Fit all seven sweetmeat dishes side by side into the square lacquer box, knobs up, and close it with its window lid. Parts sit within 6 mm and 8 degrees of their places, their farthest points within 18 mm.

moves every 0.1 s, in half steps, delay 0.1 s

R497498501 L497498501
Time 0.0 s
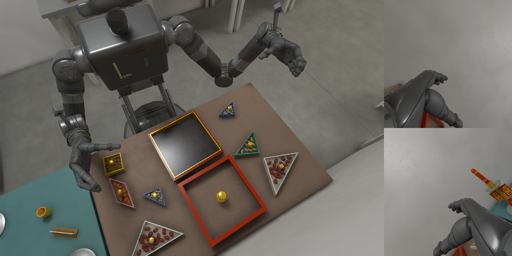C563 R441629291596488474473482406096t515488623i521606624m504606625r487607622l472604602e366706349 L569617369445484418416515553096t515512623i521394624m504394625r487393622l472396602e539700429

R497492501e511500505 L497492501e500494509
R497478503e529492513 L497478503e501480522
R496460505498500499500e541478521 L496458505498500499500e500460533
R497446505e544464520 L497444507e501446536
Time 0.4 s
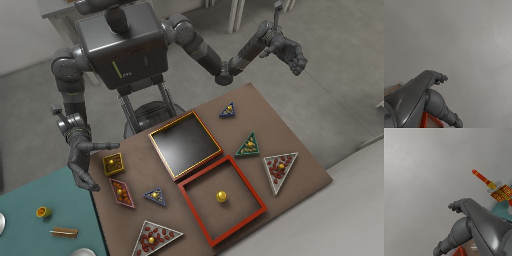C563 R441625291596488475473481406096t515488623i521606624m504606625r487607622l472604602e371704351 L568613370445483418416516553096t515512623i521394624m504394625r487393622l472396602e539696433

R497438503e544456514 L496438505e504440535
R497444501e535454514 L497444501e501442527
R498452499e525454518 L499452497e497446521
R499456497e519454520 L499454497e495448520
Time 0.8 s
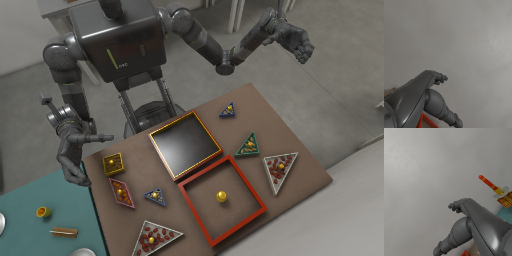C563 R441614292596488475473481406096t515488623i521606624m504606625r487607622l472604602e378695354 L568602370445483418417516553096t515512623i521394624m504394625r487393622l472396602e539684438

R497454497e520454518 L498452499e495448520
R497458497e517456521 L496456498e496450518
R498460499e519456520 L499458497e496450518
R499466497e520460523 L500464496e493454519
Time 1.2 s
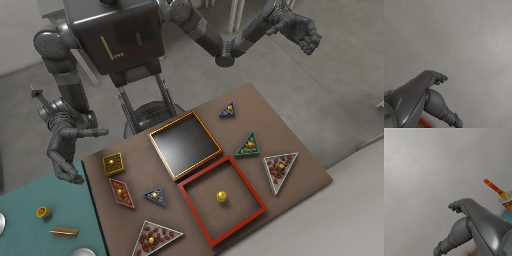C563 R441605291596488475473481406096t515488623i521606624m504606625r487607622l472604602e381686358 L568594370445483418417516553096t515512623i521394624m504394625r487393622l472396602e538674442

R499474497e518462528 L500472496502500501500e489458519
R500490496502500501500e516480523 Le492476516
L497498497
hold
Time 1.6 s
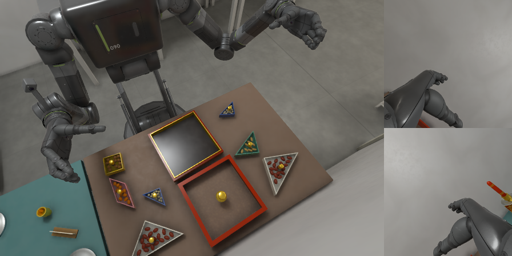C563 R441603291596489475473482406096t515488623i521606624m504606625r487607622l472604602e384682362 L568591370445483418417515553096t515512623i521394624m504394625r487393622l472396602e537669445

hold
hold
hold
Rm500499500
Ri498500500m500485500r500492501l500499501
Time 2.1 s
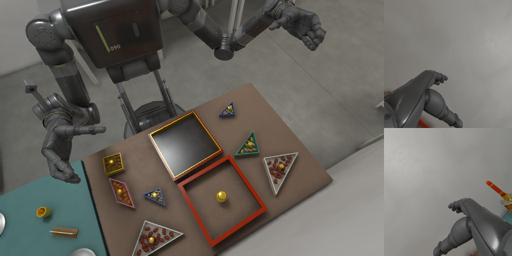C563 R441602291596489475473482406096t515488623i521606624m504606625r487607622l472604602e384682361 L569591369445483418416515553096t515512623i521394624m504394625r487393622l472396602e537669445

Ri496500500m500453485r500462496l502480507
Ri495500500m501445465r502437471l505448498
Rm502459453r502447450l507438471
Ri498500500m502483465r502474452l505459452
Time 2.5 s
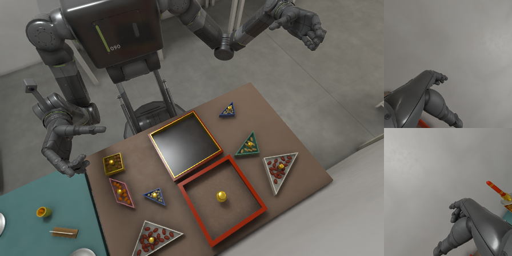C563 R441602291596489475473482406074t515488623i516604624m505548592r489544594l477552599e384682361 L569591369445483418416515553096t515512623i521394624m504394625r487393622l472396602e537669445

Rm501495483r501496473l502486462
Rl500500483
hold
R498506495502500501500t500505501i500495501m500500499r500500499l501501498e491500500
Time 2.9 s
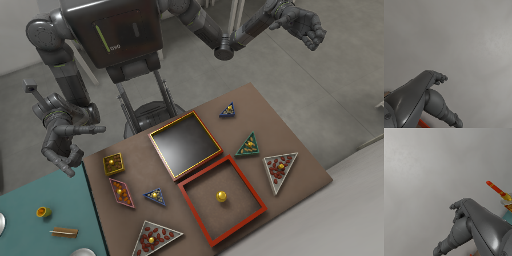C563 R441602291596489475473482406072t515488623i515605624m506544575r490540567l478538561e384682361 L569591369445483418416515553096t515512623i521394624m504394625r487393622l472396602e537669445

R501518487504502506500t500511501i500489501r500500499e474498494
R507540475507504514500t500512501i500488501e453494487
R515564463511506525500t500513500i500487500l500500499e457492484
R520582452516508532500t500512500i500487500e476492485
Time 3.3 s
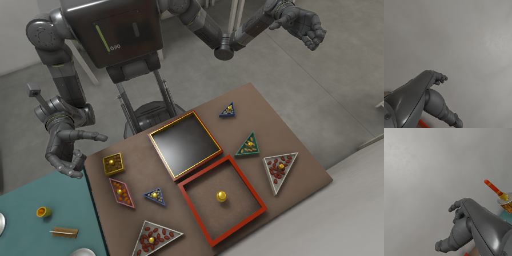C563 R443610287596498472472483405051t515501624i516591625m506544574r490540566l479539560e378681360 L568591369445483418416515553096t515512623i521394624m504394625r487393622l472396602e537669445

R524586447517510534500t500513500i500487500e497490483
R526586444518510537500t500513500i500487500
R524586443517510539500t500512500i500490500
R524586443520510538500i500495500
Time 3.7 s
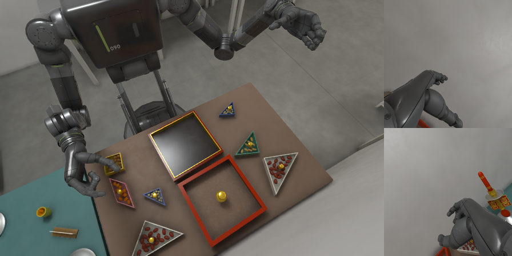C563 R448628276591525467470487406028t515517624i516575625m506544574r490540566l479539560e378679356 L569591369445483418416515553096t515512623i521394624m504394625r487393622l472396602e537669445

R526586444519510535500t500502500i500497500
R528586445521510536500t500502500
R526586444521510536500t500504499i500494499m500500499r500500499e520476463
R526586444521510536500t500501500i499500500m500500501r500500499e520470456
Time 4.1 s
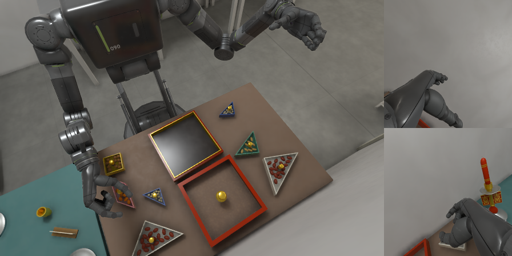C563 R453647265579551467466492406021t515521624i516571625m506544574r490540566l479539560e383675350 L569591369445483418416515553096t515512623i521394624m504394625r487393622l472396602e537669445

R524588443519512535500t500505499i500495499m500500499e527470460
R528586445521510536500t500499501i500502501m500500501r500500501e530464454
R528586445522510534500t500499500e531454448
R527584446522510534500e530446445
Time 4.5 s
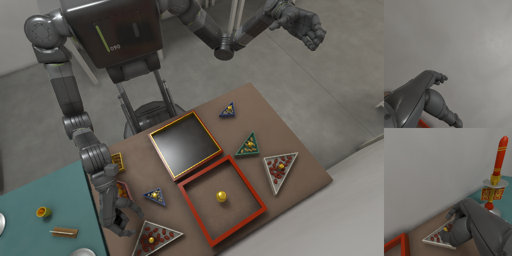C563 R459666254562573471461497408020t515522624i516571626m506543574r490540566l479539559e388668340 L569591369445483418416515553096t515512623i521394624m504394625r487393622l472396602e537669445

R524586449520510533500t500499500e540444452
R518574456518508528500e546452462
R513554468513506519500e543466478
R506532483508504510500e529480489
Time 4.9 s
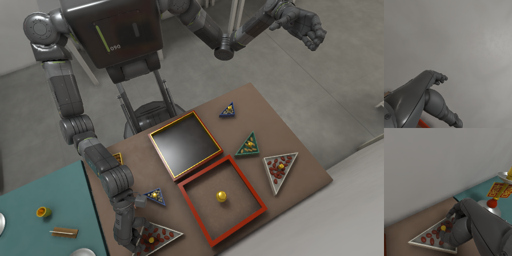C563 R462681245545587478456500410022t515521624i516572626m506543575r490540566l479539559e396659333 L569591369445483418416515553096t515512623i521394624m504394625r487393622l472396602e537669445

R503510495
hold
hold
hold
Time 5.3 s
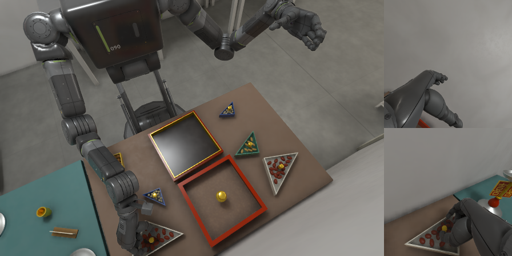C563 R462683244543588479456500410022t515521624i516572626m506543575r490540566l479539559e398657332 L569591369445483418416515553096t515512623i521394624m504394625r487393622l472396602e537669445

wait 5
R497506501t500505500i499494500
R497516501
R498526504t500505500i500493499
R499530502t500504500i501493499
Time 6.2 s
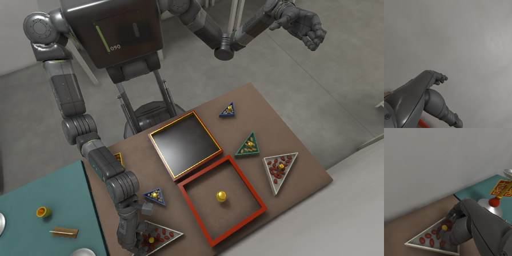C563 R462685244543588479456500410015t515525624i515567626m506543575r490540566l479539559e398658333 L569591369445483418416515553096t515512623i521394624m504394625r487393622l472396602e537669445

R499526502t500504500i501494500
R497516501t500504500i500496500
Rt500504500i500496500
R497500501t500504500i500495500
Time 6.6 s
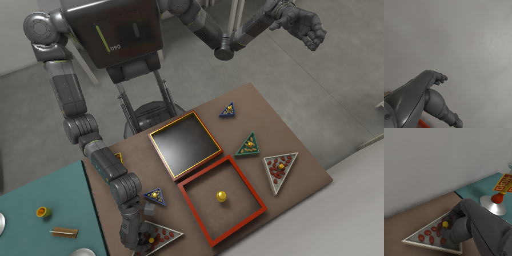C563 R463690244543588479456500410008t515530624i516561625m506543575r490540566l479539559e398659334 L569591369445483418416515553096t515512623i521394624m504394625r487393622l472396602e537669445

Rt499499500
Rt499502499i500498499
Rt500507498i501495498m500500498r500500498l500500499
Rt501512497i502491497m500500497r500500497l501500497
Rt501513497i501490497
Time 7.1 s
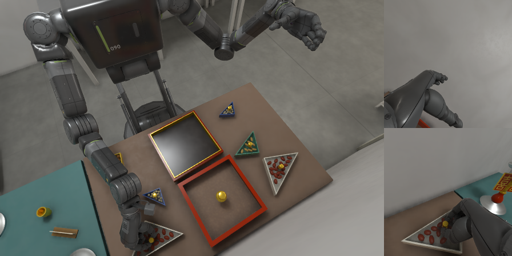C563 R463690244543588479456500410005t515531624i516558625m506544574r490540565l479539559e398659334 L569591369445483418416515553096t515512623i521394624m504394625r487393622l472396602e537669445

Rm500500497r500500497l501501497
Ri502489496m500500497r500500497l501500497
R497492501m500500497r500500497l500500498
R497480501m500500497r500500497l500500498
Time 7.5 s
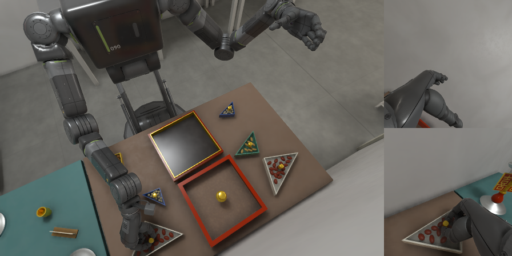C563 R463690244543588479456500410004t515532624i516558625m506544570r490540561l479539555e398659334 L569591369445483418416515553096t515512623i521394624m504394625r487393622l472396602e537669445

R500460509498496499500
R508436521498490499500m500500497r500501497l500501498
R516428542500480500500e479496493
R523432559500470500500t502512496m500500497l500501498e468498492
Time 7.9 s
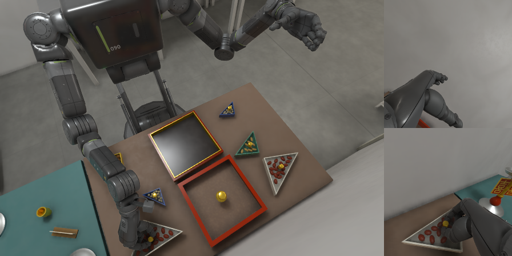C563 R464682247544587480459500409004t515532624i517558625m506544567r490540558l479540553e396659333 L569591369445483418416515553096t515512623i521394624m504394625r487393622l472396602e537669445

R529452575500462500500m500500497r500501499e465506499
R533476581500460500500e472516509
R534488584500458500500e476518513
R534496584502458501500t502511497i501489496m500501499r499501499l500501499e479518512
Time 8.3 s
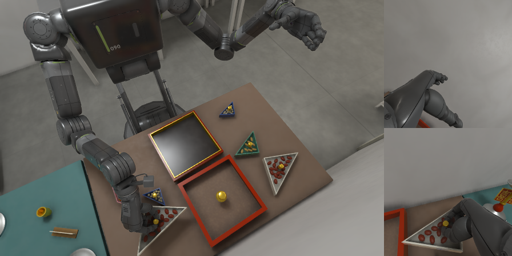C563 R470674262547588491483499401004t515532624i517558625m506544564r490541557l478541551e390661334 L569591369445483418416515553096t515512623i521394624m504394625r487393622l472396602e537669445

R533496581501460498500e482514511
R533498581501460498500
R533496581500460500500
R534498584502458501500
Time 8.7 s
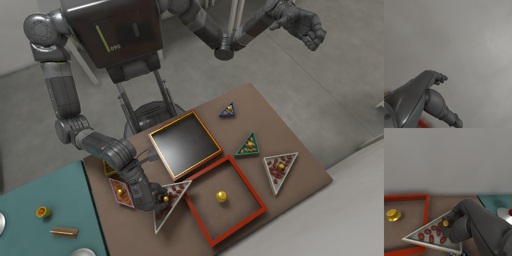C563 R477674279548588505511499401004t515532624i516558625m506545563r490542556l478542551e387664336 L569591369445483418416515553096t515512623i521394624m504394625r487393622l472396602e537669445

R535496582500458500500
R536496583501458498500
R536496583501460498500
R535496582501460498500
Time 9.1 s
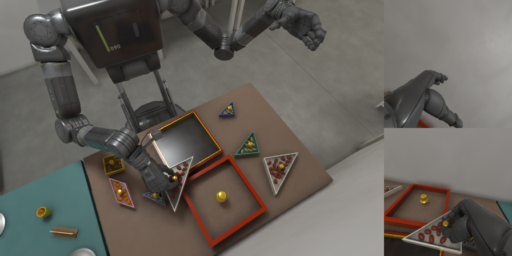C563 R485674296545588518538500408004t515532624i516558625m506545563r490542556l478542551e387665338 L569591369445483418416515553096t515512623i521394624m504394625r487393622l472396602e537669445

R535498580500460500500
R535498580500460500500
R536496583500460500500
R535496582500460500500e517488488
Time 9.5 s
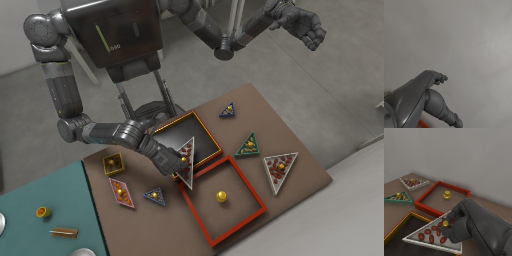C563 R492674312538588529562500421004t515532624i516558625m506545563r490542556l478542551e390666338 L569591369445483418416515553096t515512623i521394624m504394625r487393622l472396602e537669445

R536496583503458499500e519484487
R537496581503458499500
R535502580501460498500
R534514578500462500500 L497498501
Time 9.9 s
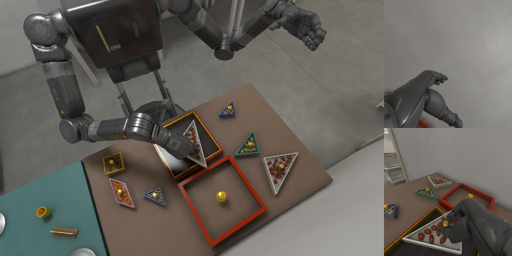C563 R499674329528587539581500442004t515532624i516558625m506545563r490542556l478542551e395663337 L569591369445483418416515553096t515512623i521394624m504394625r487393622l472396602e537669445

R527524565500468500500
R520528547500478500500
R510522527500488500500
R502510510
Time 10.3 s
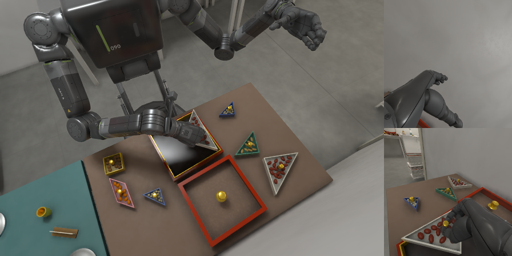C563 R504679341520588544591500459004t515532624i516558625m506545563r490542556l478542551e399664339 L569591369445483418416515553096t515512623i521394624m504394625r487393622l472396602e537669445

hold
hold
hold
R497500501501498498500
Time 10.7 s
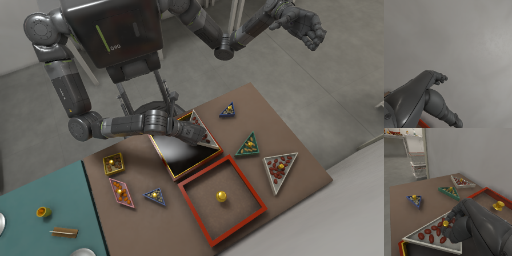C563 R504680342519588544592500460004t515532624i516558625m506545563r490542556l478542551e399665339 L569591369445483418416515553096t515512623i521394624m504394625r487393622l472396602e537669445

R497504503501494498500
R497508503499494497500
R497508501
R497510501
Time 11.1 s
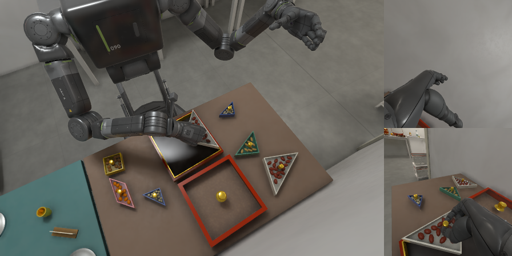C563 R504682342519588545593499463004t515532624i516558625m506545563r490542556l478542551e398665340 L569591369445483418416515553096t515512623i521394624m504394625r487393622l472396602e537669445

R498510499
R498510499
R500508500
R501508503
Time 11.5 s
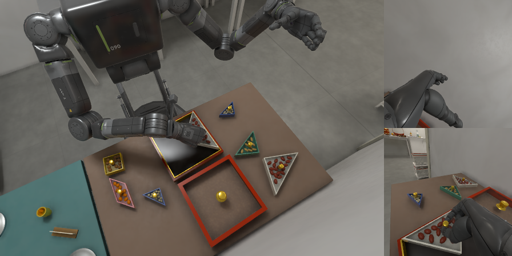C563 R504684342519588544593499463004t515532624i516558625m506545563r490542556l478542551e398666340 L569591369445483418416515553096t515512623i521394624m504394625r487393622l472396602e537669445

R501508503
R502508501
R500508500
R500510500
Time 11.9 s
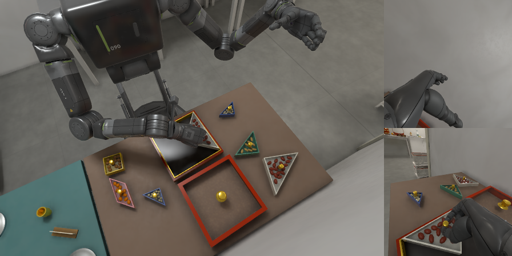C563 R505687342519588544593499463004t515532624i516558625m506545563r490542556l478542551e398667341 L569591369445483418416515553096t515512623i521394624m504394625r487393622l472396602e537669445

R499510502
hold
hold
hold
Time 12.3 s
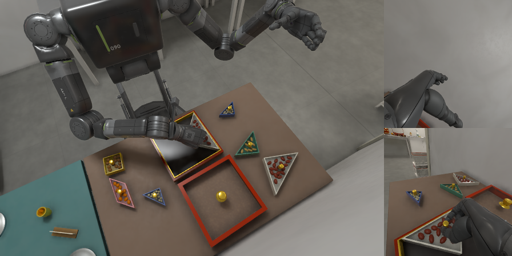C563 R505688342519588544593499463004t516532624i516558625m506545563r490542556l478542551e398667342 L569591369445483418416515553096t515512623i521394624m504394625r487393622l472396602e537669445

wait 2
Rt502507498i501494498r500501500
Rt500501500i500499500r500501500
R499498502t500499500i500501500r500499500
R497494501t500498500i500501500r500499500
R498484499t500498500i500502500
R493474497500500500500t500497500i500502500
R476462491500502500500t500493500i499508500m500499503r500499502l500499502
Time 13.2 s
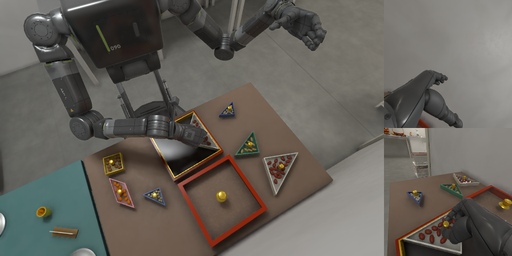C563 R505686342519588544593499463009t515529624i516561626m506545563r490542556l478542550e398666341 L569591369445483418416515553096t515512623i521394624m504394625r487393622l472396602e537669445

R451458482500506500500t500491500i499511500m500498504r500499504l501498505
R422470473499510502500t500494500m500499507l500499504
R399486466499514502500m500500504r500499506l501499506
R385498462499516502500i500502500m500500503
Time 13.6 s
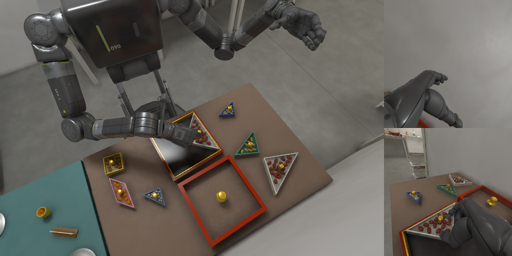C563 R492680338521588543590499457021t515522624i515572626m507543569r490540561l478540556e387666339 L569591369445483418416515553096t515512623i521394624m504394625r487393622l472396602e537669445

R382498460499516502500m500500502r500500504l501499504
R382500460499514502500m500500502r500500502
R384500460499514502500m500500502r500500502
R384500460499514502500m500500502
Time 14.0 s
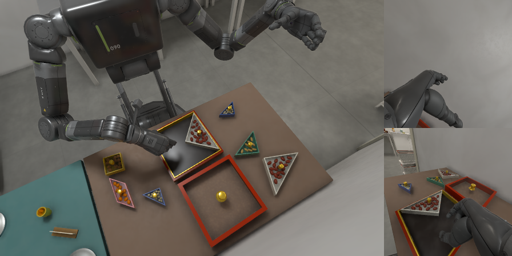C563 R469680330525589539585499447022t515521624i515573626m507543571r490540565l479539559e364666341 L568591369445483418416515553096t515512623i521394624m504394625r487393622l472396602e537669445

R384498460499516502500m500500502
R384498460499516502500m500500502
R384500460499516502500
R384500460499516502500
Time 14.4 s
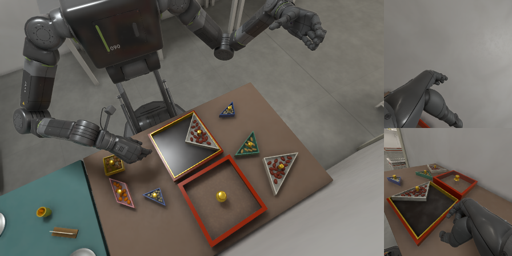C563 R446680321528589535579500438022t515521624i515573626m507543574r490540566l479539560e343660346 L568591369445483418416515553096t515512623i521394624m504394625r487393622l472396602e537669445

R384500460499514502500
R388502461501514503500
R398506464501514503500
R420512472499512502500
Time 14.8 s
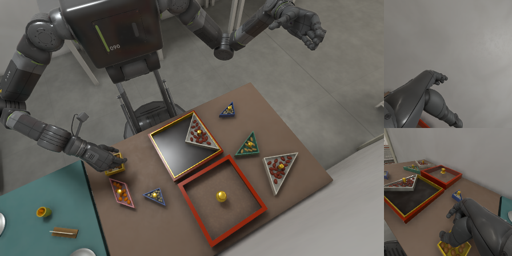C563 R424681314531590532572501430022t515521624i515573626m507543574r490540566l479539560e324648353 L568591370445483418417515553096t515512623i521394624m504394625r487393622l472396602e537669445

R448518480
R476516491500502500500
hold
hold
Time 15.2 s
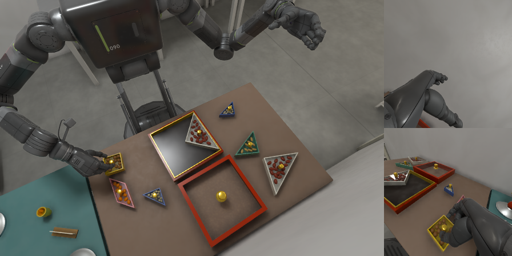C563 R417683311532590531570500428022t515521624i515573626m507543574r490540566l479539560e319644356 L568591369445483418416515553096t515512623i521394624m504394625r487393622l472396602e537669445

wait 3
R501500498
hold
R501500498
hold
hold
R500508500t500505500i500494500
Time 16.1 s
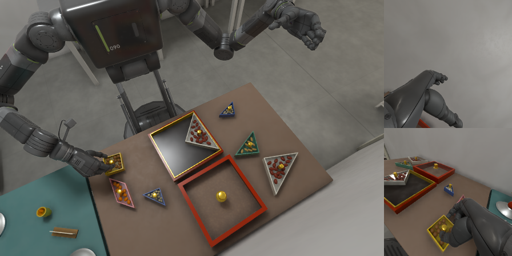C563 R417684311531590531570500428022t515521624i515573626m507543574r490540566l479539560e320644356 L568591369445483418416515553096t515512623i521394624m504394625r487393622l472396602e537669445

R501516498
R500526500t500505500i500494500
R500528500t499504500i500494500
R500524500t500504500i501494500
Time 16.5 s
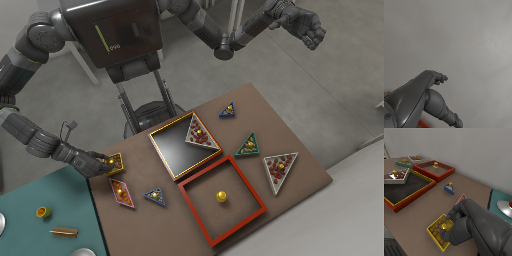C563 R417687311531590531570500428013t515526624i515567626m507543574r490540566l479539560e320646357 L568591369445483418416515553096t515512623i521394624m504394625r487393622l472396602e537669445

R501516498t500504500i501493500
Rt500504500i501493500
R500502500t500499500i500494500
Rt500499500i501493500
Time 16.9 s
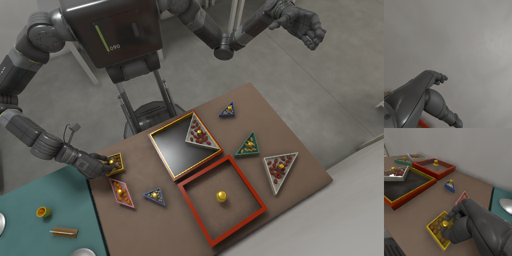C563 R417690311531590531570500428006t515530625i516559626m507543574r490540566l479539560e321647357 L568590370445483418416515553096t515512623i521394624m504394625r487393622l472396602e537669445

Rt500505499i500495498
Rt500511497i501492496m500500498r500501498l500501498
Rt501515496i502490495m500500497r500500497l501500497
Rm500500497r500500497l501500497
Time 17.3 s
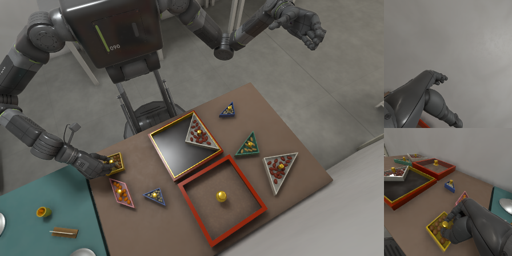C563 R417690311531590531570500428005t515531624i516557626m507543573r490540565l479539558e321647357 L568591370445483418416515553096t515512623i521394624m504394625r487393622l472396602e537669445

Rm500500497r500500497l501500497
Rm500500497r500500497
Rt501511497i501488496m500500497r500500497l500500498
Rm500500497r500500497l500500498
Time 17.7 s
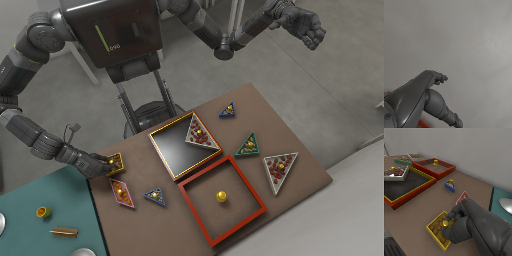C563 R417690311531590531570500428004t515532624i516557626m507543569r490540561l479539555e321647357 L568591369445483418416515553096t515512623i521394624m504394625r487393622l472396602e537669445

R501496498
Ri502488496m500500497r500501497l500501498
hold
hold
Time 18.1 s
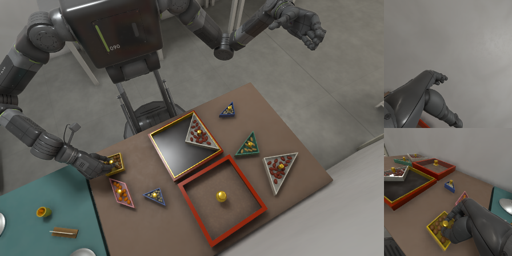C563 R418690311531590531570500428004t515531624i516557626m507544566r490540558l479540553e321647357 L568591369445483418416515553096t515512623i521394624m504394625r487393622l472396602e537669445

R500488500t502512497m500501498r499501499l500501499
R502474501500502500500
R518450504500506500500
R537438511500512500500m500501499r500502499l500501499
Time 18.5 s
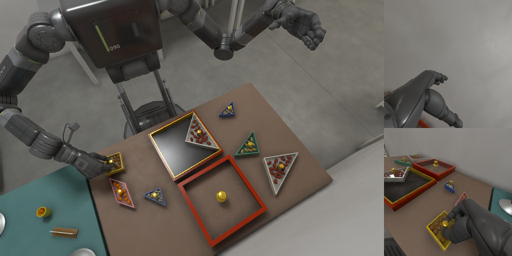C563 R418687311531590531569500428004t515532624i516557626m507545564r490541557l478541552e321646356 L568591369445483418416515553096t515512623i521394624m504394625r487393622l472396602e537669445

R566446520500518500500
R588466525502524501500
R606482529502528501500
R610490529500530500500
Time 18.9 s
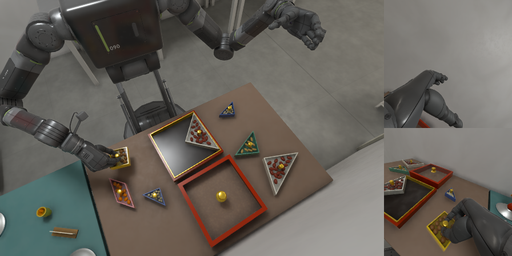C563 R432678315535590527559501419005t515532624i516557626m507545563r490543556l478542551e332655351 L568590370445483418416515553096t515512623i521394624m504394625r487393622l472396602e537669445

R611498532498532499500
R609498531498532499500
R609498531500532500500
R606498529500532500500
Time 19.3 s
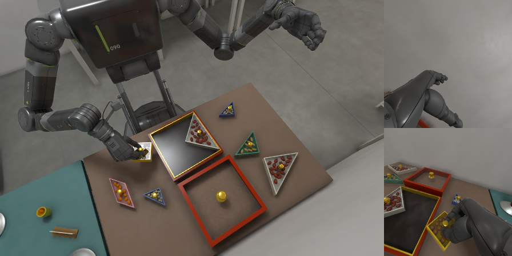C563 R454678321540590518541501409005t515532624i516557626m507545563r490543556l478542551e358670348 L568591369445483418416515553096t515512623i521394624m504394625r487393622l472396602e537669445

R601498529500530500500
R594500526498528499500
R570504519498520499500
R546508515500514500500
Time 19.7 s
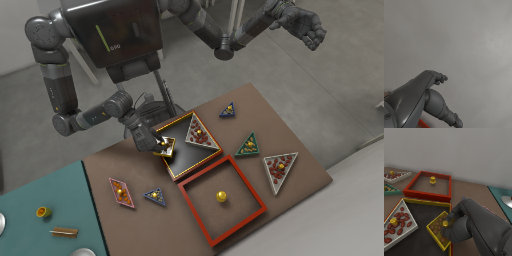C563 R474678326543590510522500402005t515532624i516557626m507545563r490543556l478542551e382676351 L569591369445483418416515553096t515512623i521394624m504394625r487393622l472396602e537669445

R519506507
hold
hold
hold
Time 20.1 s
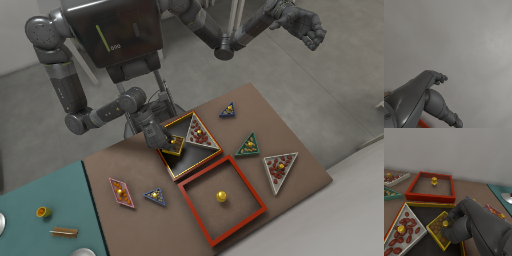C563 R478679327543590508517501402005t515532624i516557626m507545563r490543556l478542551e385676352 L568591369445483418416515553096t515512623i521394624m504394625r487393622l472396602e537669445

R498500499
hold
hold
hold
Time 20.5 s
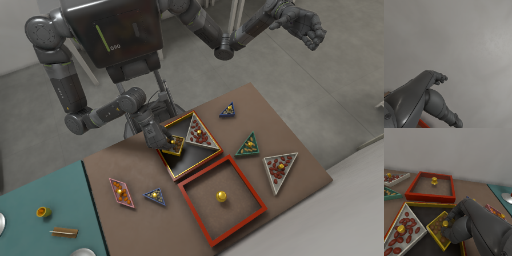C563 R478679327543590508518501402005t515532624i516557626m507545563r490543556l478542551e385677352 L569591369445483418416515553096t515512623i521394624m504394625r487393622l472396602e537669445

hold
R496498498
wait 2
R497498501
hold
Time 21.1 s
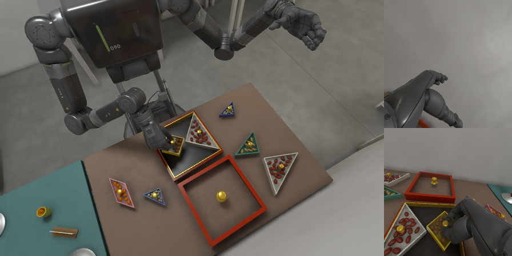C563 R478679327543590508518501402005t515532624i516557626m507545563r490543556l478542551e385677352 L569591369445483418416515553096t515512623i521394624m504394625r487393622l472396602e537669445

hold
R498500499
R498506499499498497500
R498510499499496497500e486500498
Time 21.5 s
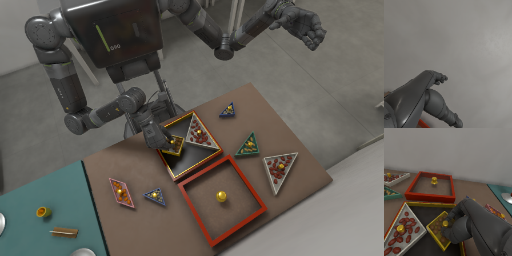C563 R478679327543590508518501402005t515532624i516557626m507545563r490543556l478542551e384677352 L569591369445483418416515553096t515512623i521394624m504394625r487393622l472396602e537669445

R496512498
R497510497
R498510499
R498510499
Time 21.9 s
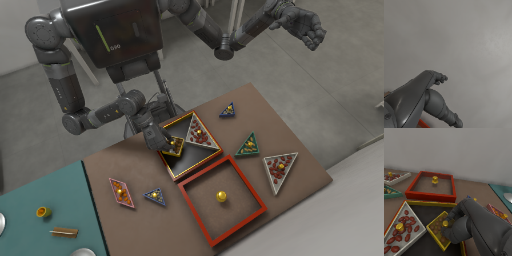C563 R478682327544590509519500402005t515532624i516557626m507545563r490543556l478542551e382677352 L568591369445483418416515553096t515512623i521394624m504394625r487393622l472396602e537669445

R498510499
R498510499
R497510501
R496510500
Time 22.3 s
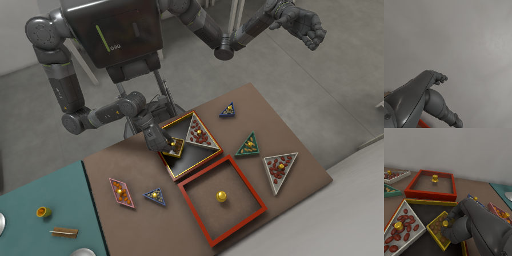C563 R478684327544590509519500402005t515532624i516557626m507545563r490543556l478542551e381678353 L569591369445483418416515553096t515512623i521394624m504394625r487393622l472396602e537669445

R496510498
R498510499
R498512499
R498512499
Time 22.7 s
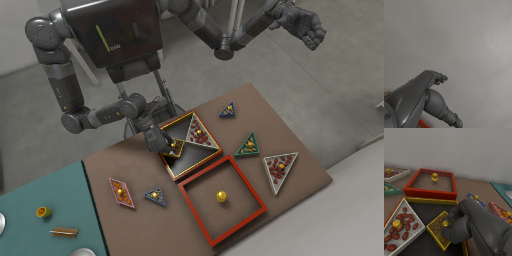C563 R478687327544590509520500402005t515532624i516557626m507545563r490543556l478542551e380678354 L569591369445483418416515553096t515512623i521394624m504394625r487393622l472396602e537669445

R498510499
hold
hold
hold
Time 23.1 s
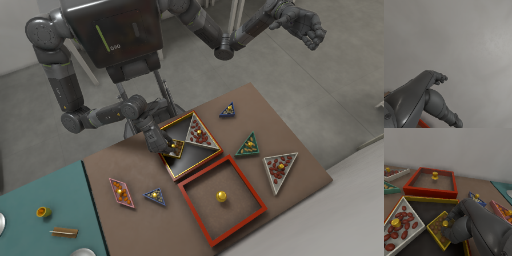C563 R478688327544589509519500402005t516532624i516557626m507545563r490543556l478542551e380678355 L568591370445483418416515553096t515512623i521394624m504394625r487393622l472396602e537669445

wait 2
Rt500508498i501492497
R498500499t500502499i500498499
R498498499t500499500i500501500
R498494499t500499500i500501500
R498486499t500498500i500502500
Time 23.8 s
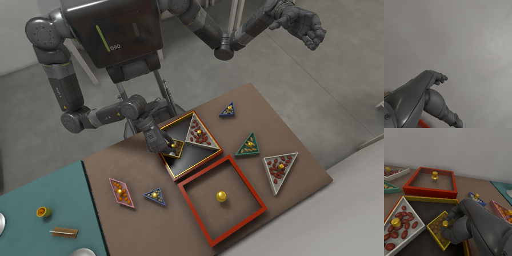C563 R478688327544590509519500402007t515530624i516559626m507545563r490543556l478542551e380678355 L569591370445483418416515553096t515512623i521394624m504394625r487393622l472396602e537669445

R499474497t500498500i500502500
R497462492500498500500t500494500i499508500m500500502r500499502l500499501
R492456479500496500500t500490500i499513500m500498504r500498504l500498504
R485468451500494500500t500492500m500498508r500497505l501497504e486478463
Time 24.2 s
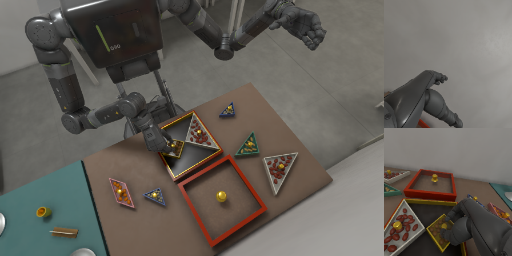C563 R477682325543590509521500402017t515524624i515566626m507545565r490542558l478541552e381677352 L569591370445483418416515553096t515512623i521394624m504394625r487393622l472396602e537669445

R475486425501490498500t500497500m500499504r500499506l501499505
R468496399501488498500m499500506
R464498388501486498500m499500504r500500504l500500503
R462498383501486498500m500499503l500499502
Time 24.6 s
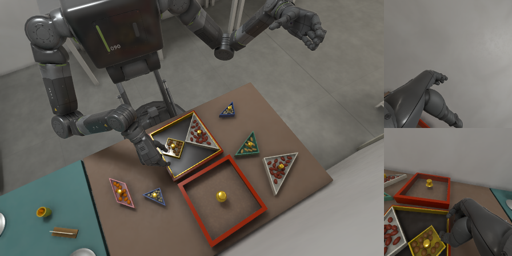C563 R472680308543589513528501404022t515521624i515573626m506543572r490541564l478540557e374671344 L568591369445483418416515553096t515512623i521394624m504394625r487393622l472396602e537669445

R462498383499484497500m500500502r500500502l500500502
R464500388499486497500r500500501
R467504396499486497500l501500501
R474512419500490500500
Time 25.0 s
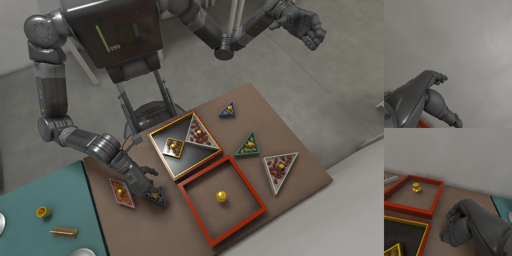C563 R465681286543589518538500407022t515521624i515573626m506543574r490540566l478539559e369663337 L569591369445483418416515553096t515512623i521394624m504394625r487393622l472396602e537669445

R481518447500494500500
R489514475
hold
hold
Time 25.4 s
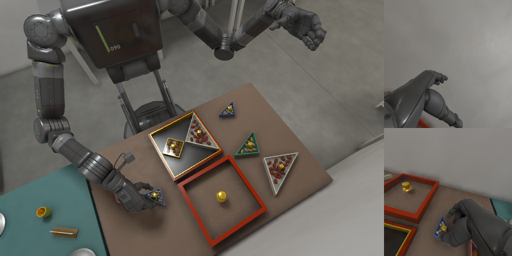C563 R463683279542589519541501409022t515521624i515573626m506543574r490540566l479539559e369661335 L569591369445483418416515553096t515512623i521394624m504394625r487393622l472396602e537669445

hold
R499500502
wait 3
R497498501
hold
R497498501
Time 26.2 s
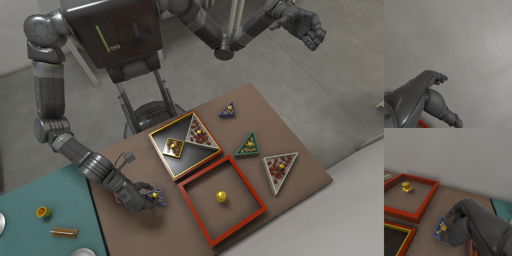C563 R463683279542589519540500409022t515521624i515573626m506543574r490540566l479539559e369662335 L569591369445483418416515553096t515512623i521394624m504394625r487393622l472396602e537669445

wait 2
R497508501t500505500i500493500
R497516501
R499526502t500505500i500493500
R499526502t500504500i501493500
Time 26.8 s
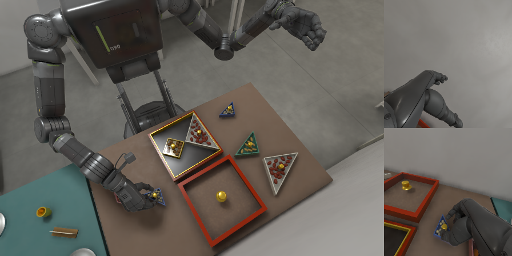C563 R463686279542589519540500408014t515526624i515567626m506543574r490540566l479539559e369663336 L569591369445483418416515553096t515512623i521394624m504394625r487393622l472396602e537669445

R499524502t500504500i501493500
R497514501t500504500i501493500
R497506501t499504500i500493500
Rt499505500i500493500
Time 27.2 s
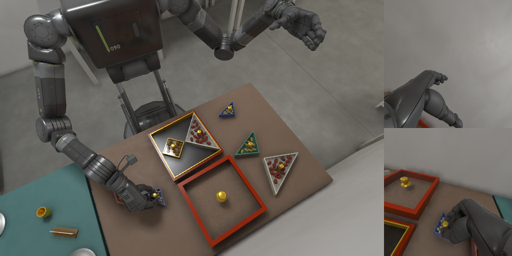C563 R463690279542589519540500409006t515530625i516559626m506543574r490540566l479539559e369664337 L569591369445483418416515553096t515512623i521394624m504394625r487393622l472396602e537669445

R498500499t500501500i500497499
Rt500505498i501493497m500500499l500500499
Rt501510497i502489496m500500497r500500497l500500498
Rt501513496i502488495l501500497
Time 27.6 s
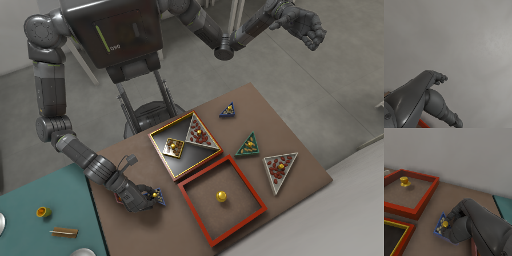C563 R463690279542589519540500409005t515530624i516557626m506543573r490540565l479539559e369664337 L569591369445483418416515553096t515512623i521394624m504394625r487393622l472396602e537669445

Rm500500497r500500497
Ri502488496m500500497r500500497l501501497
Rm500500497r500500497
R499492502m500500497r500500497l500500498
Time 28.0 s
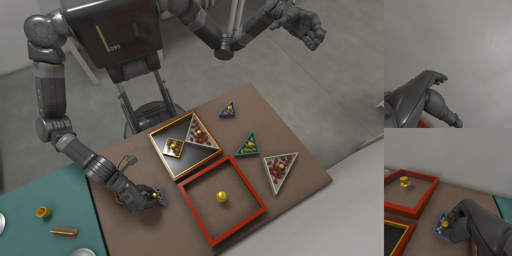C563 R463690279542589519540500408004t515531624i516557626m506544569r490540561l479540555e369664337 L569591369445483418416515553096t515512623i521394624m504394625r487393622l472396602e537669445

R499480502m500500497r500500497l500500498
R501460507500504500500
R505442518500510500500m500500497r500501497l500501498e500488491
R513440535500518500500e506498496
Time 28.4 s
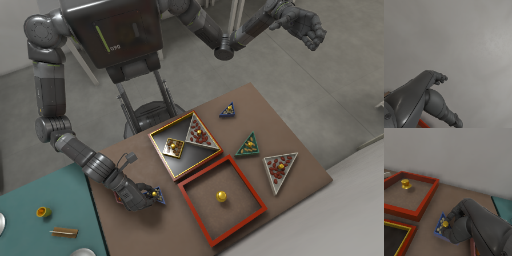C563 R464684281543589518538500407004t515531624i516557626m506544566r490540558l479540553e369663336 L569591369445483418416515553096t515512623i521394624m504394625r487393622l472396602e537669445

R519454553500528500500e518514508
R526476567500536500500m500501498r499501499l500501499e531530523
R531488572500540500500
R531496572500540500500
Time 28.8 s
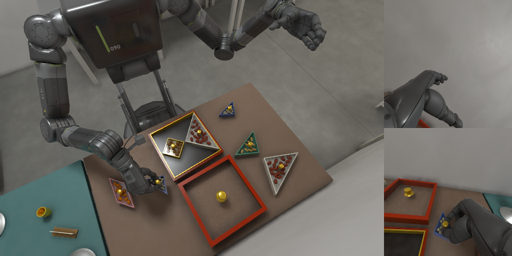C563 R469678292545589508516500401005t515531624i516557626m506545564r490541556l478541551e374667339 L569591369445483418416515553096t515512623i521394624m504394625r487393622l472396602e537669445

R530498573500540500500r500502499
R529500571500538500500
R528500568500538500500
R523502555500532500500
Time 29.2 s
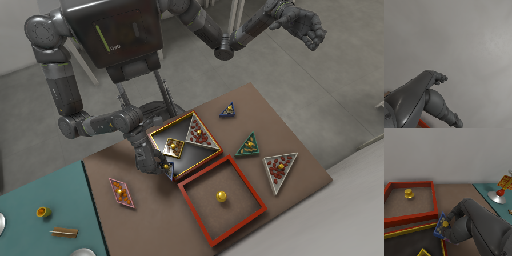C563 R475678306546589495489500401005t515531624i516557626m506545563r490543556l478541551e387673347 L569591369445483418416515553096t515512623i521394624m504394625r487393622l472396602e537669445

R515506538500522500500
R508510521500512500500
hold
R499500502
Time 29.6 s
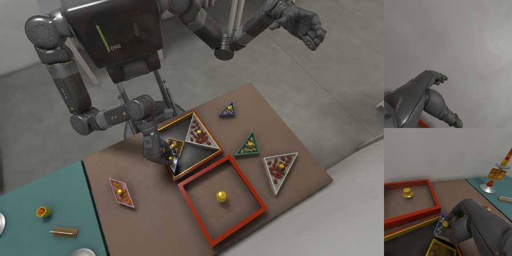C563 R477679311545589490478500402005t515531624i516557626m506545563r490543556l478541551e392675351 L569591369445483418416515553096t515512623i521394624m504394625r487393622l472396602e537669445

hold
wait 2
R499504502500504500500
R499508502500508500500
R499512502
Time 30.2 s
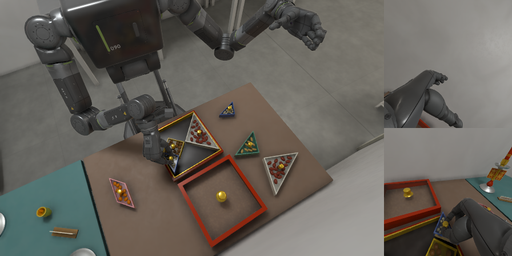C563 R477680311545589489477500403005t515531624i516557626m506545563r490543556l478541551e393676351 L569591369445483418416515553096t515512623i521394624m504394625r487393622l472396602e537669445

R498512499
R498512499
R496510498e495500497
R497510501e495500497
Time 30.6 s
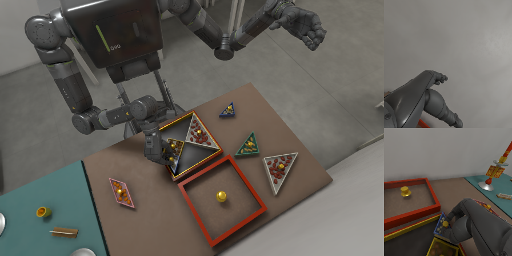C563 R477682311545589488475500403005t515531624i516557626m506545563r490543556l478541551e392676352 L569591369445483418416515553096t515512623i521394624m504394625r487393622l472396602e537669445

R497510501
R497512501
R496512500
R496510500
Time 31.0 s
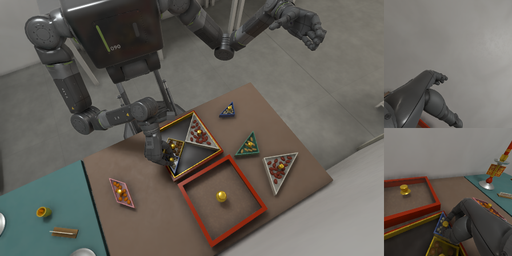C563 R477685311545589488475500403005t515531624i516557626m506545563r490543556l478541551e391677353 L569591369445483418416515553096t515512623i521394624m504394625r487393622l472396602e537669445

R497510501
R498510499
R498512499
R497510501
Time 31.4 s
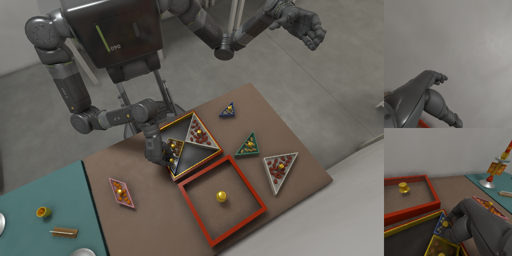C563 R477687311545589488475500403005t515531624i516557626m506545563r490543556l478541551e390677353 L569591369445483418416515553096t515512623i521394624m504394625r487393622l472396602e537669445

R497506501
R497502501
hold
hold
hold
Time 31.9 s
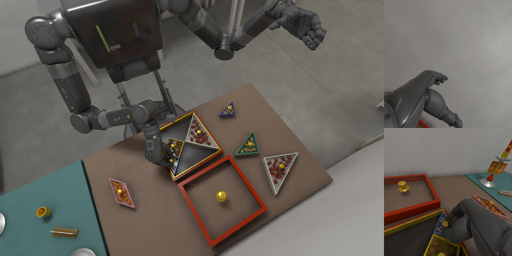C563 R477688311545589488475500403006t515531624i516557626m506545563r490543556l478541551e389678354 L569591369445483418416515553096t515512623i521394624m504394625r487393622l472396602e537669445

R498500499t501507498i501492497
Rt500501500i500499500
R498498499t500499500i500501500
R498494499t500499500i500502500
R498486499t500498500i500502500
R495476497500502500500t500498500i500502500
R479462488500506500500t500493500i499510500m500500502r500498502l500499502
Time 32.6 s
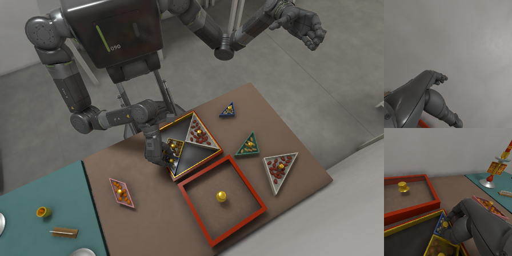C563 R476686311544589488475500403009t515528624i516559626m506545563r490543556l478541551e390677353 L569591369445483418416515553096t515512623i521394624m504394625r487393622l472396602e537669445

R460458477500510500500t500489500i499513499m500497504r500499504l500499503
R434468463500514500500t500492500m500499507r500497504l501497504e467490480
R413486451500520500500t500497500m500500504r500499506l501499505e448494485
R400496440500522500500t500502500m500501506r500499503e439496489
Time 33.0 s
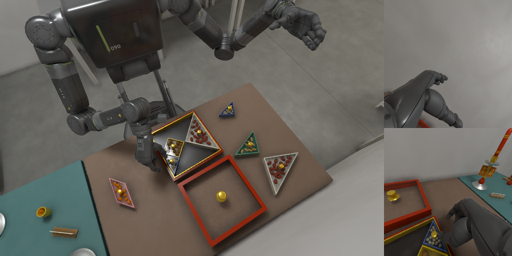C563 R465680305543589484466500406024t515519624i515572625m506543569r490540561l479539555e384676350 L569591369445483418416515553096t515512623i521394624m504394625r487393622l472396602e537669445

R396500439502524501500t500502500m500500505r500500502l500500503e438496496
R397500441501524503500m500499503r500500502e440492496
R399500442499524502500m500500502l500500502e444492498
R403502444499524502500r500500502e445492499
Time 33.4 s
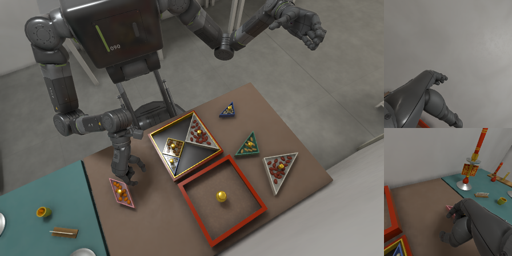C563 R445680293539589478451500413022t515521624i515573625m506543574r490540564l478539559e372674350 L568591369445483418416515553096t515512623i521394624m504394625r487393622l472396602e537669445

R410506447502522501500r500500502e449492501
R431512459502516501500
R453518474500510500500
R477516487
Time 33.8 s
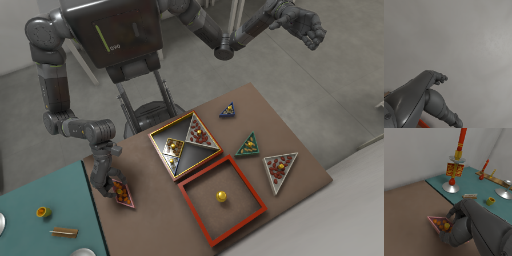C563 R431683284536589474442500419022t515521624i515573625m506543574r490540566l478539560e364673350 L568591369445483418416515553096t515512623i521394624m504394625r487393622l472396602e537669445

hold
R498500499
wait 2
R500508500t500505500i500496500
R500516500
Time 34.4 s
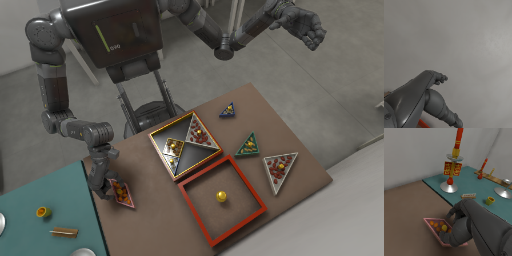C563 R429683284536589473441500419022t515521624i515573625m506543574r490540566l478539560e363674351 L569591369445483418416515553096t515512623i521394624m504394625r487393622l472396602e537669445

R500526500t500505500i500496500
R498528499t500504500i500496500
R498524499t500504500i500496500
R498514499t500504500i500495500
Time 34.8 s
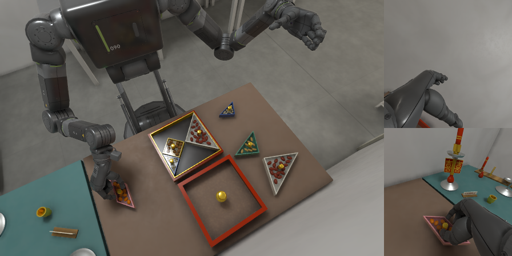C563 R430689284536589473441500419013t515527624i515567625m507543574r490540566l478539560e362675353 L569591369445483418416515553096t515512623i521394624m504394625r487393622l472396602e537669445

R498506499t500504500i500495500
Rt499504500i500495500
Rt499499500i500495500
R498500499i501495500
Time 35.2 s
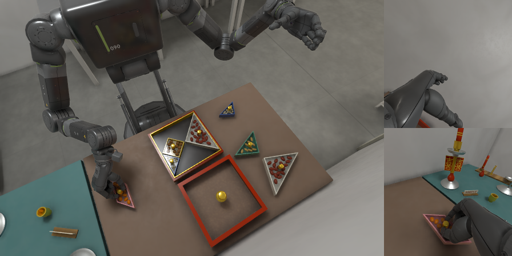C563 R430690284536589473441500419006t515531625i515562625m507543574r490540566l478539560e362675354 L569591370445483418416515553096t515512623i521394624m504394625r487393622l472396602e537669445

Rt500498500i501495500
Rt500504499i500498499
Rt501509498i501495498m500500498r500500499l501500499
Rt501513497i501491497m500500497r500500497l501500497
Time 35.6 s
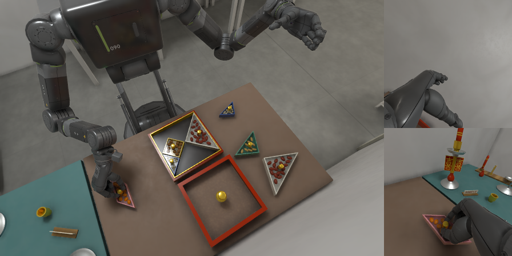C563 R430690284536589473441500419005t515531624i516558625m507543574r490540566l479539559e362675354 L569591369445483418416515553096t515512623i521394624m504394625r487393622l472396602e537669445

Ri502490496m500500497
R498492499t501511497i502489496m500500497r500500497l501500497
R497480501m500500497r500500497l501500498
R504458506500496500500m500500497l500500498
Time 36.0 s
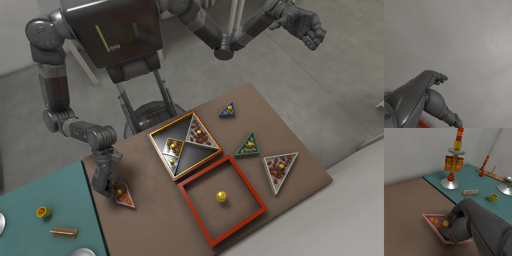C563 R430689284536589473441500419004t515532624i516558625m507544570r490540562l479539556e363675353 L569591369445483418416515553096t515512623i521394624m504394625r487393622l472396602e537669445

R513436519500488500500m500500497r500500497l500500498e505486476
R526422534500476500500e505482471
R537422548500466500500m500500497r500501497l500501498e506484474
R546438559500460500500e508490482
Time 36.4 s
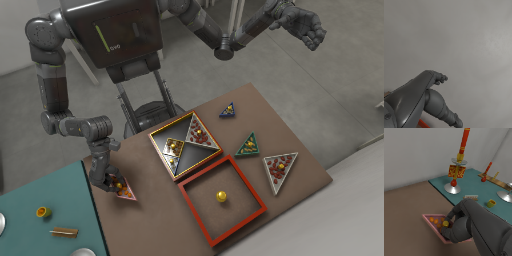C563 R435675290539589479453500412004t515532624i516558625m507544567r490540559l479540554e364672348 L569591369445483418416515553096t515512623i521394624m504394625r487393622l472396602e537669445

R548464562500458500500m500500497l500501498e504496491
R550482563500456500500m500500497r499501498e501498498
R550494563501456498500e499500502
R550498563501456498500
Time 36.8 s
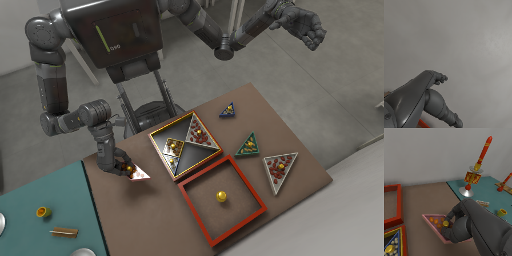C563 R445670303544589491480499402004t515532624i516558625m507544563r490541557l478541552e364671347 L569591369445483418416515553096t515512623i521394624m504394625r487393622l472396602e537669445

R550500563500456500500t502511497m500501499r500502499l500501499
R550498563500456500500
R548498562500456500500
R550498563503456499500
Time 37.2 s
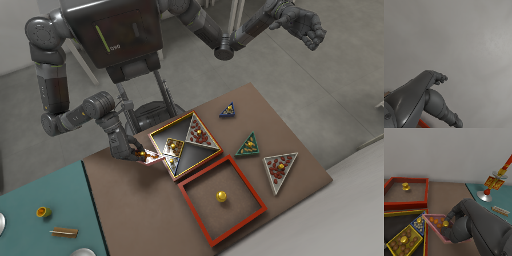C563 R455671316544590504511499401004t515532624i516558625m507545562r490543556l478542551e366672348 L569591369445483418416515553096t515512623i521394624m504394625r487393622l472396602e537669445

R549498560503458499500
R551498561501458498500
R551498561500458500500e520496490
R550498563500456500500e524494487
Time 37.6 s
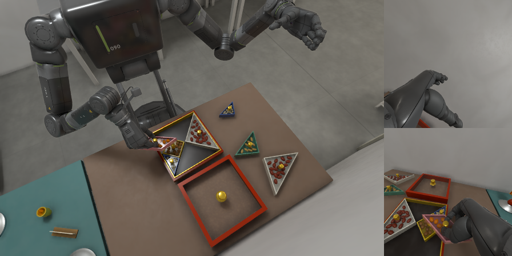C563 R466671329541590517539500408004t515532624i516558625m507545562r490543556l478542551e370672346 L569591370445483418416515553096t515512623i521394624m504394625r487393622l472396602e537669445

R550498563500456500500
R551498561501456498500
R551498561501458498500
R551508561501458498500
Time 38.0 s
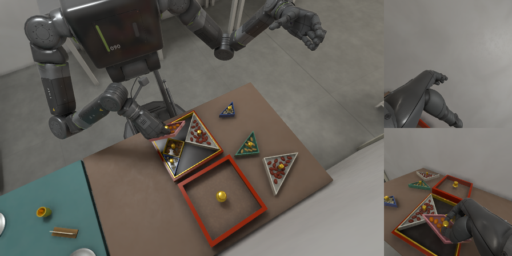C563 R476671342534589529564500423004t515532624i516558625m507545562r490543556l478542551e377671344 L569591369445483418416515553096t515512623i521394624m504394625r487393622l472396602e537669445

R549526560500460500500
R541538550500464500500
R530540536500474500500
R515530520501486498500
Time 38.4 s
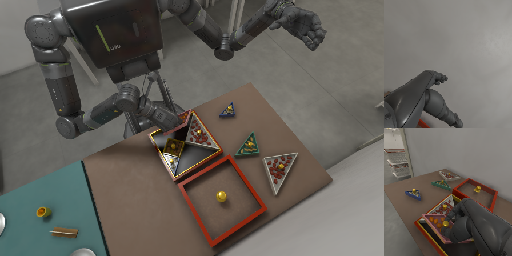C563 R484677353526590536581500441004t515532624i516558625m507545562r490543556l478542551e382672345 L569591369445483418416515553096t515512623i521394624m504394625r487393622l472396602e537669445

R505514509
hold
R496498498500500500500
hold
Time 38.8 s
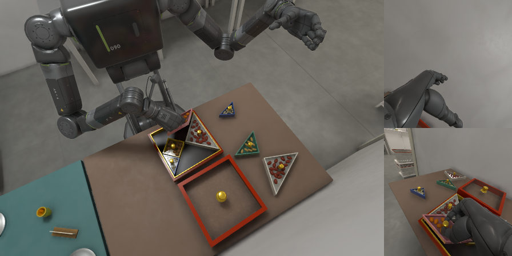C563 R485679354526589537582500443004t515532624i516558625m507545562r490543556l478542551e382673346 L568591369445483418416515553096t515512623i521394624m504394625r487393622l472396602e537669445

hold
hold
hold
hold
R499498497
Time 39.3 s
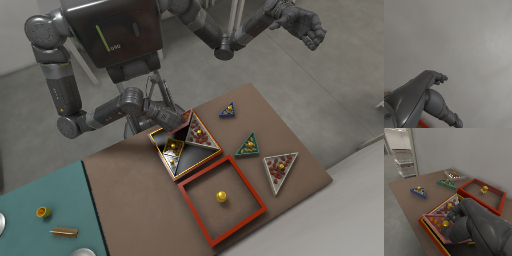C563 R485679354526589537582500443004t515532624i516558625m507545562r490543556l478542551e382673346 L569591369445483418416515553096t515512623i521394624m504394625r487393622l472396602e537669445

hold
hold
hold
hold
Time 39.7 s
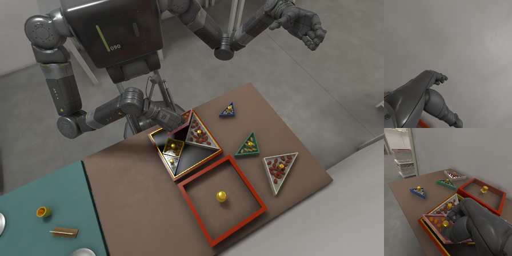C563 R485679354526589537582500443004t515532624i516558625m507545562r490543556l478542551e382673346 L569591369445483418416515553096t515512623i521394624m504394625r487393622l472396602e537669445

R498502499502502501500
R500506500503504503500
R500510500
R499510502
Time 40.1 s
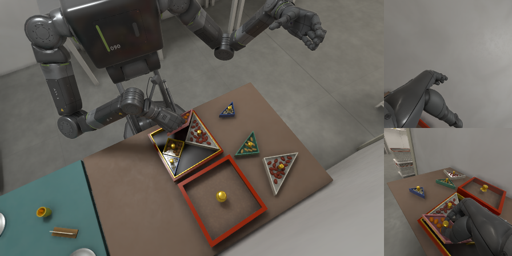C563 R485681354525589537581502442004t515532624i516558625m507545562r490543556l478542551e382673346 L569591369445483418416515553096t515512623i521394624m504394625r487393622l472396602e537669445

R497512501
R498512499
R498510499
R498510499t502512497i501490497
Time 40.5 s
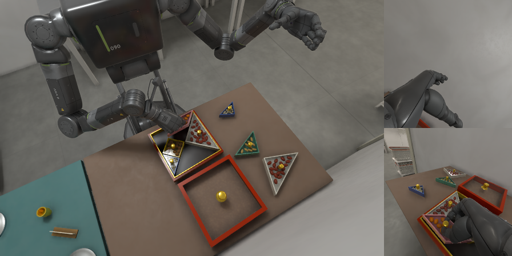C563 R485683354525589537581502442004t515532624i516558625m507545562r490543556l478542551e381674347 L569591369445483418416515553096t515512623i521394624m504394625r487393622l472396602e537669445

R497510501
R499510502
R499510502
R500510500
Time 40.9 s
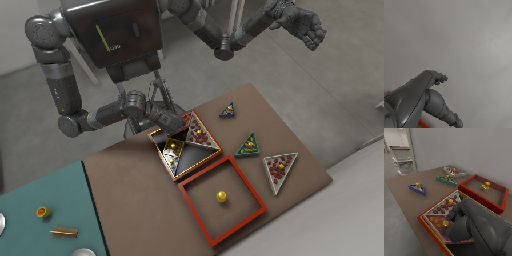C563 R485686354525589537581502442004t515533624i516559625m507545562r490543556l478542551e381674348 L569591369445483418416515553096t515512623i521394624m504394625r487393622l472396602e537669445

R498510499
R498510499
R498510499
R498508499
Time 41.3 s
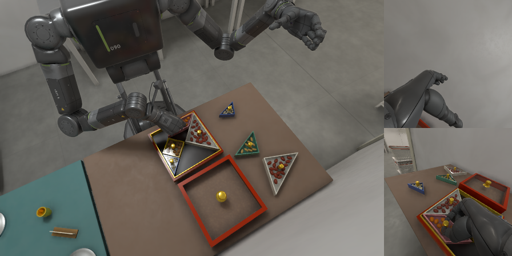C563 R485688354525589537581502442004t515533624i516558625m507545562r490543556l478542551e380675349 L569591369445483418416515553096t515512623i521394624m504394625r487393622l472396602e537669445

hold
R498502499
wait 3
Li499500500m500513500r500505501
Li496500500m500539491r500528499l501515506
Li495500500m501556468r501560478l505546502
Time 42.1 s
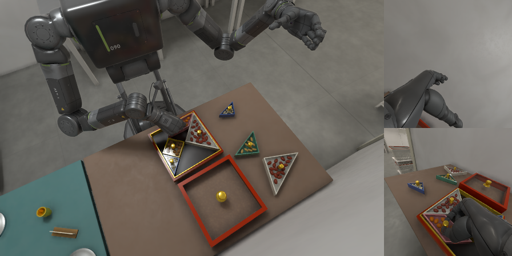C563 R485688354525589537581501442004t515533624i516558625m507545562r490543556l478542551e380675349 L568591370445483418416515553096t515512623i520394624m504402625r487397622l472396602e537669445

Li495500500m502546454r502558452l507563477
Lm502522460r504533448l506547454
Lr502507467l504518458
Li500499500r500500488l500500480
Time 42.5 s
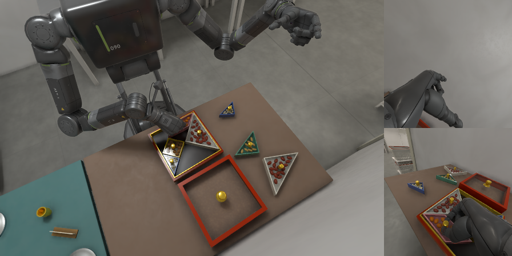C563 R485688354525589537581501442004t515533624i516558625m507545562r490543556l478542551e380675349 L568591370445483418416515553071t515512623i515395624m506456578r490460572l479463573e537669445

Lr500500498l501500496
Rt500509497i501492497 L498500499t500498501i500508502r500500499l500500497
Rt500503499i500497499 L498510499t500493502i500512502
R498500499t500499500i500501500 L499524497501500498500t500488502i500512501l500499498
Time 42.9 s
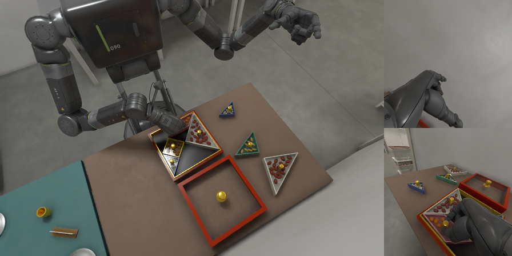C563 R485688354525589537581501442004t515532624i516558625m507545562r490543556l478542551e380675349 L569591370445483418416515553068t515511623i515401626m506456575r490460567l479462561e537669445

R498498499t500499500i500501500 L500548487506496496500t500487501
R498496499t500498500i500502500 L503566475514492493500i500502498
R500492500t500498500i499502500 L506578459522486490500i500505499
R500486500t500495500i499506500m500500501r500499501l500500501 L509578447530482487500t500496498i500510499
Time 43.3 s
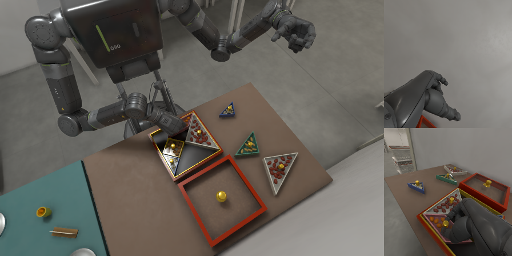C563 R485688354525589537581502442008t515530624i516560625m507545562r490543556l478542551e380675349 L569602366448490415415515551048t515497625i515410626m506456575r490460566l479461560e532673447

R498472499t500491500i499511500m500499505r500498504l500499504 L511580439533478487500t500492499i500511500
R496458498i500510500m500497506l500499503 L511578434535478487500t500490500i500512500
R488448492m500499507r500499507l501498505 L511580434536478488500t500488500i500505500
R475446486m499500506r500499505l500500503 L510578436536478488500t500489500i500505500
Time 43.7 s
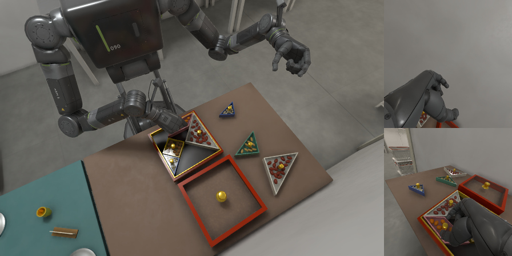C563 R485682354525589537581502442020t515522624i515571625m507543568r490541559l478541554e382673347 L572619354460514409410512541033t515488624i515424626m506456575r490460566l479461560e532672448

R453446474503500499500m499501505r500500504l500500503 L510578436537478491500t500495500i500507499m500500499r500500499l500500499
R430448461r500500502l500500502 L511578434536478493500t500502500i500501500m500501500r500501500l501500500
R414448449r500500502 L511578433538478494500t500498500i500501500
R406450445501500498500m500500501 L511580433538478494500t501489498i501509498m500500499r500500499l500500499
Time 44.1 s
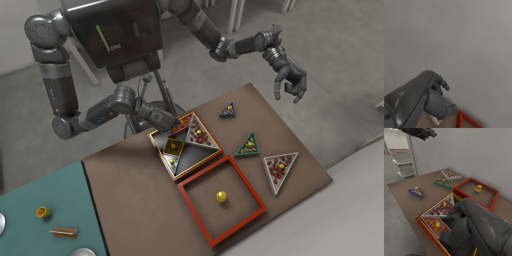C563 R475672348526589538581502442022t515521624i515573626m506543573r490541565l478540558e373669342 L575636341475538411405508530025t515482624i515428625m506457574r490460566l479461560e533672441

R404454446503500497500l501500501 L511578434538478494500t500498500i499500500m500499500r500499500l499500500
R402456446503500497500 L511580434537478495500t499500500i500498500l500500501
R404460446 L511578434537478497500t499503501i499495501m500500501r500500501l500500501
R402462446501498498500l500499501 L511580433538478500500
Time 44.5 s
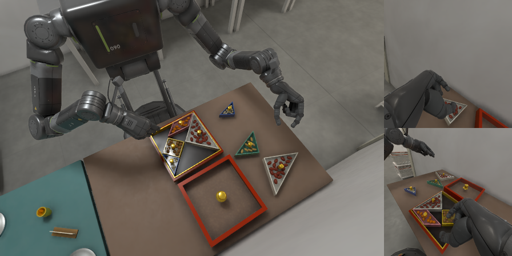C563 R456662337527588539581501441022t515521624i515573626m506543574r490540566l479540559e354661340 L578653328489561421402505518020t515478624i515429625m506456574r490459566l478461560e533671428

R404468446503498497500 L513580433538478500500
R403472444503500497500 L514582432538478500500
R409478449 L513580433537478502500
R415482454501500498500 L511576439534480503500
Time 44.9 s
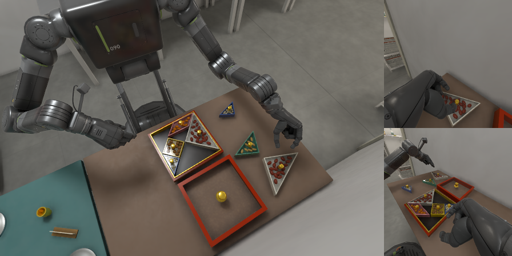C563 R437656326529587541581500442022t515521624i515573626m506543574r490540566l478539560e337652343 L582671315499579438400502504021t515478625i515428625m507456574r490460566l478461560e530667410

R436486466 L508562453528484502500
R458490476 L505544469519488502500
R480494491502500501500 L504522486
hold
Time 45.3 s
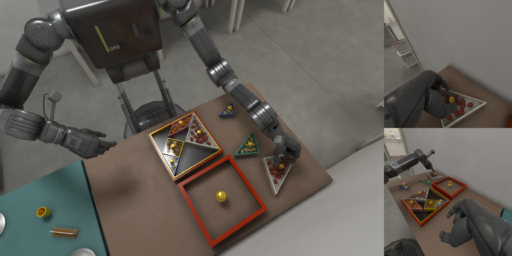C563 R426654320529586541581500442022t515521624i515573626m506543574r490540566l478539560e330648346 L583682307503588453400500494021t515478625i515428625m507456574r490460566l478461560e528662399

hold
L501496503
hold
hold
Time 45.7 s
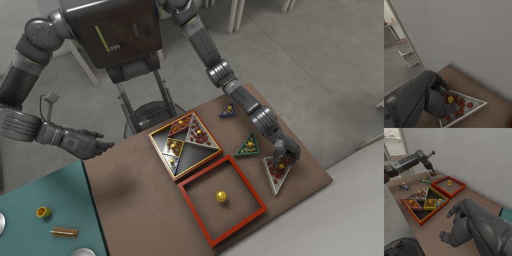C563 R425654320529586541581501442022t515521624i515573626m506543574r490540566l478539560e329648346 L584683307503588453400500494021t515478625i515428625m507456574r490460566l478461560e528662399

hold
hold
R502498505 L501496503
hold
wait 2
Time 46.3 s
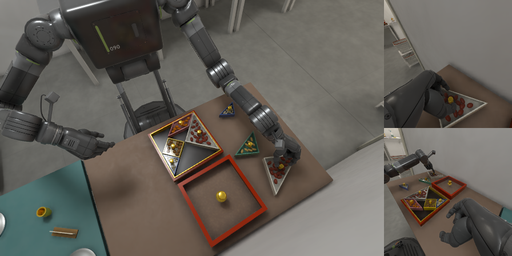C563 R426654320529586541581501442022t515521624i515573626m506543574r490540566l478539560e330648346 L584683307503588453400500494021t515478625i515428625m507456574r490460566l478461560e528662399

L501506503t500493500i500505500
L502518505
L502528505t500494500i500505500
L502530505t500495500i500505500
L501526503t500495500i500505500
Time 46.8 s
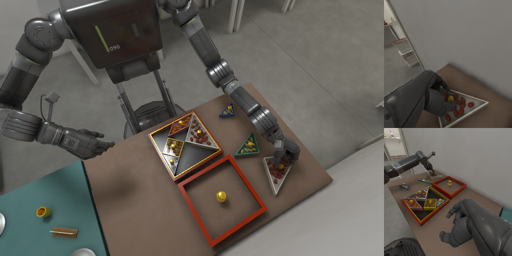C563 R426654320529586541581501442022t515521624i515573626m506543574r490540566l478539560e330648346 L584687307503588453400500494012t515472625i515433625m507457574r490460566l478461560e527664400

L501516503i500505500
L499506502t500500499i501505500
Lt500501500i501505500
Lt500501500i501505500
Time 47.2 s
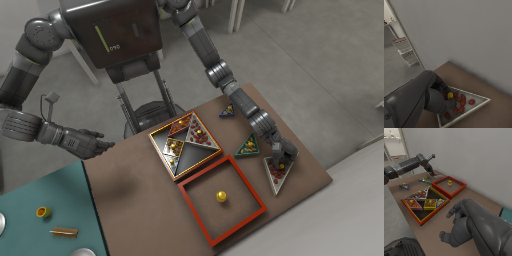C563 R426654320529586541581501442022t515521624i515573626m506543574r490540566l478539560e330648346 L584690307503588453400500494006t515469624i516439626m507457574r490460566l478461560e527664400

Lt500498499i500502499
Lt500493498i500505498m500500498r500500498l501500498
Lt501489497i501509497m500500497r500500497
Lt501489497i502510496m500500497r500500497l501499497
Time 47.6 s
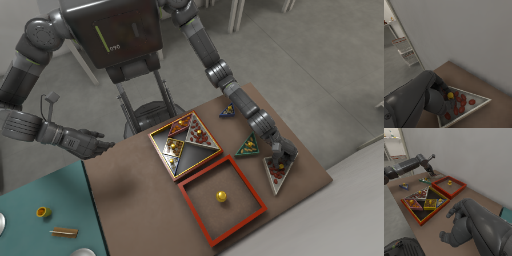C563 R426654320529586541581501442022t515521624i515573626m506543574r490540566l478539560e330648346 L584690307503588453400500494004t515468624i516441625m507456573r490460565l479461559e527664400

Lm500500497r500500497
Lt501489497m500500497r500500497l501500497
L501490503i501510497m500500497r500500497l500500498
L499480502m500500497r500500497l500500498
L490460502m500500497r500500497l500500498
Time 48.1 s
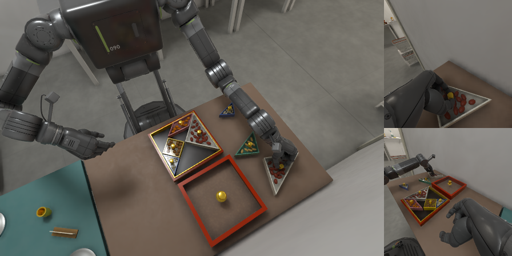C563 R426654320529586541581501442022t515521624i515573626m506543574r490540566l478539560e330648346 L584689307503588453400500494003t515467624i516442625m507456568r490460560l479460555e527664400

L473438505500504500500
L447430510500508500500m500500497r500499498l500499498
L420440516500512500500e491518515
L399462517500514500500e482528520
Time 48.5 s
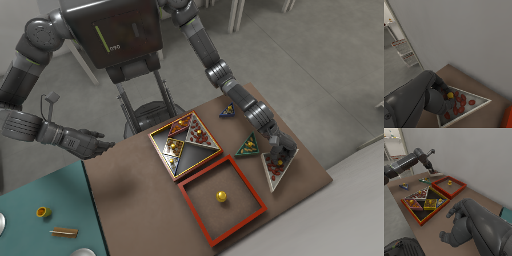C563 R426654320529586541581501442022t515521624i515573626m506543574r490540566l478539560e330648346 L575678309501588453400500498003t515467624i516442625m507456565r490459558l479460553e526665401

L390482517500514500500m500499498r499499499l500499499e474532523
L388494518500514500500
L386498518500516500500
L385498519500516500500r500499499l500499499
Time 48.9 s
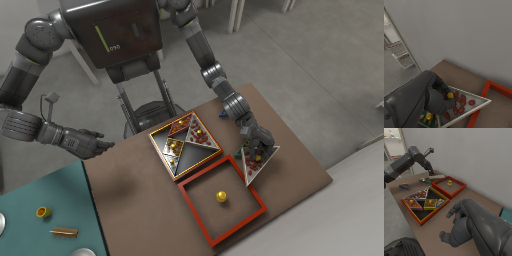C563 R426654320529586541581501442022t515521624i515573626m506543574r490540566l478539560e330648346 L553675312497588453400501508004t515467624i516442625m507455563r490458557l478459552e520672406

L388498518502516501500
R501498503 L388498518501516503500e481518518
L389498517499516502500e494510517
L390500519500516500500e487510514
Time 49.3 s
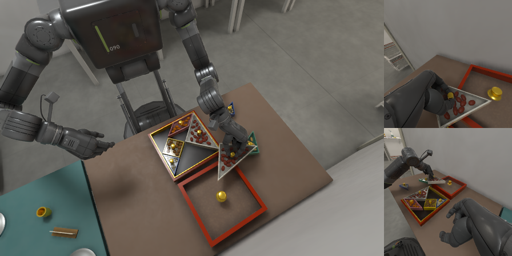C563 R426654320529586542581501442022t515521624i515573626m506543574r490540566l478539560e330648346 L530675315492588454402501519004t514467624i516442625m507455563r490458556l478458551e515676409

L388498518500516500500e487508505
L392500518502514501500e491504500
L398504516501514503500e487506500
L416508514499512502500e477510502
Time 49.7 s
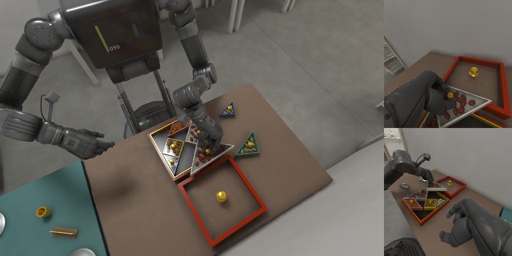C563 R426654320529586541581501442022t515521624i515573626m506543574r490540566l478539560e330648346 L508676319487588455404501528004t514467624i516442625m507455563r490458556l478458551e512677410

L440516510499510502500
L466514506
L488508503
hold
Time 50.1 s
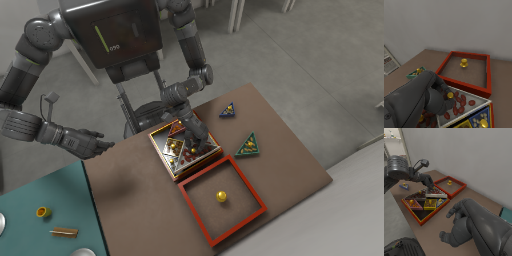C563 R425654320529586541581501442022t515521624i515573626m506543574r490540566l478539560e330648346 L499679320485588455405500532004t514467624i516442625m507455563r490458556l478458551e509679411

L504498502
hold
hold
hold
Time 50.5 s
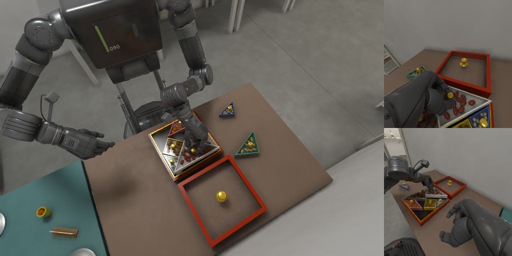C563 R426654320529586541581501442022t515521624i515573626m506543574r490540566l478539560e330648346 L500679320485588455405500532004t514467624i516442625m507455563r490458556l478458551e509679411

L501500503
L501504503500496500500
L502508501
L500508500
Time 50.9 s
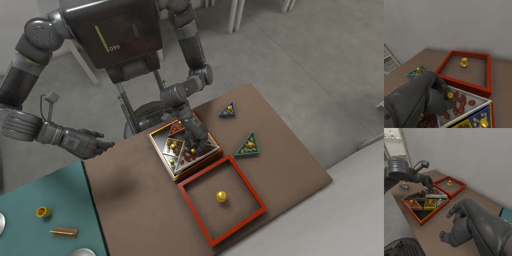C563 R426654320529586541581501442022t515521624i515573626m506543574r490540566l478539560e330648346 L500680320486588455405500531004t514467624i516442625m507455563r490458556l478458551e508680412

L499510502
L501510503
L503512503
L502510501
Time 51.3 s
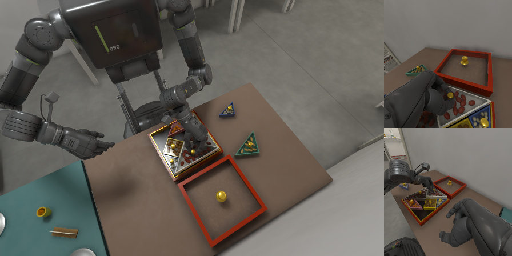C563 R425654320529586541581501442022t515521624i515573626m506543574r490540566l478539560e330648346 L500683320486588455405500531004t514467624i516442625m507455563r490458556l478458551e508680413

L501510503
L501510503t503490497r500499500
L501510503
L502510501
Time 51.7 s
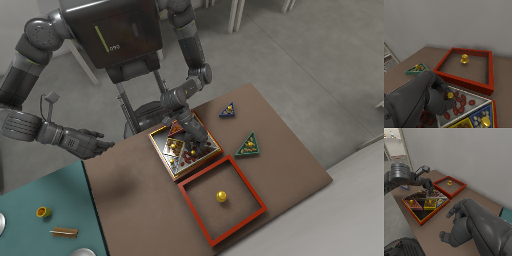C563 R425654320529586541581501442022t515521624i515573626m506543574r490540566l478539560e330648346 L500685320486588455405500531004t515468624i516442625m507455563r490457556l478458551e508681414

L502510501
L501510503
L501510503
L501508503
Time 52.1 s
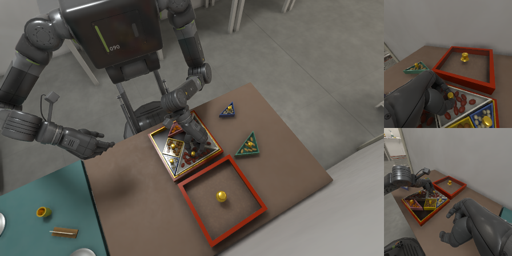C563 R426654320529586541581501442022t515521624i515573626m506543574r490540566l478539560e330648346 L500688320486588455405500531004t515468624i516442625m507455563r490457556l478458551e508681416

hold
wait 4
Lt500494498i501506498
L500498500t500499500i500501500
L500496500t500501500i500499500
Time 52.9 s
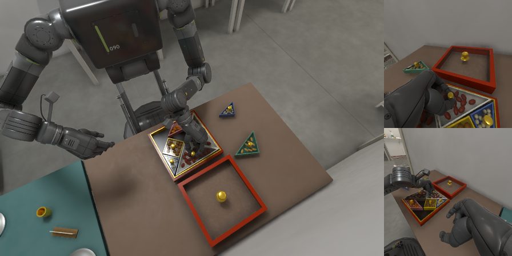C563 R425654320529586541581501442022t515521624i515573626m506543574r490540566l478539560e330648346 L500688320486588455405500531005t515468624i516441625m507455563r490457556l478458551e507682416

L500494500t500501500i500498500
L502486501t501502500i500498500
L504476502t501502500i500498500e506494487
L508464502500498500500t500507500i499492500m500501503r500501502l500501502e508490482
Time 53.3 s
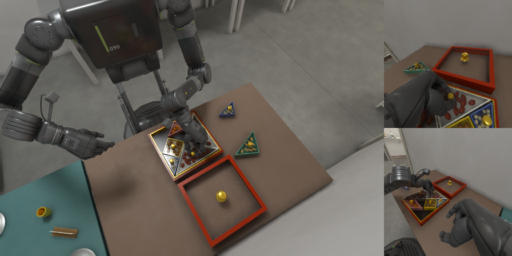C563 R425654320529586541581501442022t515521624i515573626m506543574r490540566l478539560e330648346 L499686320486588455405500531008t516471624i516439625m507455563r490457556l478458551e508681415

L518458504500494500500t499508500i499489500m500502504r500503504e509490480
L543466507500488500500m500501507r500502507l501502505e514490489
L569484512500480500500l501503504e521494503
L595496518501474498500m499500506r500500504l501502505e527494513
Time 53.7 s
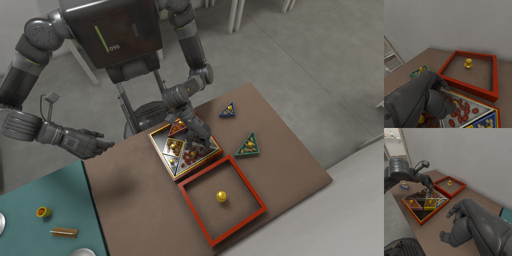C563 R425654320529586541581501442022t515521624i515573626m506543574r490540566l478539560e330648346 L507680321489588454403500523020t515478624i515428625m507457570r490459562l479460556e511679413

L607500521503470499500r500500502l500501504e529494513
L615500523502468501500r500500502l500500502e532492513
L612498521502468501500m500499502r500500502l500500501e531490510
L612498521500468500500e530488507
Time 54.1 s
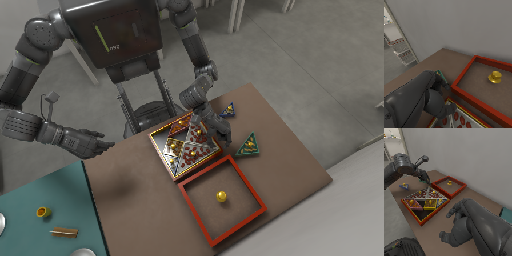C563 R426654320529586541581501442022t515521624i515573626m506543574r490540566l478539560e330648346 L529680325498589454400500503021t515479624i515427625m506457573r490459565l478461559e517678415

L613498522501468498500e529486505
L609502522501470498500e528488502
L599504519503472499500e524488500
L575514515502478501500
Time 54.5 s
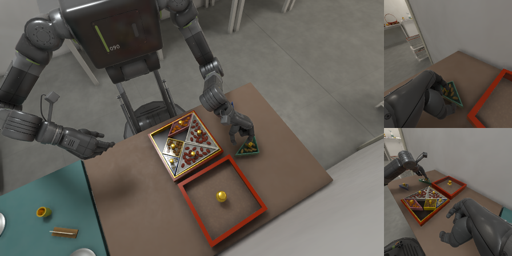C563 R426654320529586541581501442022t515521624i515573626m506543574r490540566l478539560e330648346 L551681329508589456402500482021t515479624i515427625m506456574r490460566l478461559e522675416

L551516508500486500500
L524514505
hold
hold
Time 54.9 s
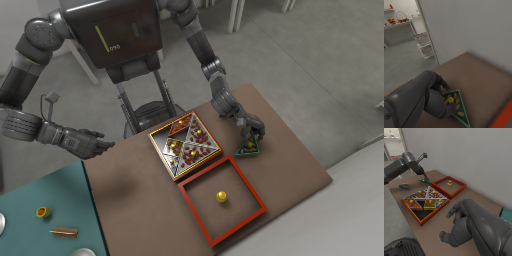C563 R426654320529586541581501442022t515521624i515573626m506543574r490540566l478539560e330648346 L557683330511589456403500476021t515479624i515427625m506456574r490460566l478461559e523675416

hold
hold
hold
L500500500
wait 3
L499506502t500495500i500505500
L500516504
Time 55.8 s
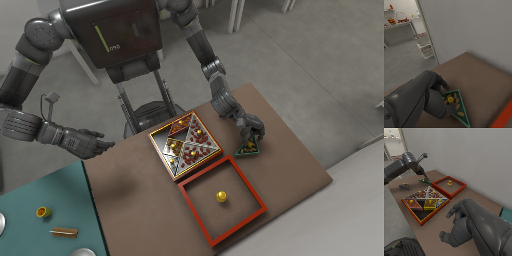C563 R426654320529586541581501442022t515521624i515573626m506543574r490540566l478539560e330648346 L557684330511589456403500476020t515478624i515428625m506456574r490460566l478461559e523675416

L500526504i500505500
L500528504t500496500i500505500
L499524502i500505500
L500514500t500497500i500506500
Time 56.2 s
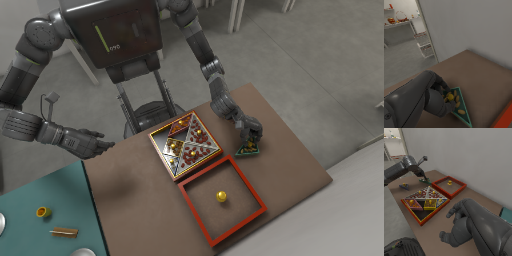C563 R426654320529586541581501442022t515521624i515573626m506543574r490540566l478539560e330648346 L557689331511589456403500476011t515472624i515435626m506456574r490460566l478461559e521676419

L502508501t500496500i500506500
L501502503i501506500
Lt500496500i501506500
Lt500501500i500503500
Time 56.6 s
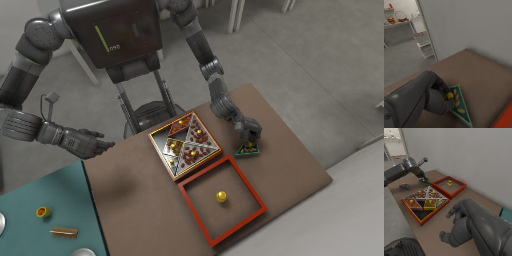C563 R426654320529586541581501442022t515521624i515573626m506543574r490540566l478539560e330648346 L557690331511589456403500476006t515469624i516441626m506456574r490460566l478461559e521677419

Lt500496499i500505498m500500499
Lt501491497i502509496m500500497r500500497l501499498
Lt501487497i502511496
Lt501488497m500500497r500500497l501499497
Lm500500497r500500497
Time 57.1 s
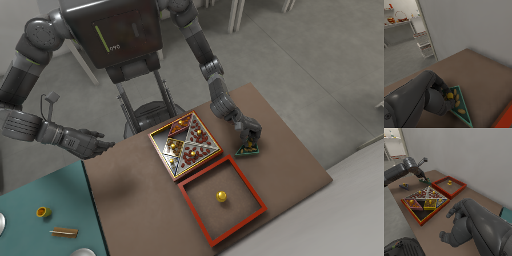C563 R426654320529586541581501442022t515521624i515573626m506543574r490540566l478539560e330648346 L557690331511589456403500476004t515468624i516442625m506456572r490459563l479460557e521677419

Lm500500497r500500497l500500498
L500496500m500500497r500500497l500500498
L500486500
L499470502m500500497r500499497l500499498
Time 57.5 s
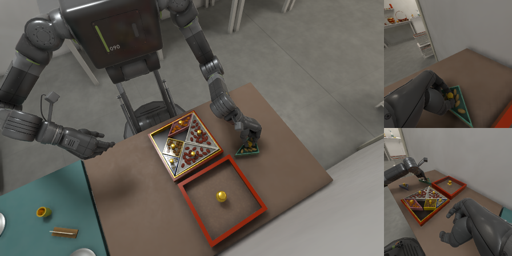C563 R426654320529586541581501442022t515521624i515573626m506543574r490540566l478539560e330648346 L557690330511589456403500476004t515468624i516442626m506456568r490460560l479460555e521676419

L497446503500502500500e516486485
L492426503500508500500e521482483
L481420502500518500500m500500497r499499498l500499498e523482489
L471430506500528500500e521488499
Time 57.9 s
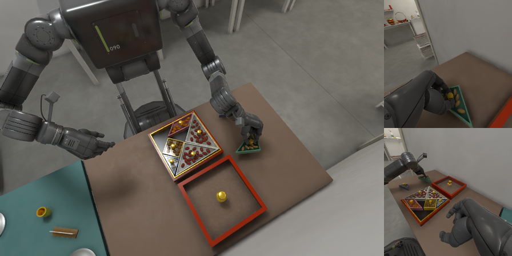C563 R426654320529586541581501442022t515521624i515573626m506543574r490540566l478539560e330648346 L556679331510589456402500479004t515468624i516442626m506456566r490459558l479459553e525674416

L459450507500536500500e518494513
L455472508500542500500
L453490507500544500500
L453496507500544500500
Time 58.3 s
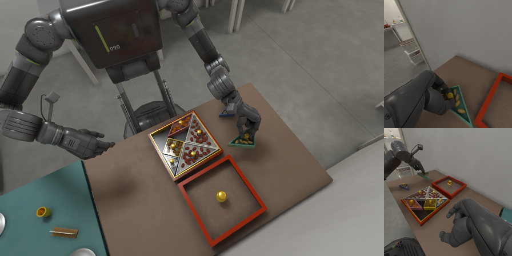C563 R426654320529586541581501442022t515521624i515573626m506543574r490540566l478539560e330648346 L547671332499589455400501504004t515468624i516442626m506456564r490458556l478458551e527673420

L453498507499544502500
L454498505499544502500
L454498505499544502500
L454498505500542500500
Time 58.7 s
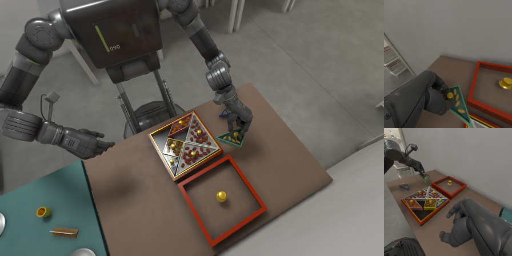C563 R426654320529586541581501442022t515521624i515573626m506543574r490540566l478539560e330648346 L537671333485589458406500534004t515468624i516442626m506456563r490458556l478458551e529674426

L454498505500542500500e517494525
L452498504500542500500
L452496504500544500500
L452498504499544502500
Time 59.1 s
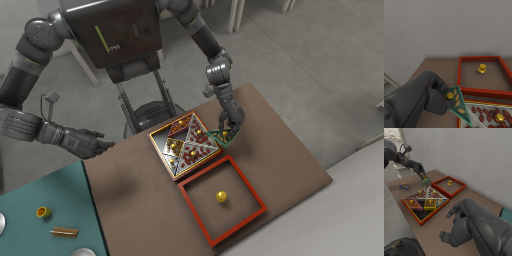C563 R426654320529586541581501442022t515521624i515573626m506543574r490540566l478539560e330648346 L527671334474590464420500560004t515468624i516442626m506456563r490458556l478458551e532673430

L454498505499542502500t502489496m500499499r500499499
L454498505499542502500
L452498504500544500500
L453498502500544500500
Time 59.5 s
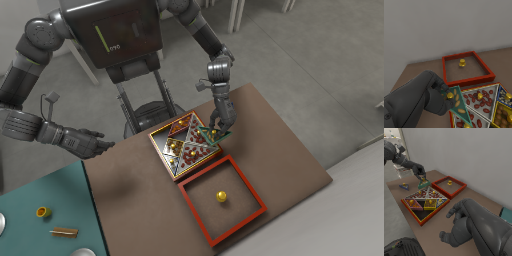C563 R426654320529586541581501442022t515521624i515573626m506543574r490540566l478539560e330648346 L517670335464589473441500581004t516468624i516442626m506455563r490457556l478458551e534671432

L453498502500542500500
L453498502499542502500
L452498504499544502500
L452498504500544500500
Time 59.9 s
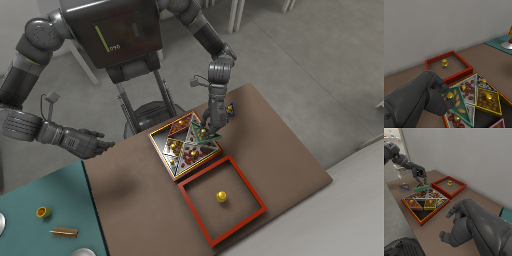C563 R426654320529586541581501442022t515521624i515573626m506543574r490540566l478539560e330648346 L507671335458589485467500594004t516468624i516442626m506454563r490457556l478458551e536669431

L450498503500544500500
L451496501500542500500
L450498503499542502500
L450496503500542500500
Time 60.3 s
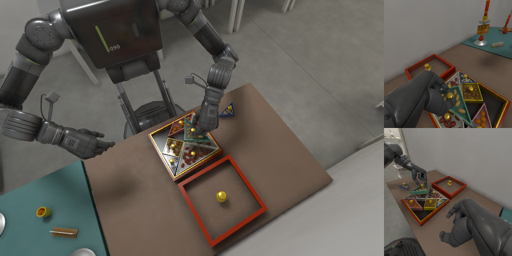C563 R426654320529586541581501442022t515521624i515573626m506543574r490540566l478539560e330648346 L497670336455590498496500600004t516468624i516442626m506454563r490457556l478458551e537668426

L450498503500544500500
L450498503500544500500
L448498502499544502500
L448496502499542502500
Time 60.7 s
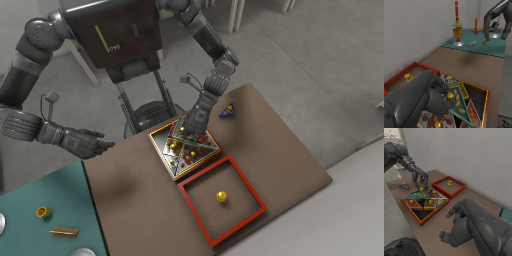C563 R426654320529586541581501442022t515521624i515573626m506543574r490540566l478539560e330648346 L487671337457590511526500597004t516468624i516442626m506454563r490457556l478458551e536667418

L450498503500542500500
L450498503500542500500
L450498503500542500500
L447500504500542500500
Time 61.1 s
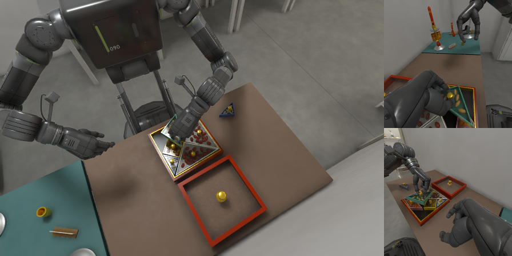C563 R426654320529586541581501442022t515521624i515573626m506543574r490540566l478539560e330648346 L477671338462589523553500585004t516468624i516442626m506454563r490457556l478458551e532665409

L449516505500542500500
L454532505500538500500
L465540504499528502500
L479536503499520502500
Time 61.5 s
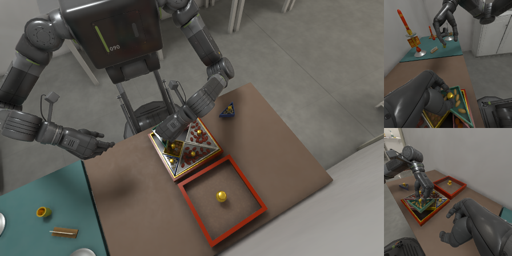C563 R426654320529586541581501442022t515521624i515573626m506543574r490540566l478539560e330648346 L467675339470589533574500567004t516468624i516442626m506454563r490457556l478458551e527665402

L490522502
L497508503
hold
hold
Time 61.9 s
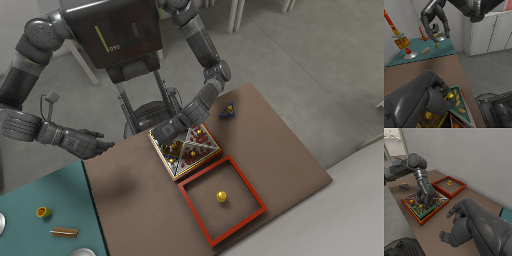C563 R426654320529586541581501442022t515521624i515573626m506543574r490540566l478539560e330648346 L465679339471589535578501562004t516468624i516442626m506454563r490457556l478458551e526666402

hold
hold
hold
L504496502
hold
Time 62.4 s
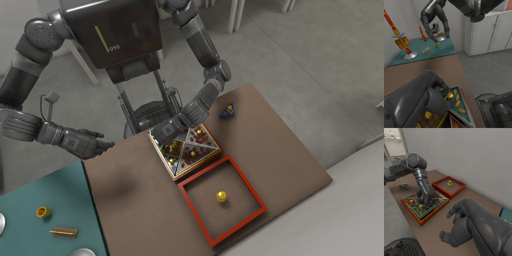C563 R426654320529586541581501442022t515521624i515573626m506543574r490540566l478539560e330648346 L465679339471589535578501563004t516468624i516442626m506454563r490457556l478458551e526666402

L504496502
hold
hold
L503500503499502502500
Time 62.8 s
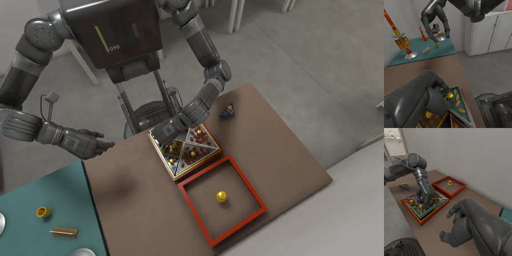C563 R426654320529586541581501442022t515521624i515573626m506543574r490540566l478539560e330648346 L466679339471589535578501563004t516468624i516442626m506454563r490457556l478458551e526666402

L505506504496504505500
L505510504493504506500
L503510503
L501510503
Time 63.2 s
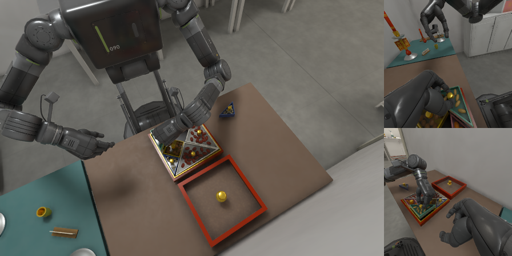C563 R426654320529586541581501442022t515521624i515573626m506543574r490540566l478539560e330648346 L466681340470590532579504561004t516468624i516442626m506454563r490457556l478458551e526667404

L501510503
L501510503
L501510503
L502510501
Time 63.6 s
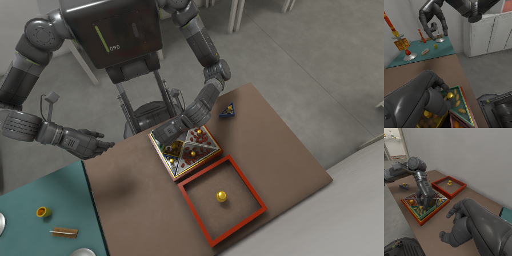C563 R426654320529586541581501442022t515521624i515573626m506543574r490540566l478539560e330648346 L466683340470590532579505561004t516468624i516442626m506454563r490457556l478458551e526668405

L502510501
L499510502
L499510502
L501510503
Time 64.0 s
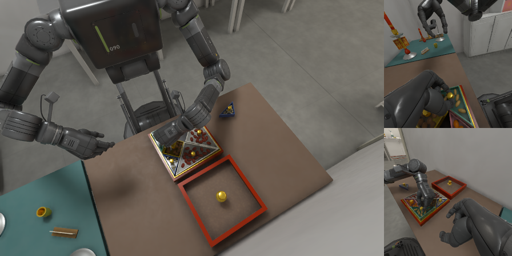C563 R426654320529586541581501442022t515521624i515573626m506543574r490540566l478539560e330648346 L466685340470590532579505561004t516468624i516442626m506454563r490457556l478458551e525669406

L502510501
L502510501
L502508501
L501504503
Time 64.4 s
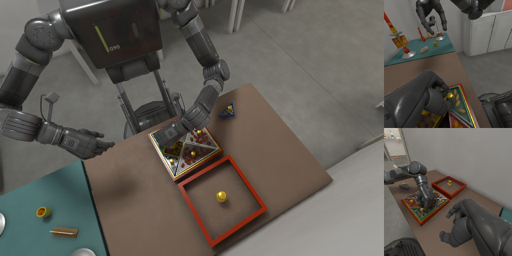C563 R426654320529586541581501442022t515521624i515573626m506543574r490540566l478539560e330648346 L466688340470590532579505561004t516468624i516442626m506454563r490457556l478458551e525669406

Lt502490498i502511496
hold
L502500501
hold
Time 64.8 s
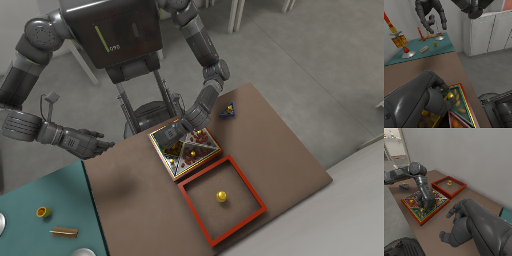C563 R425654320529586541581501442022t515521624i515573626m506543574r490540566l478539560e330648346 L466688340470590532579505561004t517468624i517442625m506454563r490457556l478458551e525669407

hold
Lt500490497
Lt500495499i500505499
L501498503t500501500i500499500
L501496503
L502494501t500502500i500499500
L502486501t500502500i500498500
L504476502500498500500t501503500i500497500
L515462509500492500500t499508500i499489500m500500503r500501502l500500502
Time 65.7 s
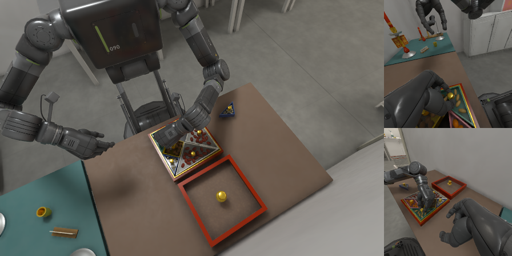C563 R426654320529586541581501442022t515521624i515573626m506543574r490540566l478539560e330648346 L466687340470590532579505561008t516471624i516440626m506455563r490457556l478458551e526669406

L530456516500486500500t499508500i499489500m500501506r500502506l500501504
L552468526500476500500t499505500m500502508r500501505l501502506
L568484534501468498500t499502500m500501508r500501503l500501504
L579496539501462498500r500500502
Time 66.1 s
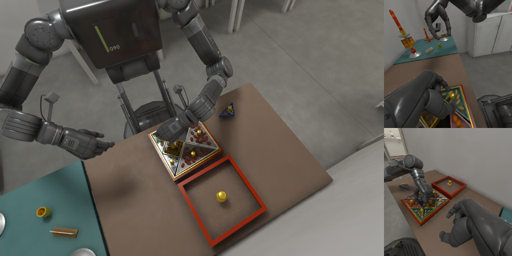C563 R425654320529586541581501442022t515521624i515573626m506543574r490540566l478539560e330648346 L473680343466590528571504570021t516478624i516428626m506456570r490459561l478460556e532668414

L580498537501460498500r500500502l500500502e533500590
L580500537502460501500m500500501r500500502
L581498540503460499500m500500501r500500502
L579500539501460498500r500500502l501500501
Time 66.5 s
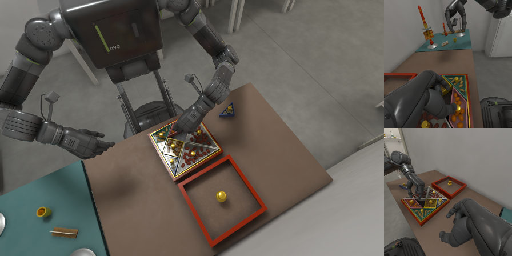C563 R426654320529586541581501442022t515521624i515573626m506543574r490540566l478539560e330648346 L489680350460590519549503587021t515479624i515428626m506456573r490459563l478460558e539667433

L579498539501462498500r500500502
L580500537502460501500l501501501
L580498537502460501500r500501501
L580500537503460499500
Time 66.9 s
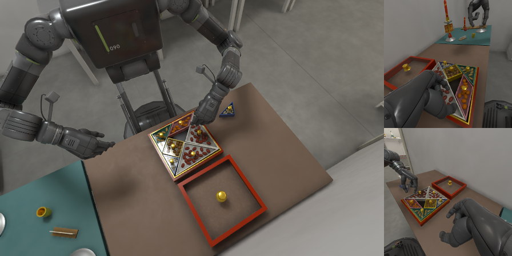C563 R426654320529586541581501442022t515521624i515573626m506543574r490540566l478539560e330648346 L504680357457590508523502597021t515479624i515428626m507456574r490459565l479461559e543662451

L577500538501462498500e502474580
L577500538501462498500e495478577
L577500538503460499500e489480572
L580500537503460499500
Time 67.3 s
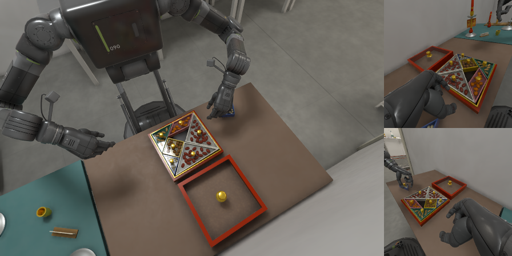C563 R426654320529586541581501442022t515521624i515573626m506543574r490540566l478539560e330648346 L520680364457590497497502600021t515479624i515428626m507456574r490460566l479461560e543657466

L578500536503460499500
L576504535503462499500
L566506533502464501500
L551514524502474501500
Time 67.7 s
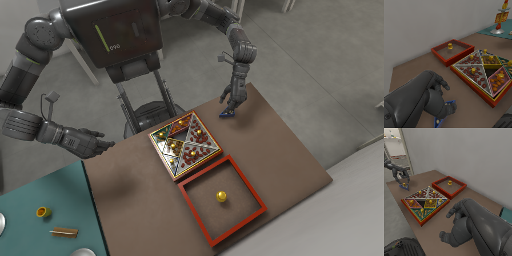C563 R426654320529586541581501442022t515521624i515573626m506543574r490540566l478539560e330648346 L535680371459590487470500595021t515479624i515428626m507456574r490460566l479461560e538655477

L533518515501482498500
L517514506501492498500
hold
hold
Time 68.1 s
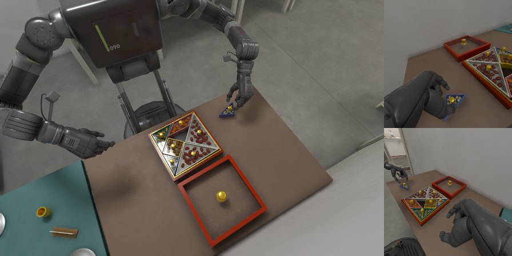C563 R426654320529586541581501442022t515521624i515573626m506543574r490540566l478539560e330648346 L541683374461590482460500591021t515479624i515428626m507456574r490460566l479461560e535656479

hold
L498500499
hold
L497502497
hold
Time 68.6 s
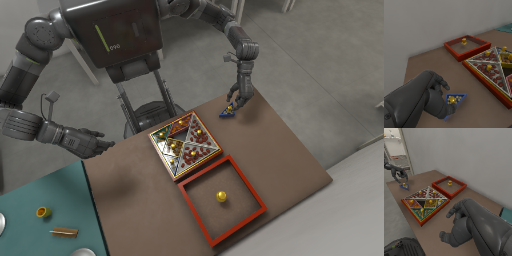C563 R426654320529586541581501442022t515521624i515573626m506543574r490540566l478539560e330648346 L541683374461590483460500592021t515479624i515428626m507456574r490460566l479461560e536656479

L497500497
hold
hold
hold
L500508500t500495500i500506500
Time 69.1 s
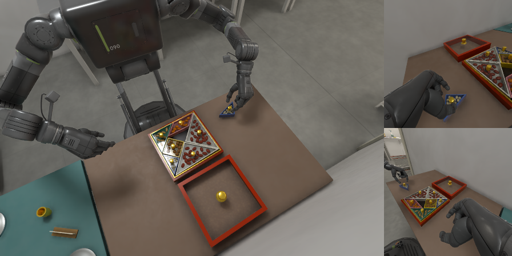C563 R426654320529586541581501442022t515521624i515573626m506543574r490540566l478539560e330648346 L541683373461590483460500592021t515479624i515428626m506456574r490460566l479461560e536657479

L500516500
L500526500t500495500i500506500
L501528498t500495500i500507500
L501524498t500496500i500506500
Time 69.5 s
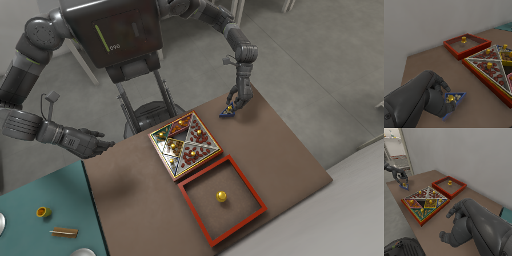C563 R426654320529586541581501442022t515521624i515573626m506543574r490540566l478539560e330648346 L541688373461590483460500592012t515473624i516435626m507456574r490460566l479461560e534658479

L503516499t500496500i500507500
Lt500496500i501507500
L500502500t500495500i501507500
Lt500499500i501504499
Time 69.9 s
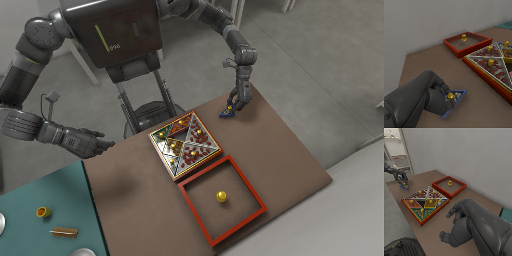C563 R426654320529586541581501442022t515521624i515573626m506543574r490540566l478539560e330648346 L541690373461590483460500592005t515469625i516442627m507456574r490460566l479461560e533658479

Lt500494498i501507497m500500499r500500499l500500499
Lt500490496i501511495m500500497r500500497l500500497
Lt501487496i502512495l501500497
Lm500500497r500500497
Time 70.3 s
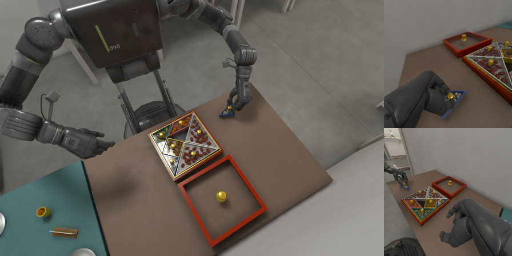C563 R426654320529586541581501442022t515521624i515573626m506543574r490540566l478539560e330648346 L541690373461590483460500592004t515469624i516443625m507456572r490460563l479461557e533658479

Lt501488497i502511496m500500497r500500497l501499497
Lm500500497
Lm500500497r500500497l500500498
Lm500500497r500499497l500500498
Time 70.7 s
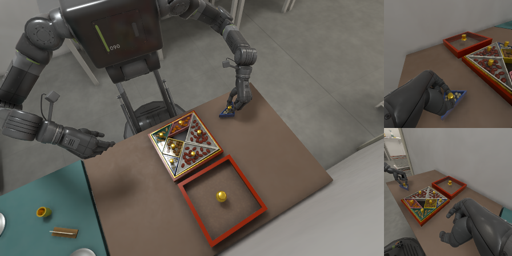C563 R426654320529586541581501442022t515521624i515573626m506543574r490540566l478539560e330648346 L541690373461590483460500592004t515469624i516443625m507456568r490460560l479460554e533658479

L501498498
Lm500500497r500499498l500499498
hold
Lm500500497r500499499
hold
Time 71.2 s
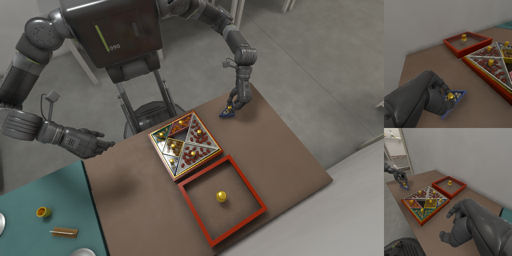C563 R426654320529586541581501442022t515521624i515573626m506543574r490540566l478539560e330648346 L541690373461590483460500592004t515469624i516443625m507456564r490459557l478460552e533658479

Lm500499498r499499499l500499499
L501492498
L500484500
L494466495t502488496r500498499
L479448488500504500500
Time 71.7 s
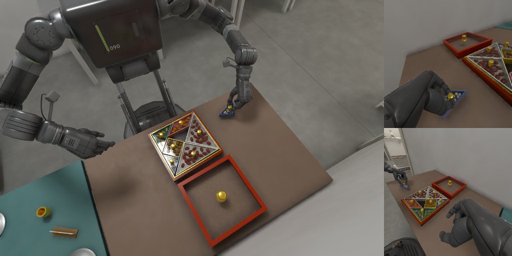C563 R426654320529586541581501442022t515521624i515573626m506543574r490540566l478539560e330648346 L541688373461590483460500592004t515469624i516443625m507455562r490458556l478459551e534658479

L459434474500506500500
L437430460500510500500
L420442450500514500500
L411460445500516500500e530512426
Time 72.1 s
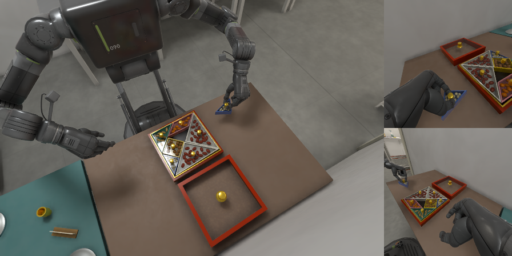C563 R426654320529586541581501442022t515521624i515573626m506543574r490540566l478539560e330648346 L532676368460590485464500593004t516469624i516443625m507455562r490457556l478459551e541655471

L407478444500514500500
L405490443499514502500
L406496445499514502500
L404498445499516502500
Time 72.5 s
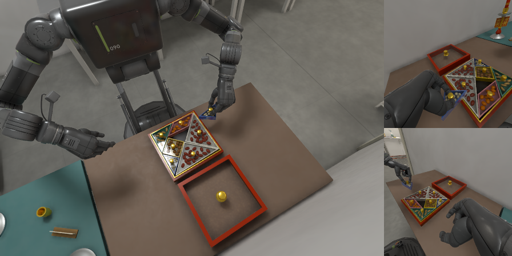C563 R426654320529586541581501442022t515521624i515573626m506543574r490540566l478539560e330648346 L513672357459590489474500597004t516469624i516443625m507455562r490457556l478459551e543661454

L408498446500516500500
L409500444500516500500
L417508451500512500500
L433520460500510500500
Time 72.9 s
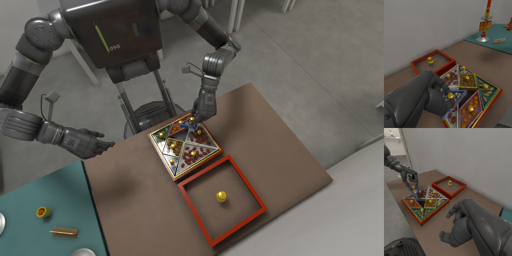C563 R426654320529586541581501442022t515521624i515573626m506543574r490540566l478539560e330648346 L495672346458590493485500599004t516469624i516443625m507455562r490457556l478459551e538668435

L455530474
L477532487499504502500
L493524497
hold
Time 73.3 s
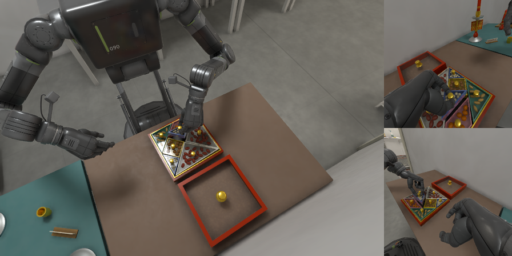C563 R425654320529586541581501442022t515521624i515573626m506543574r490540566l478539560e330648346 L487678342457590496489500599004t516469624i516443625m507455562r490457556l478459551e533671432

hold
hold
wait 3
L503498503
hold
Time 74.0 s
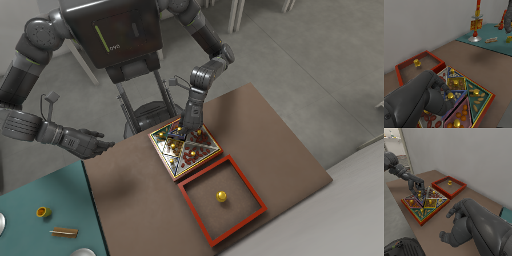C563 R426654320529586541581501442022t515521624i515573626m506543574r490540566l478539560e330648346 L487679342457590495489500599004t516469624i516443625m507455562r490457556l478459551e533672433

hold
hold
L500502500
L500506500499502497500
L500510500
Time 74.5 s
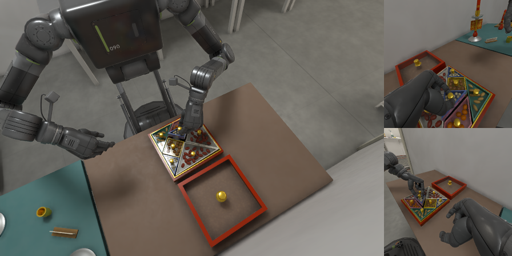C563 R426654320529586541581501442022t515521624i515573626m506543574r490540566l478539560e330648346 L487679342457590495489500599004t516469624i516443625m507455562r490457556l478459551e533672433

L502510501
L502512501
L502510501
L500510500
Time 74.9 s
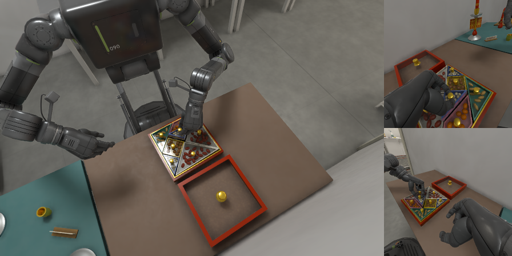C563 R426654320529586541581501442022t515521624i515573626m506543574r490540566l478539560e330648346 L487682342458591495489500599004t516469624i516443625m507455562r490457556l478459551e533672434

L500510500
L500512500
L502512501
L502512501
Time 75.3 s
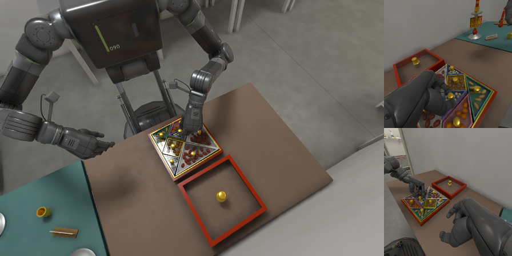C563 R426654320529586541581501442022t515521624i515573626m506543574r490540566l478539560e330648346 L487684342458591495489500599004t516469624i516443625m507455562r490457556l478459551e532673435

L502510501
L500510500
L500510500
L500512500
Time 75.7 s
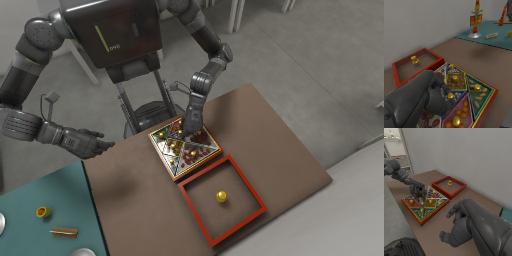C563 R426654320529586541581501442022t515521624i515573626m506543574r490540566l478539560e330648346 L487687342458591495489500599004t516469624i516443625m507455562r490457556l478459551e532673436

L502512501
hold
L502502501
hold
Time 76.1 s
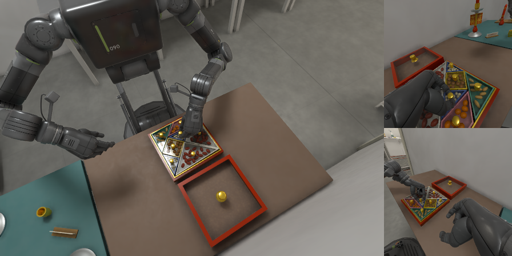C563 R426654320529586541581501442022t515521624i515573626m506543574r490540566l478539560e330648346 L487688342458591495489500599005t516469624i516443626m507455562r490457556l478459551e532673437

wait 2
Lt501493498i501507498
L502500501t500499500i500501500
L500498500t500501500i500499500
L500494500t500501500i500499500
L500486500t500502500i500498500
L502476501t500502500i499498500
L504458495500498500500t500507500i499490500m500501503r500502502l500501501
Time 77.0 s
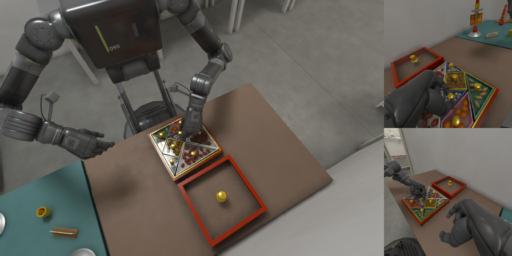C563 R426654320529586541581501442022t515521624i515573626m506543574r490540566l478539560e330648346 L487687342458591495489500599008t516471624i516441626m507455562r490457556l478459551e532673436

L511446485499494502500t499512500i499485499m500501504r500501504l500501503
L525456461499486502500t500511500i500486499m500501508r500502507
L540478437499476502500t500506500l501501505
L554494417499468502500m499500506r500500504
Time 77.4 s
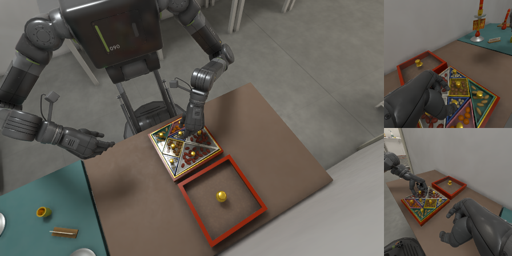C563 R426654320529586541581501442022t515521624i515573626m506543574r490540566l478539560e330648346 L490679337458590492483501599026t515482624i515426625m507456569r490459561l478460554e532672428

L561498407499462502500m499500504r500500502l500500503
L563498402499460502500r500500502l500500502
L564498400499460502500
L563498402499460502500
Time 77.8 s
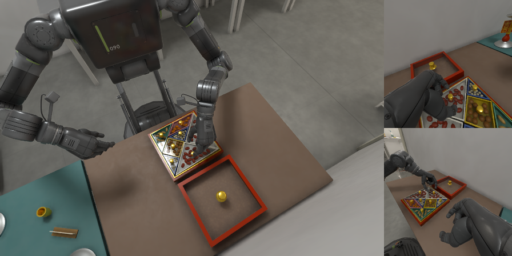C563 R426654320529586541581501442022t515521624i515573626m506543574r490540566l478539560e330648346 L501678317460590482459500591028t515483624i515424625m506456574r490459564l478460558e528671415

L563500402499460502500r500501501l501500501
L563498402497458501500
L563498403498460499500
L559498406498460499500
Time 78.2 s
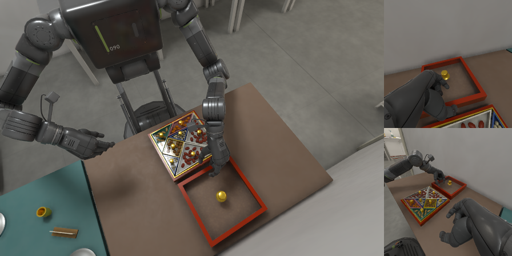C563 R426654320529586541581501442022t515521624i515573626m506543574r490540566l478539560e330648346 L514678297464589471436499577028t515483624i515424625m506456574r490460566l479460559e523667400

L555498411497464501500l500501501e490454431
L543498432496472500500e500458447
L531498457496482498500
L515500483498490499500
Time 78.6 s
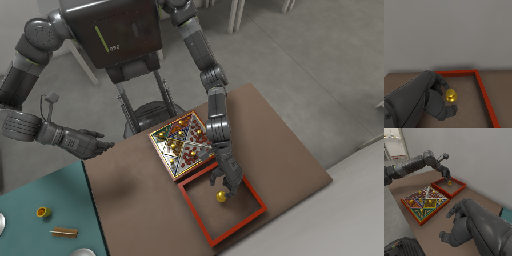C563 R426654320529586541581501442022t515521624i515573626m506543574r490540566l478539560e330648346 L524678281471589464421500562028t515483624i515424625m506456574r490460566l479461560e521660389

L506498496
hold
hold
hold
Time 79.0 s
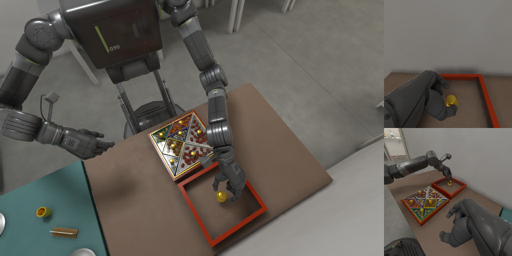C563 R426654320529586541581501442022t515521624i515573626m506543574r490540566l478539560e330648346 L525678279472588462420500559028t515483624i515424625m506456574r490460566l479461560e521659389

L501506503t500495500i500504500
L501514503
L501524503
L501526503t499496500i499503500
L501522503i499503500
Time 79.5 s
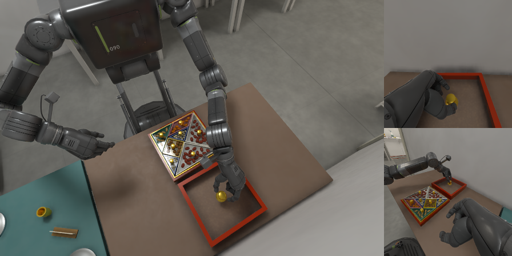C563 R426654320529586541581501442022t515521624i515573626m506543574r490540566l478539560e330648346 L525682279472588462420500559021t516478624i516427625m506456574r490460566l479461560e520660389

L501514503t500497500
Lt500496500i500504500m500500501
Lt500496500
Lt500501500i500504500
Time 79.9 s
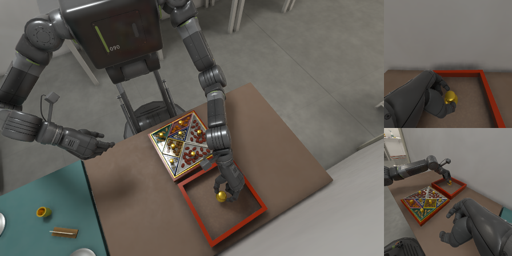C563 R426654320529586541581501442022t515521624i515573626m506543574r490540566l478539560e330648346 L525685279472588462420500559016t515475624i515430625m506457574r490460566l479461560e520661390

Li500504500
hold
Li500504500
Li500504500
Li500504500
Lt500496499i500502499
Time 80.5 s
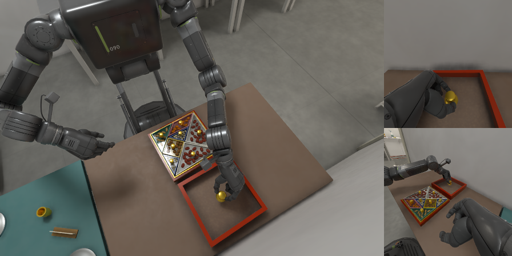C563 R426654320529586541581501442022t515521624i515573626m506543574r490540566l478539560e330648346 L525685279472588462420500559014t515476624i515436625m506456574r490460566l479461560e520661390

Lt501491498i501507497m500500498r500500498l500499498
Lt501486497i502512496m500500497r500500497l501500497
Lt501486497i502513496r500500497l501500497
L498496504t501487497m500500497r500500497l501499497
Lm500500497r500500497l501500497
Lm500500497r500500497l500500498
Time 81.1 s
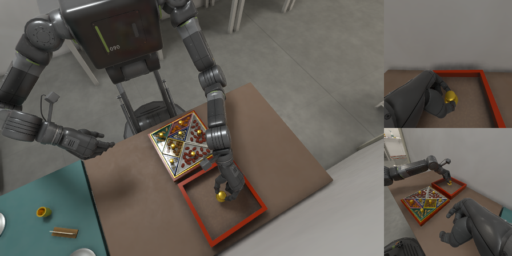C563 R426654320529586541581501442022t515521624i515573626m506543574r490540566l478539560e330648346 L525685280472588462419500559012t515474624i516437625m506456571r490460562l479460556e520661390

Lm500500497r500500497l500500498
hold
L501490503m500500497r500499497l500499498
L501480503
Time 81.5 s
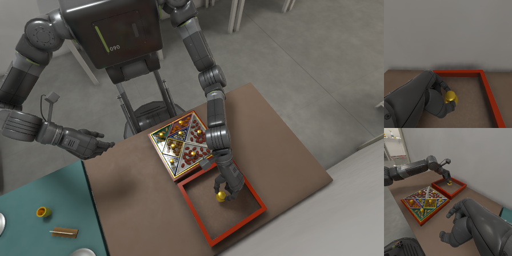C563 R426654320529586541581501442022t515521624i515573626m506543574r490540566l478539560e330648346 L525685280472588463420500559012t515474624i516437625m506456567r490460558l479460553e520661390

L500458504m500500497l500499498e515484496
L498436510e522478495
L487422527m500499498r499499499l500499499e523486502
L471422553e517502515
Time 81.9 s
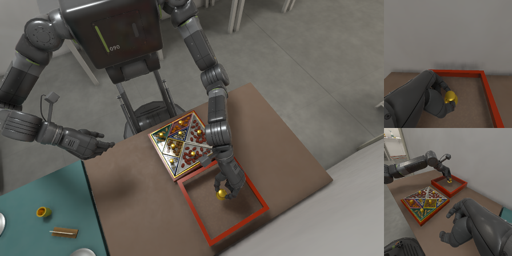C563 R426654320529586542581501442022t515521624i515573626m506543574r490540566l478539560e330648346 L524675282472588462419500559012t514474624i516437625m506456564r490459557l478459551e523658390

L456434576e512518527
L446454592500498500500r500498499e507528541
L440478600e502536547
L439490604e499538550
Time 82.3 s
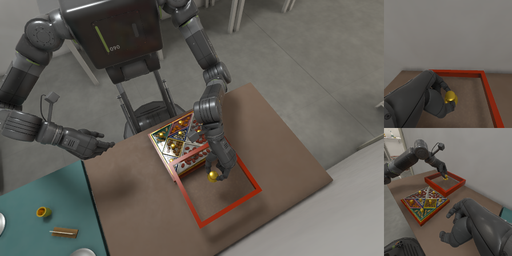C563 R426654320529586541581501442022t515521624i515573626m506543574r490540566l478539560e330648346 L514665298473588461419501558013t514474624i516437625m506455563r490457556l478459551e525663397

L439498604e494538550
L439498604502500501500e493534548
L439500604502498501500e490532546
L439500604e486530544
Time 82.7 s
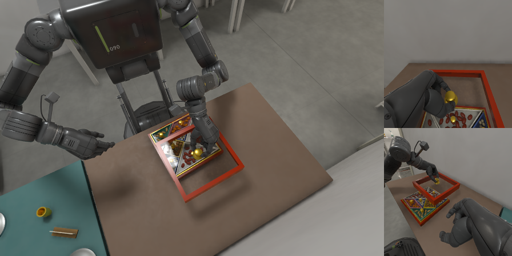C563 R426654320529586542581501442022t515521624i515573626m506543574r490540566l478539560e330648346 L501665318473588461418501558013t514474624i516437625m506455563r490457556l478459551e523671407

L443514595e484530548
L452532579e485530555
L467544557e490526555
L482542534e495518544
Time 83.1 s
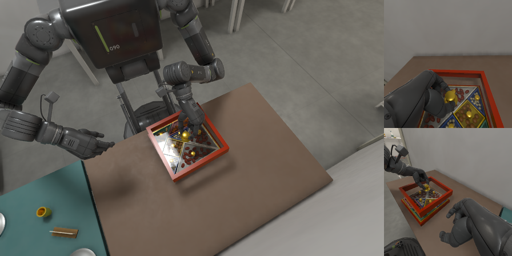C563 R425654320529586541581501442022t515521624i515573626m506543574r490540566l478539560e330648346 L492670333474588462418500557013t514474624i516437625m506455563r490457556l478459551e521676417

L494528513
L498514504t503487497
hold
hold
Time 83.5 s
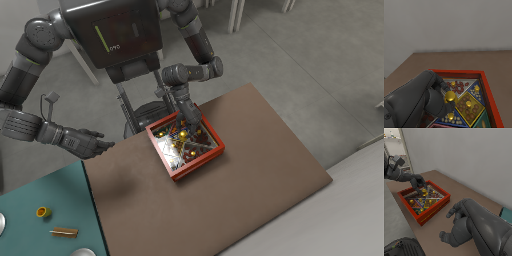C563 R426654320529586541581501442022t515521624i515573626m506543574r490540566l478539560e330648346 L490675335473589462418500558013t515474624i516437625m506455563r490457556l478459551e520678421

L502496501
hold
hold
hold
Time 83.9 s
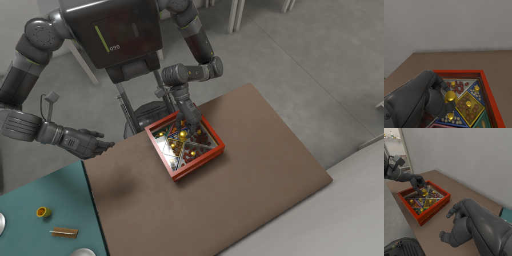C563 R426654320529586541581501442022t515521624i515573626m506543574r490540566l478539560e330648346 L490674335473589462418500558013t515474624i516437625m506455563r490457556l478459551e520678421

hold
L503496499
hold
hold
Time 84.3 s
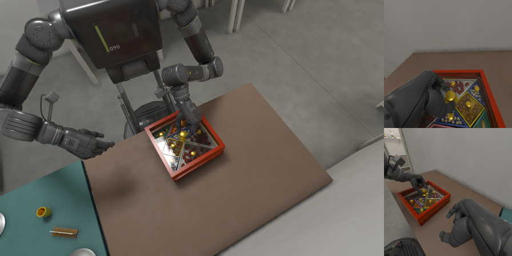C563 R426654320529586541581501442022t515521624i515573626m506543574r490540566l478539560e330648346 L491674335473589462418500558013t515474624i516437625m506455563r490457556l478459551e520678420

hold
hold
L503500503
L503504503499498502500
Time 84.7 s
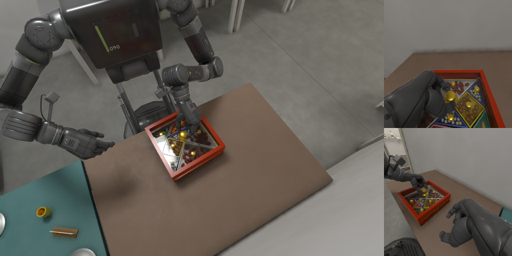C563 R426654320529586541581501442022t515521624i515573626m506543574r490540566l478539560e330648346 L491674335473589462418500558013t515474624i516437625m506455563r490457556l478459551e520678421

L504506502
L502508501
L502508501
L501510503
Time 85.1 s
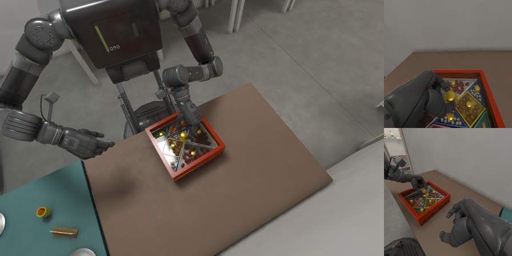C563 R426654320529586541581501442022t515521624i515573626m506543574r490540566l478539560e330648346 L491676335473588462418500557013t515474624i516437625m506455563r490457556l478459551e520678422

L501508503
L501510503
L502508501
L502508501
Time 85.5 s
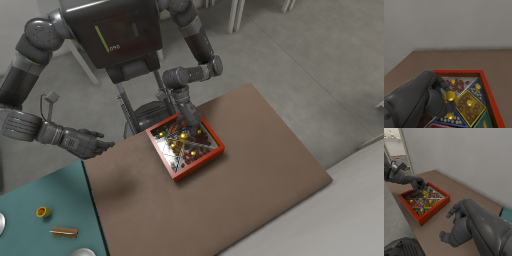C563 R426654320529586541581501442022t515521624i515573626m506543574r490540566l478539560e330648346 L491679335473588462418500557013t515474624i516437625m506455563r490457556l478459551e520679424

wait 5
Lt501493499i501506499
Lt499500500i500501500
L500500500t500501500i500499500
L500498500t500502500i500499500
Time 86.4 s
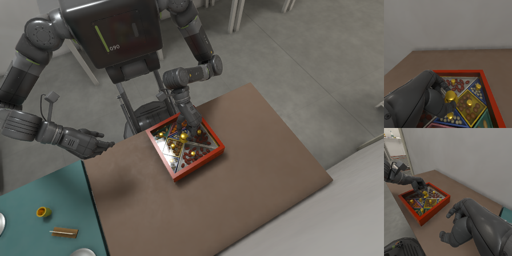C563 R425654320529586541581501442022t515521624i515573626m506543574r490540566l478539560e330648346 L491679335473588461418500557015t516475624i516435625m506455563r490457556l478459551e520679424

L500494500t500502500i500498500
L502486501t500503500i500498500
L502470501t500508500i500490500m500501504r500502504l500500502
L504456502t500513500i500485500m500501507l500501503
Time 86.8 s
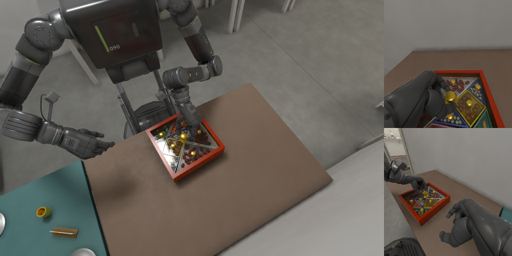C563 R426654320529586541581501442022t515521624i515573626m506543574r490540566l478539560e330648346 L491677335473588462418500557020t516479624i516431625m506455564r490458556l478459551e520678422

L512444499500502500500t500512500i500485500m500502507r500502507l501502506e511482463
L524438496500504500500m500500506e521476464
L546436491499508502500m500500504r500500504l500500503
L567440489497512501500r500500502l500500502
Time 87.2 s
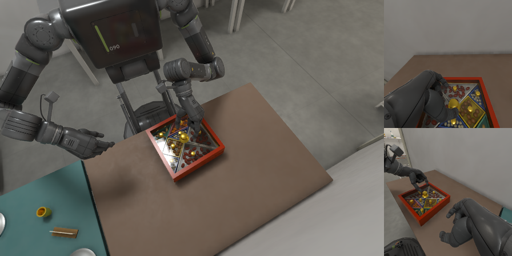C563 R425654320529586541581501442022t515521624i515573626m506543574r490540566l478539560e330648346 L495665334472588462419499559039t515491624i516417625m506457572r490459563l479460557e523674416

L586444485497516501500m500500502r500500502l500500502
L595450485497518503500r500500502
L591458485497518503500
L581464487497516503500
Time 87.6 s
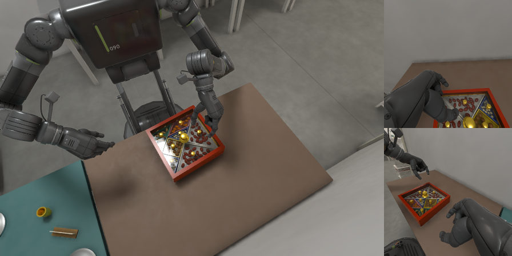C563 R426654320529586541581501442022t515521624i515573626m506543574r490540566l478539560e330648346 L512655331466587464427500568039t516491624i516416625m506457574r490459566l478460559e534668418

L558476489497510501500
L538484494497506501500
L519492498
L506496501
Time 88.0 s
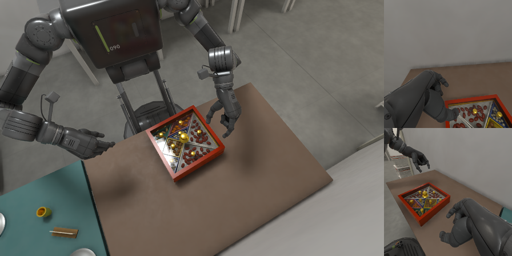C563 R426654320529586541581501442022t515521624i515573626m506543574r490540566l478539560e330648346 L521652329463586465431500572039t516491624i516416625m506457574r490459566l478460559e538665419

hold
hold
hold
hold
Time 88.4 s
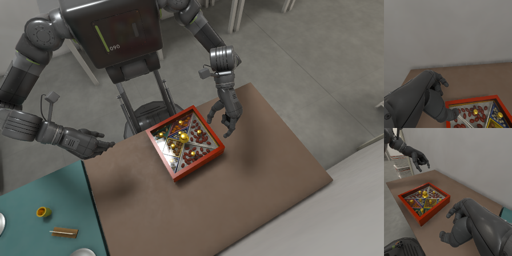C563 R426654320529586541581501442022t515521624i515573626m506543574r490540566l478539560e330648346 L521652329464586465431500572039t516491624i516416625m506457574r490459566l478460559e538665419

L499500502
hold
L499500502
hold
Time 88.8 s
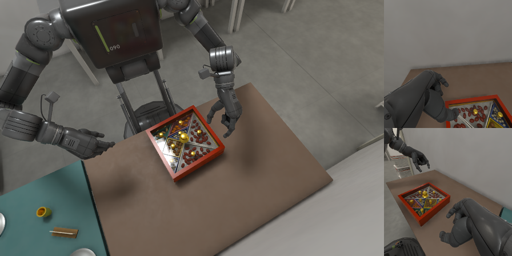C563 R426654320529586541581501442022t515521624i515573626m506543574r490540566l478539560e330648346 L520652329464586465431500572039t516491624i516416625m506457574r490459566l478460559e538665419

hold
hold
hold
hold
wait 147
done
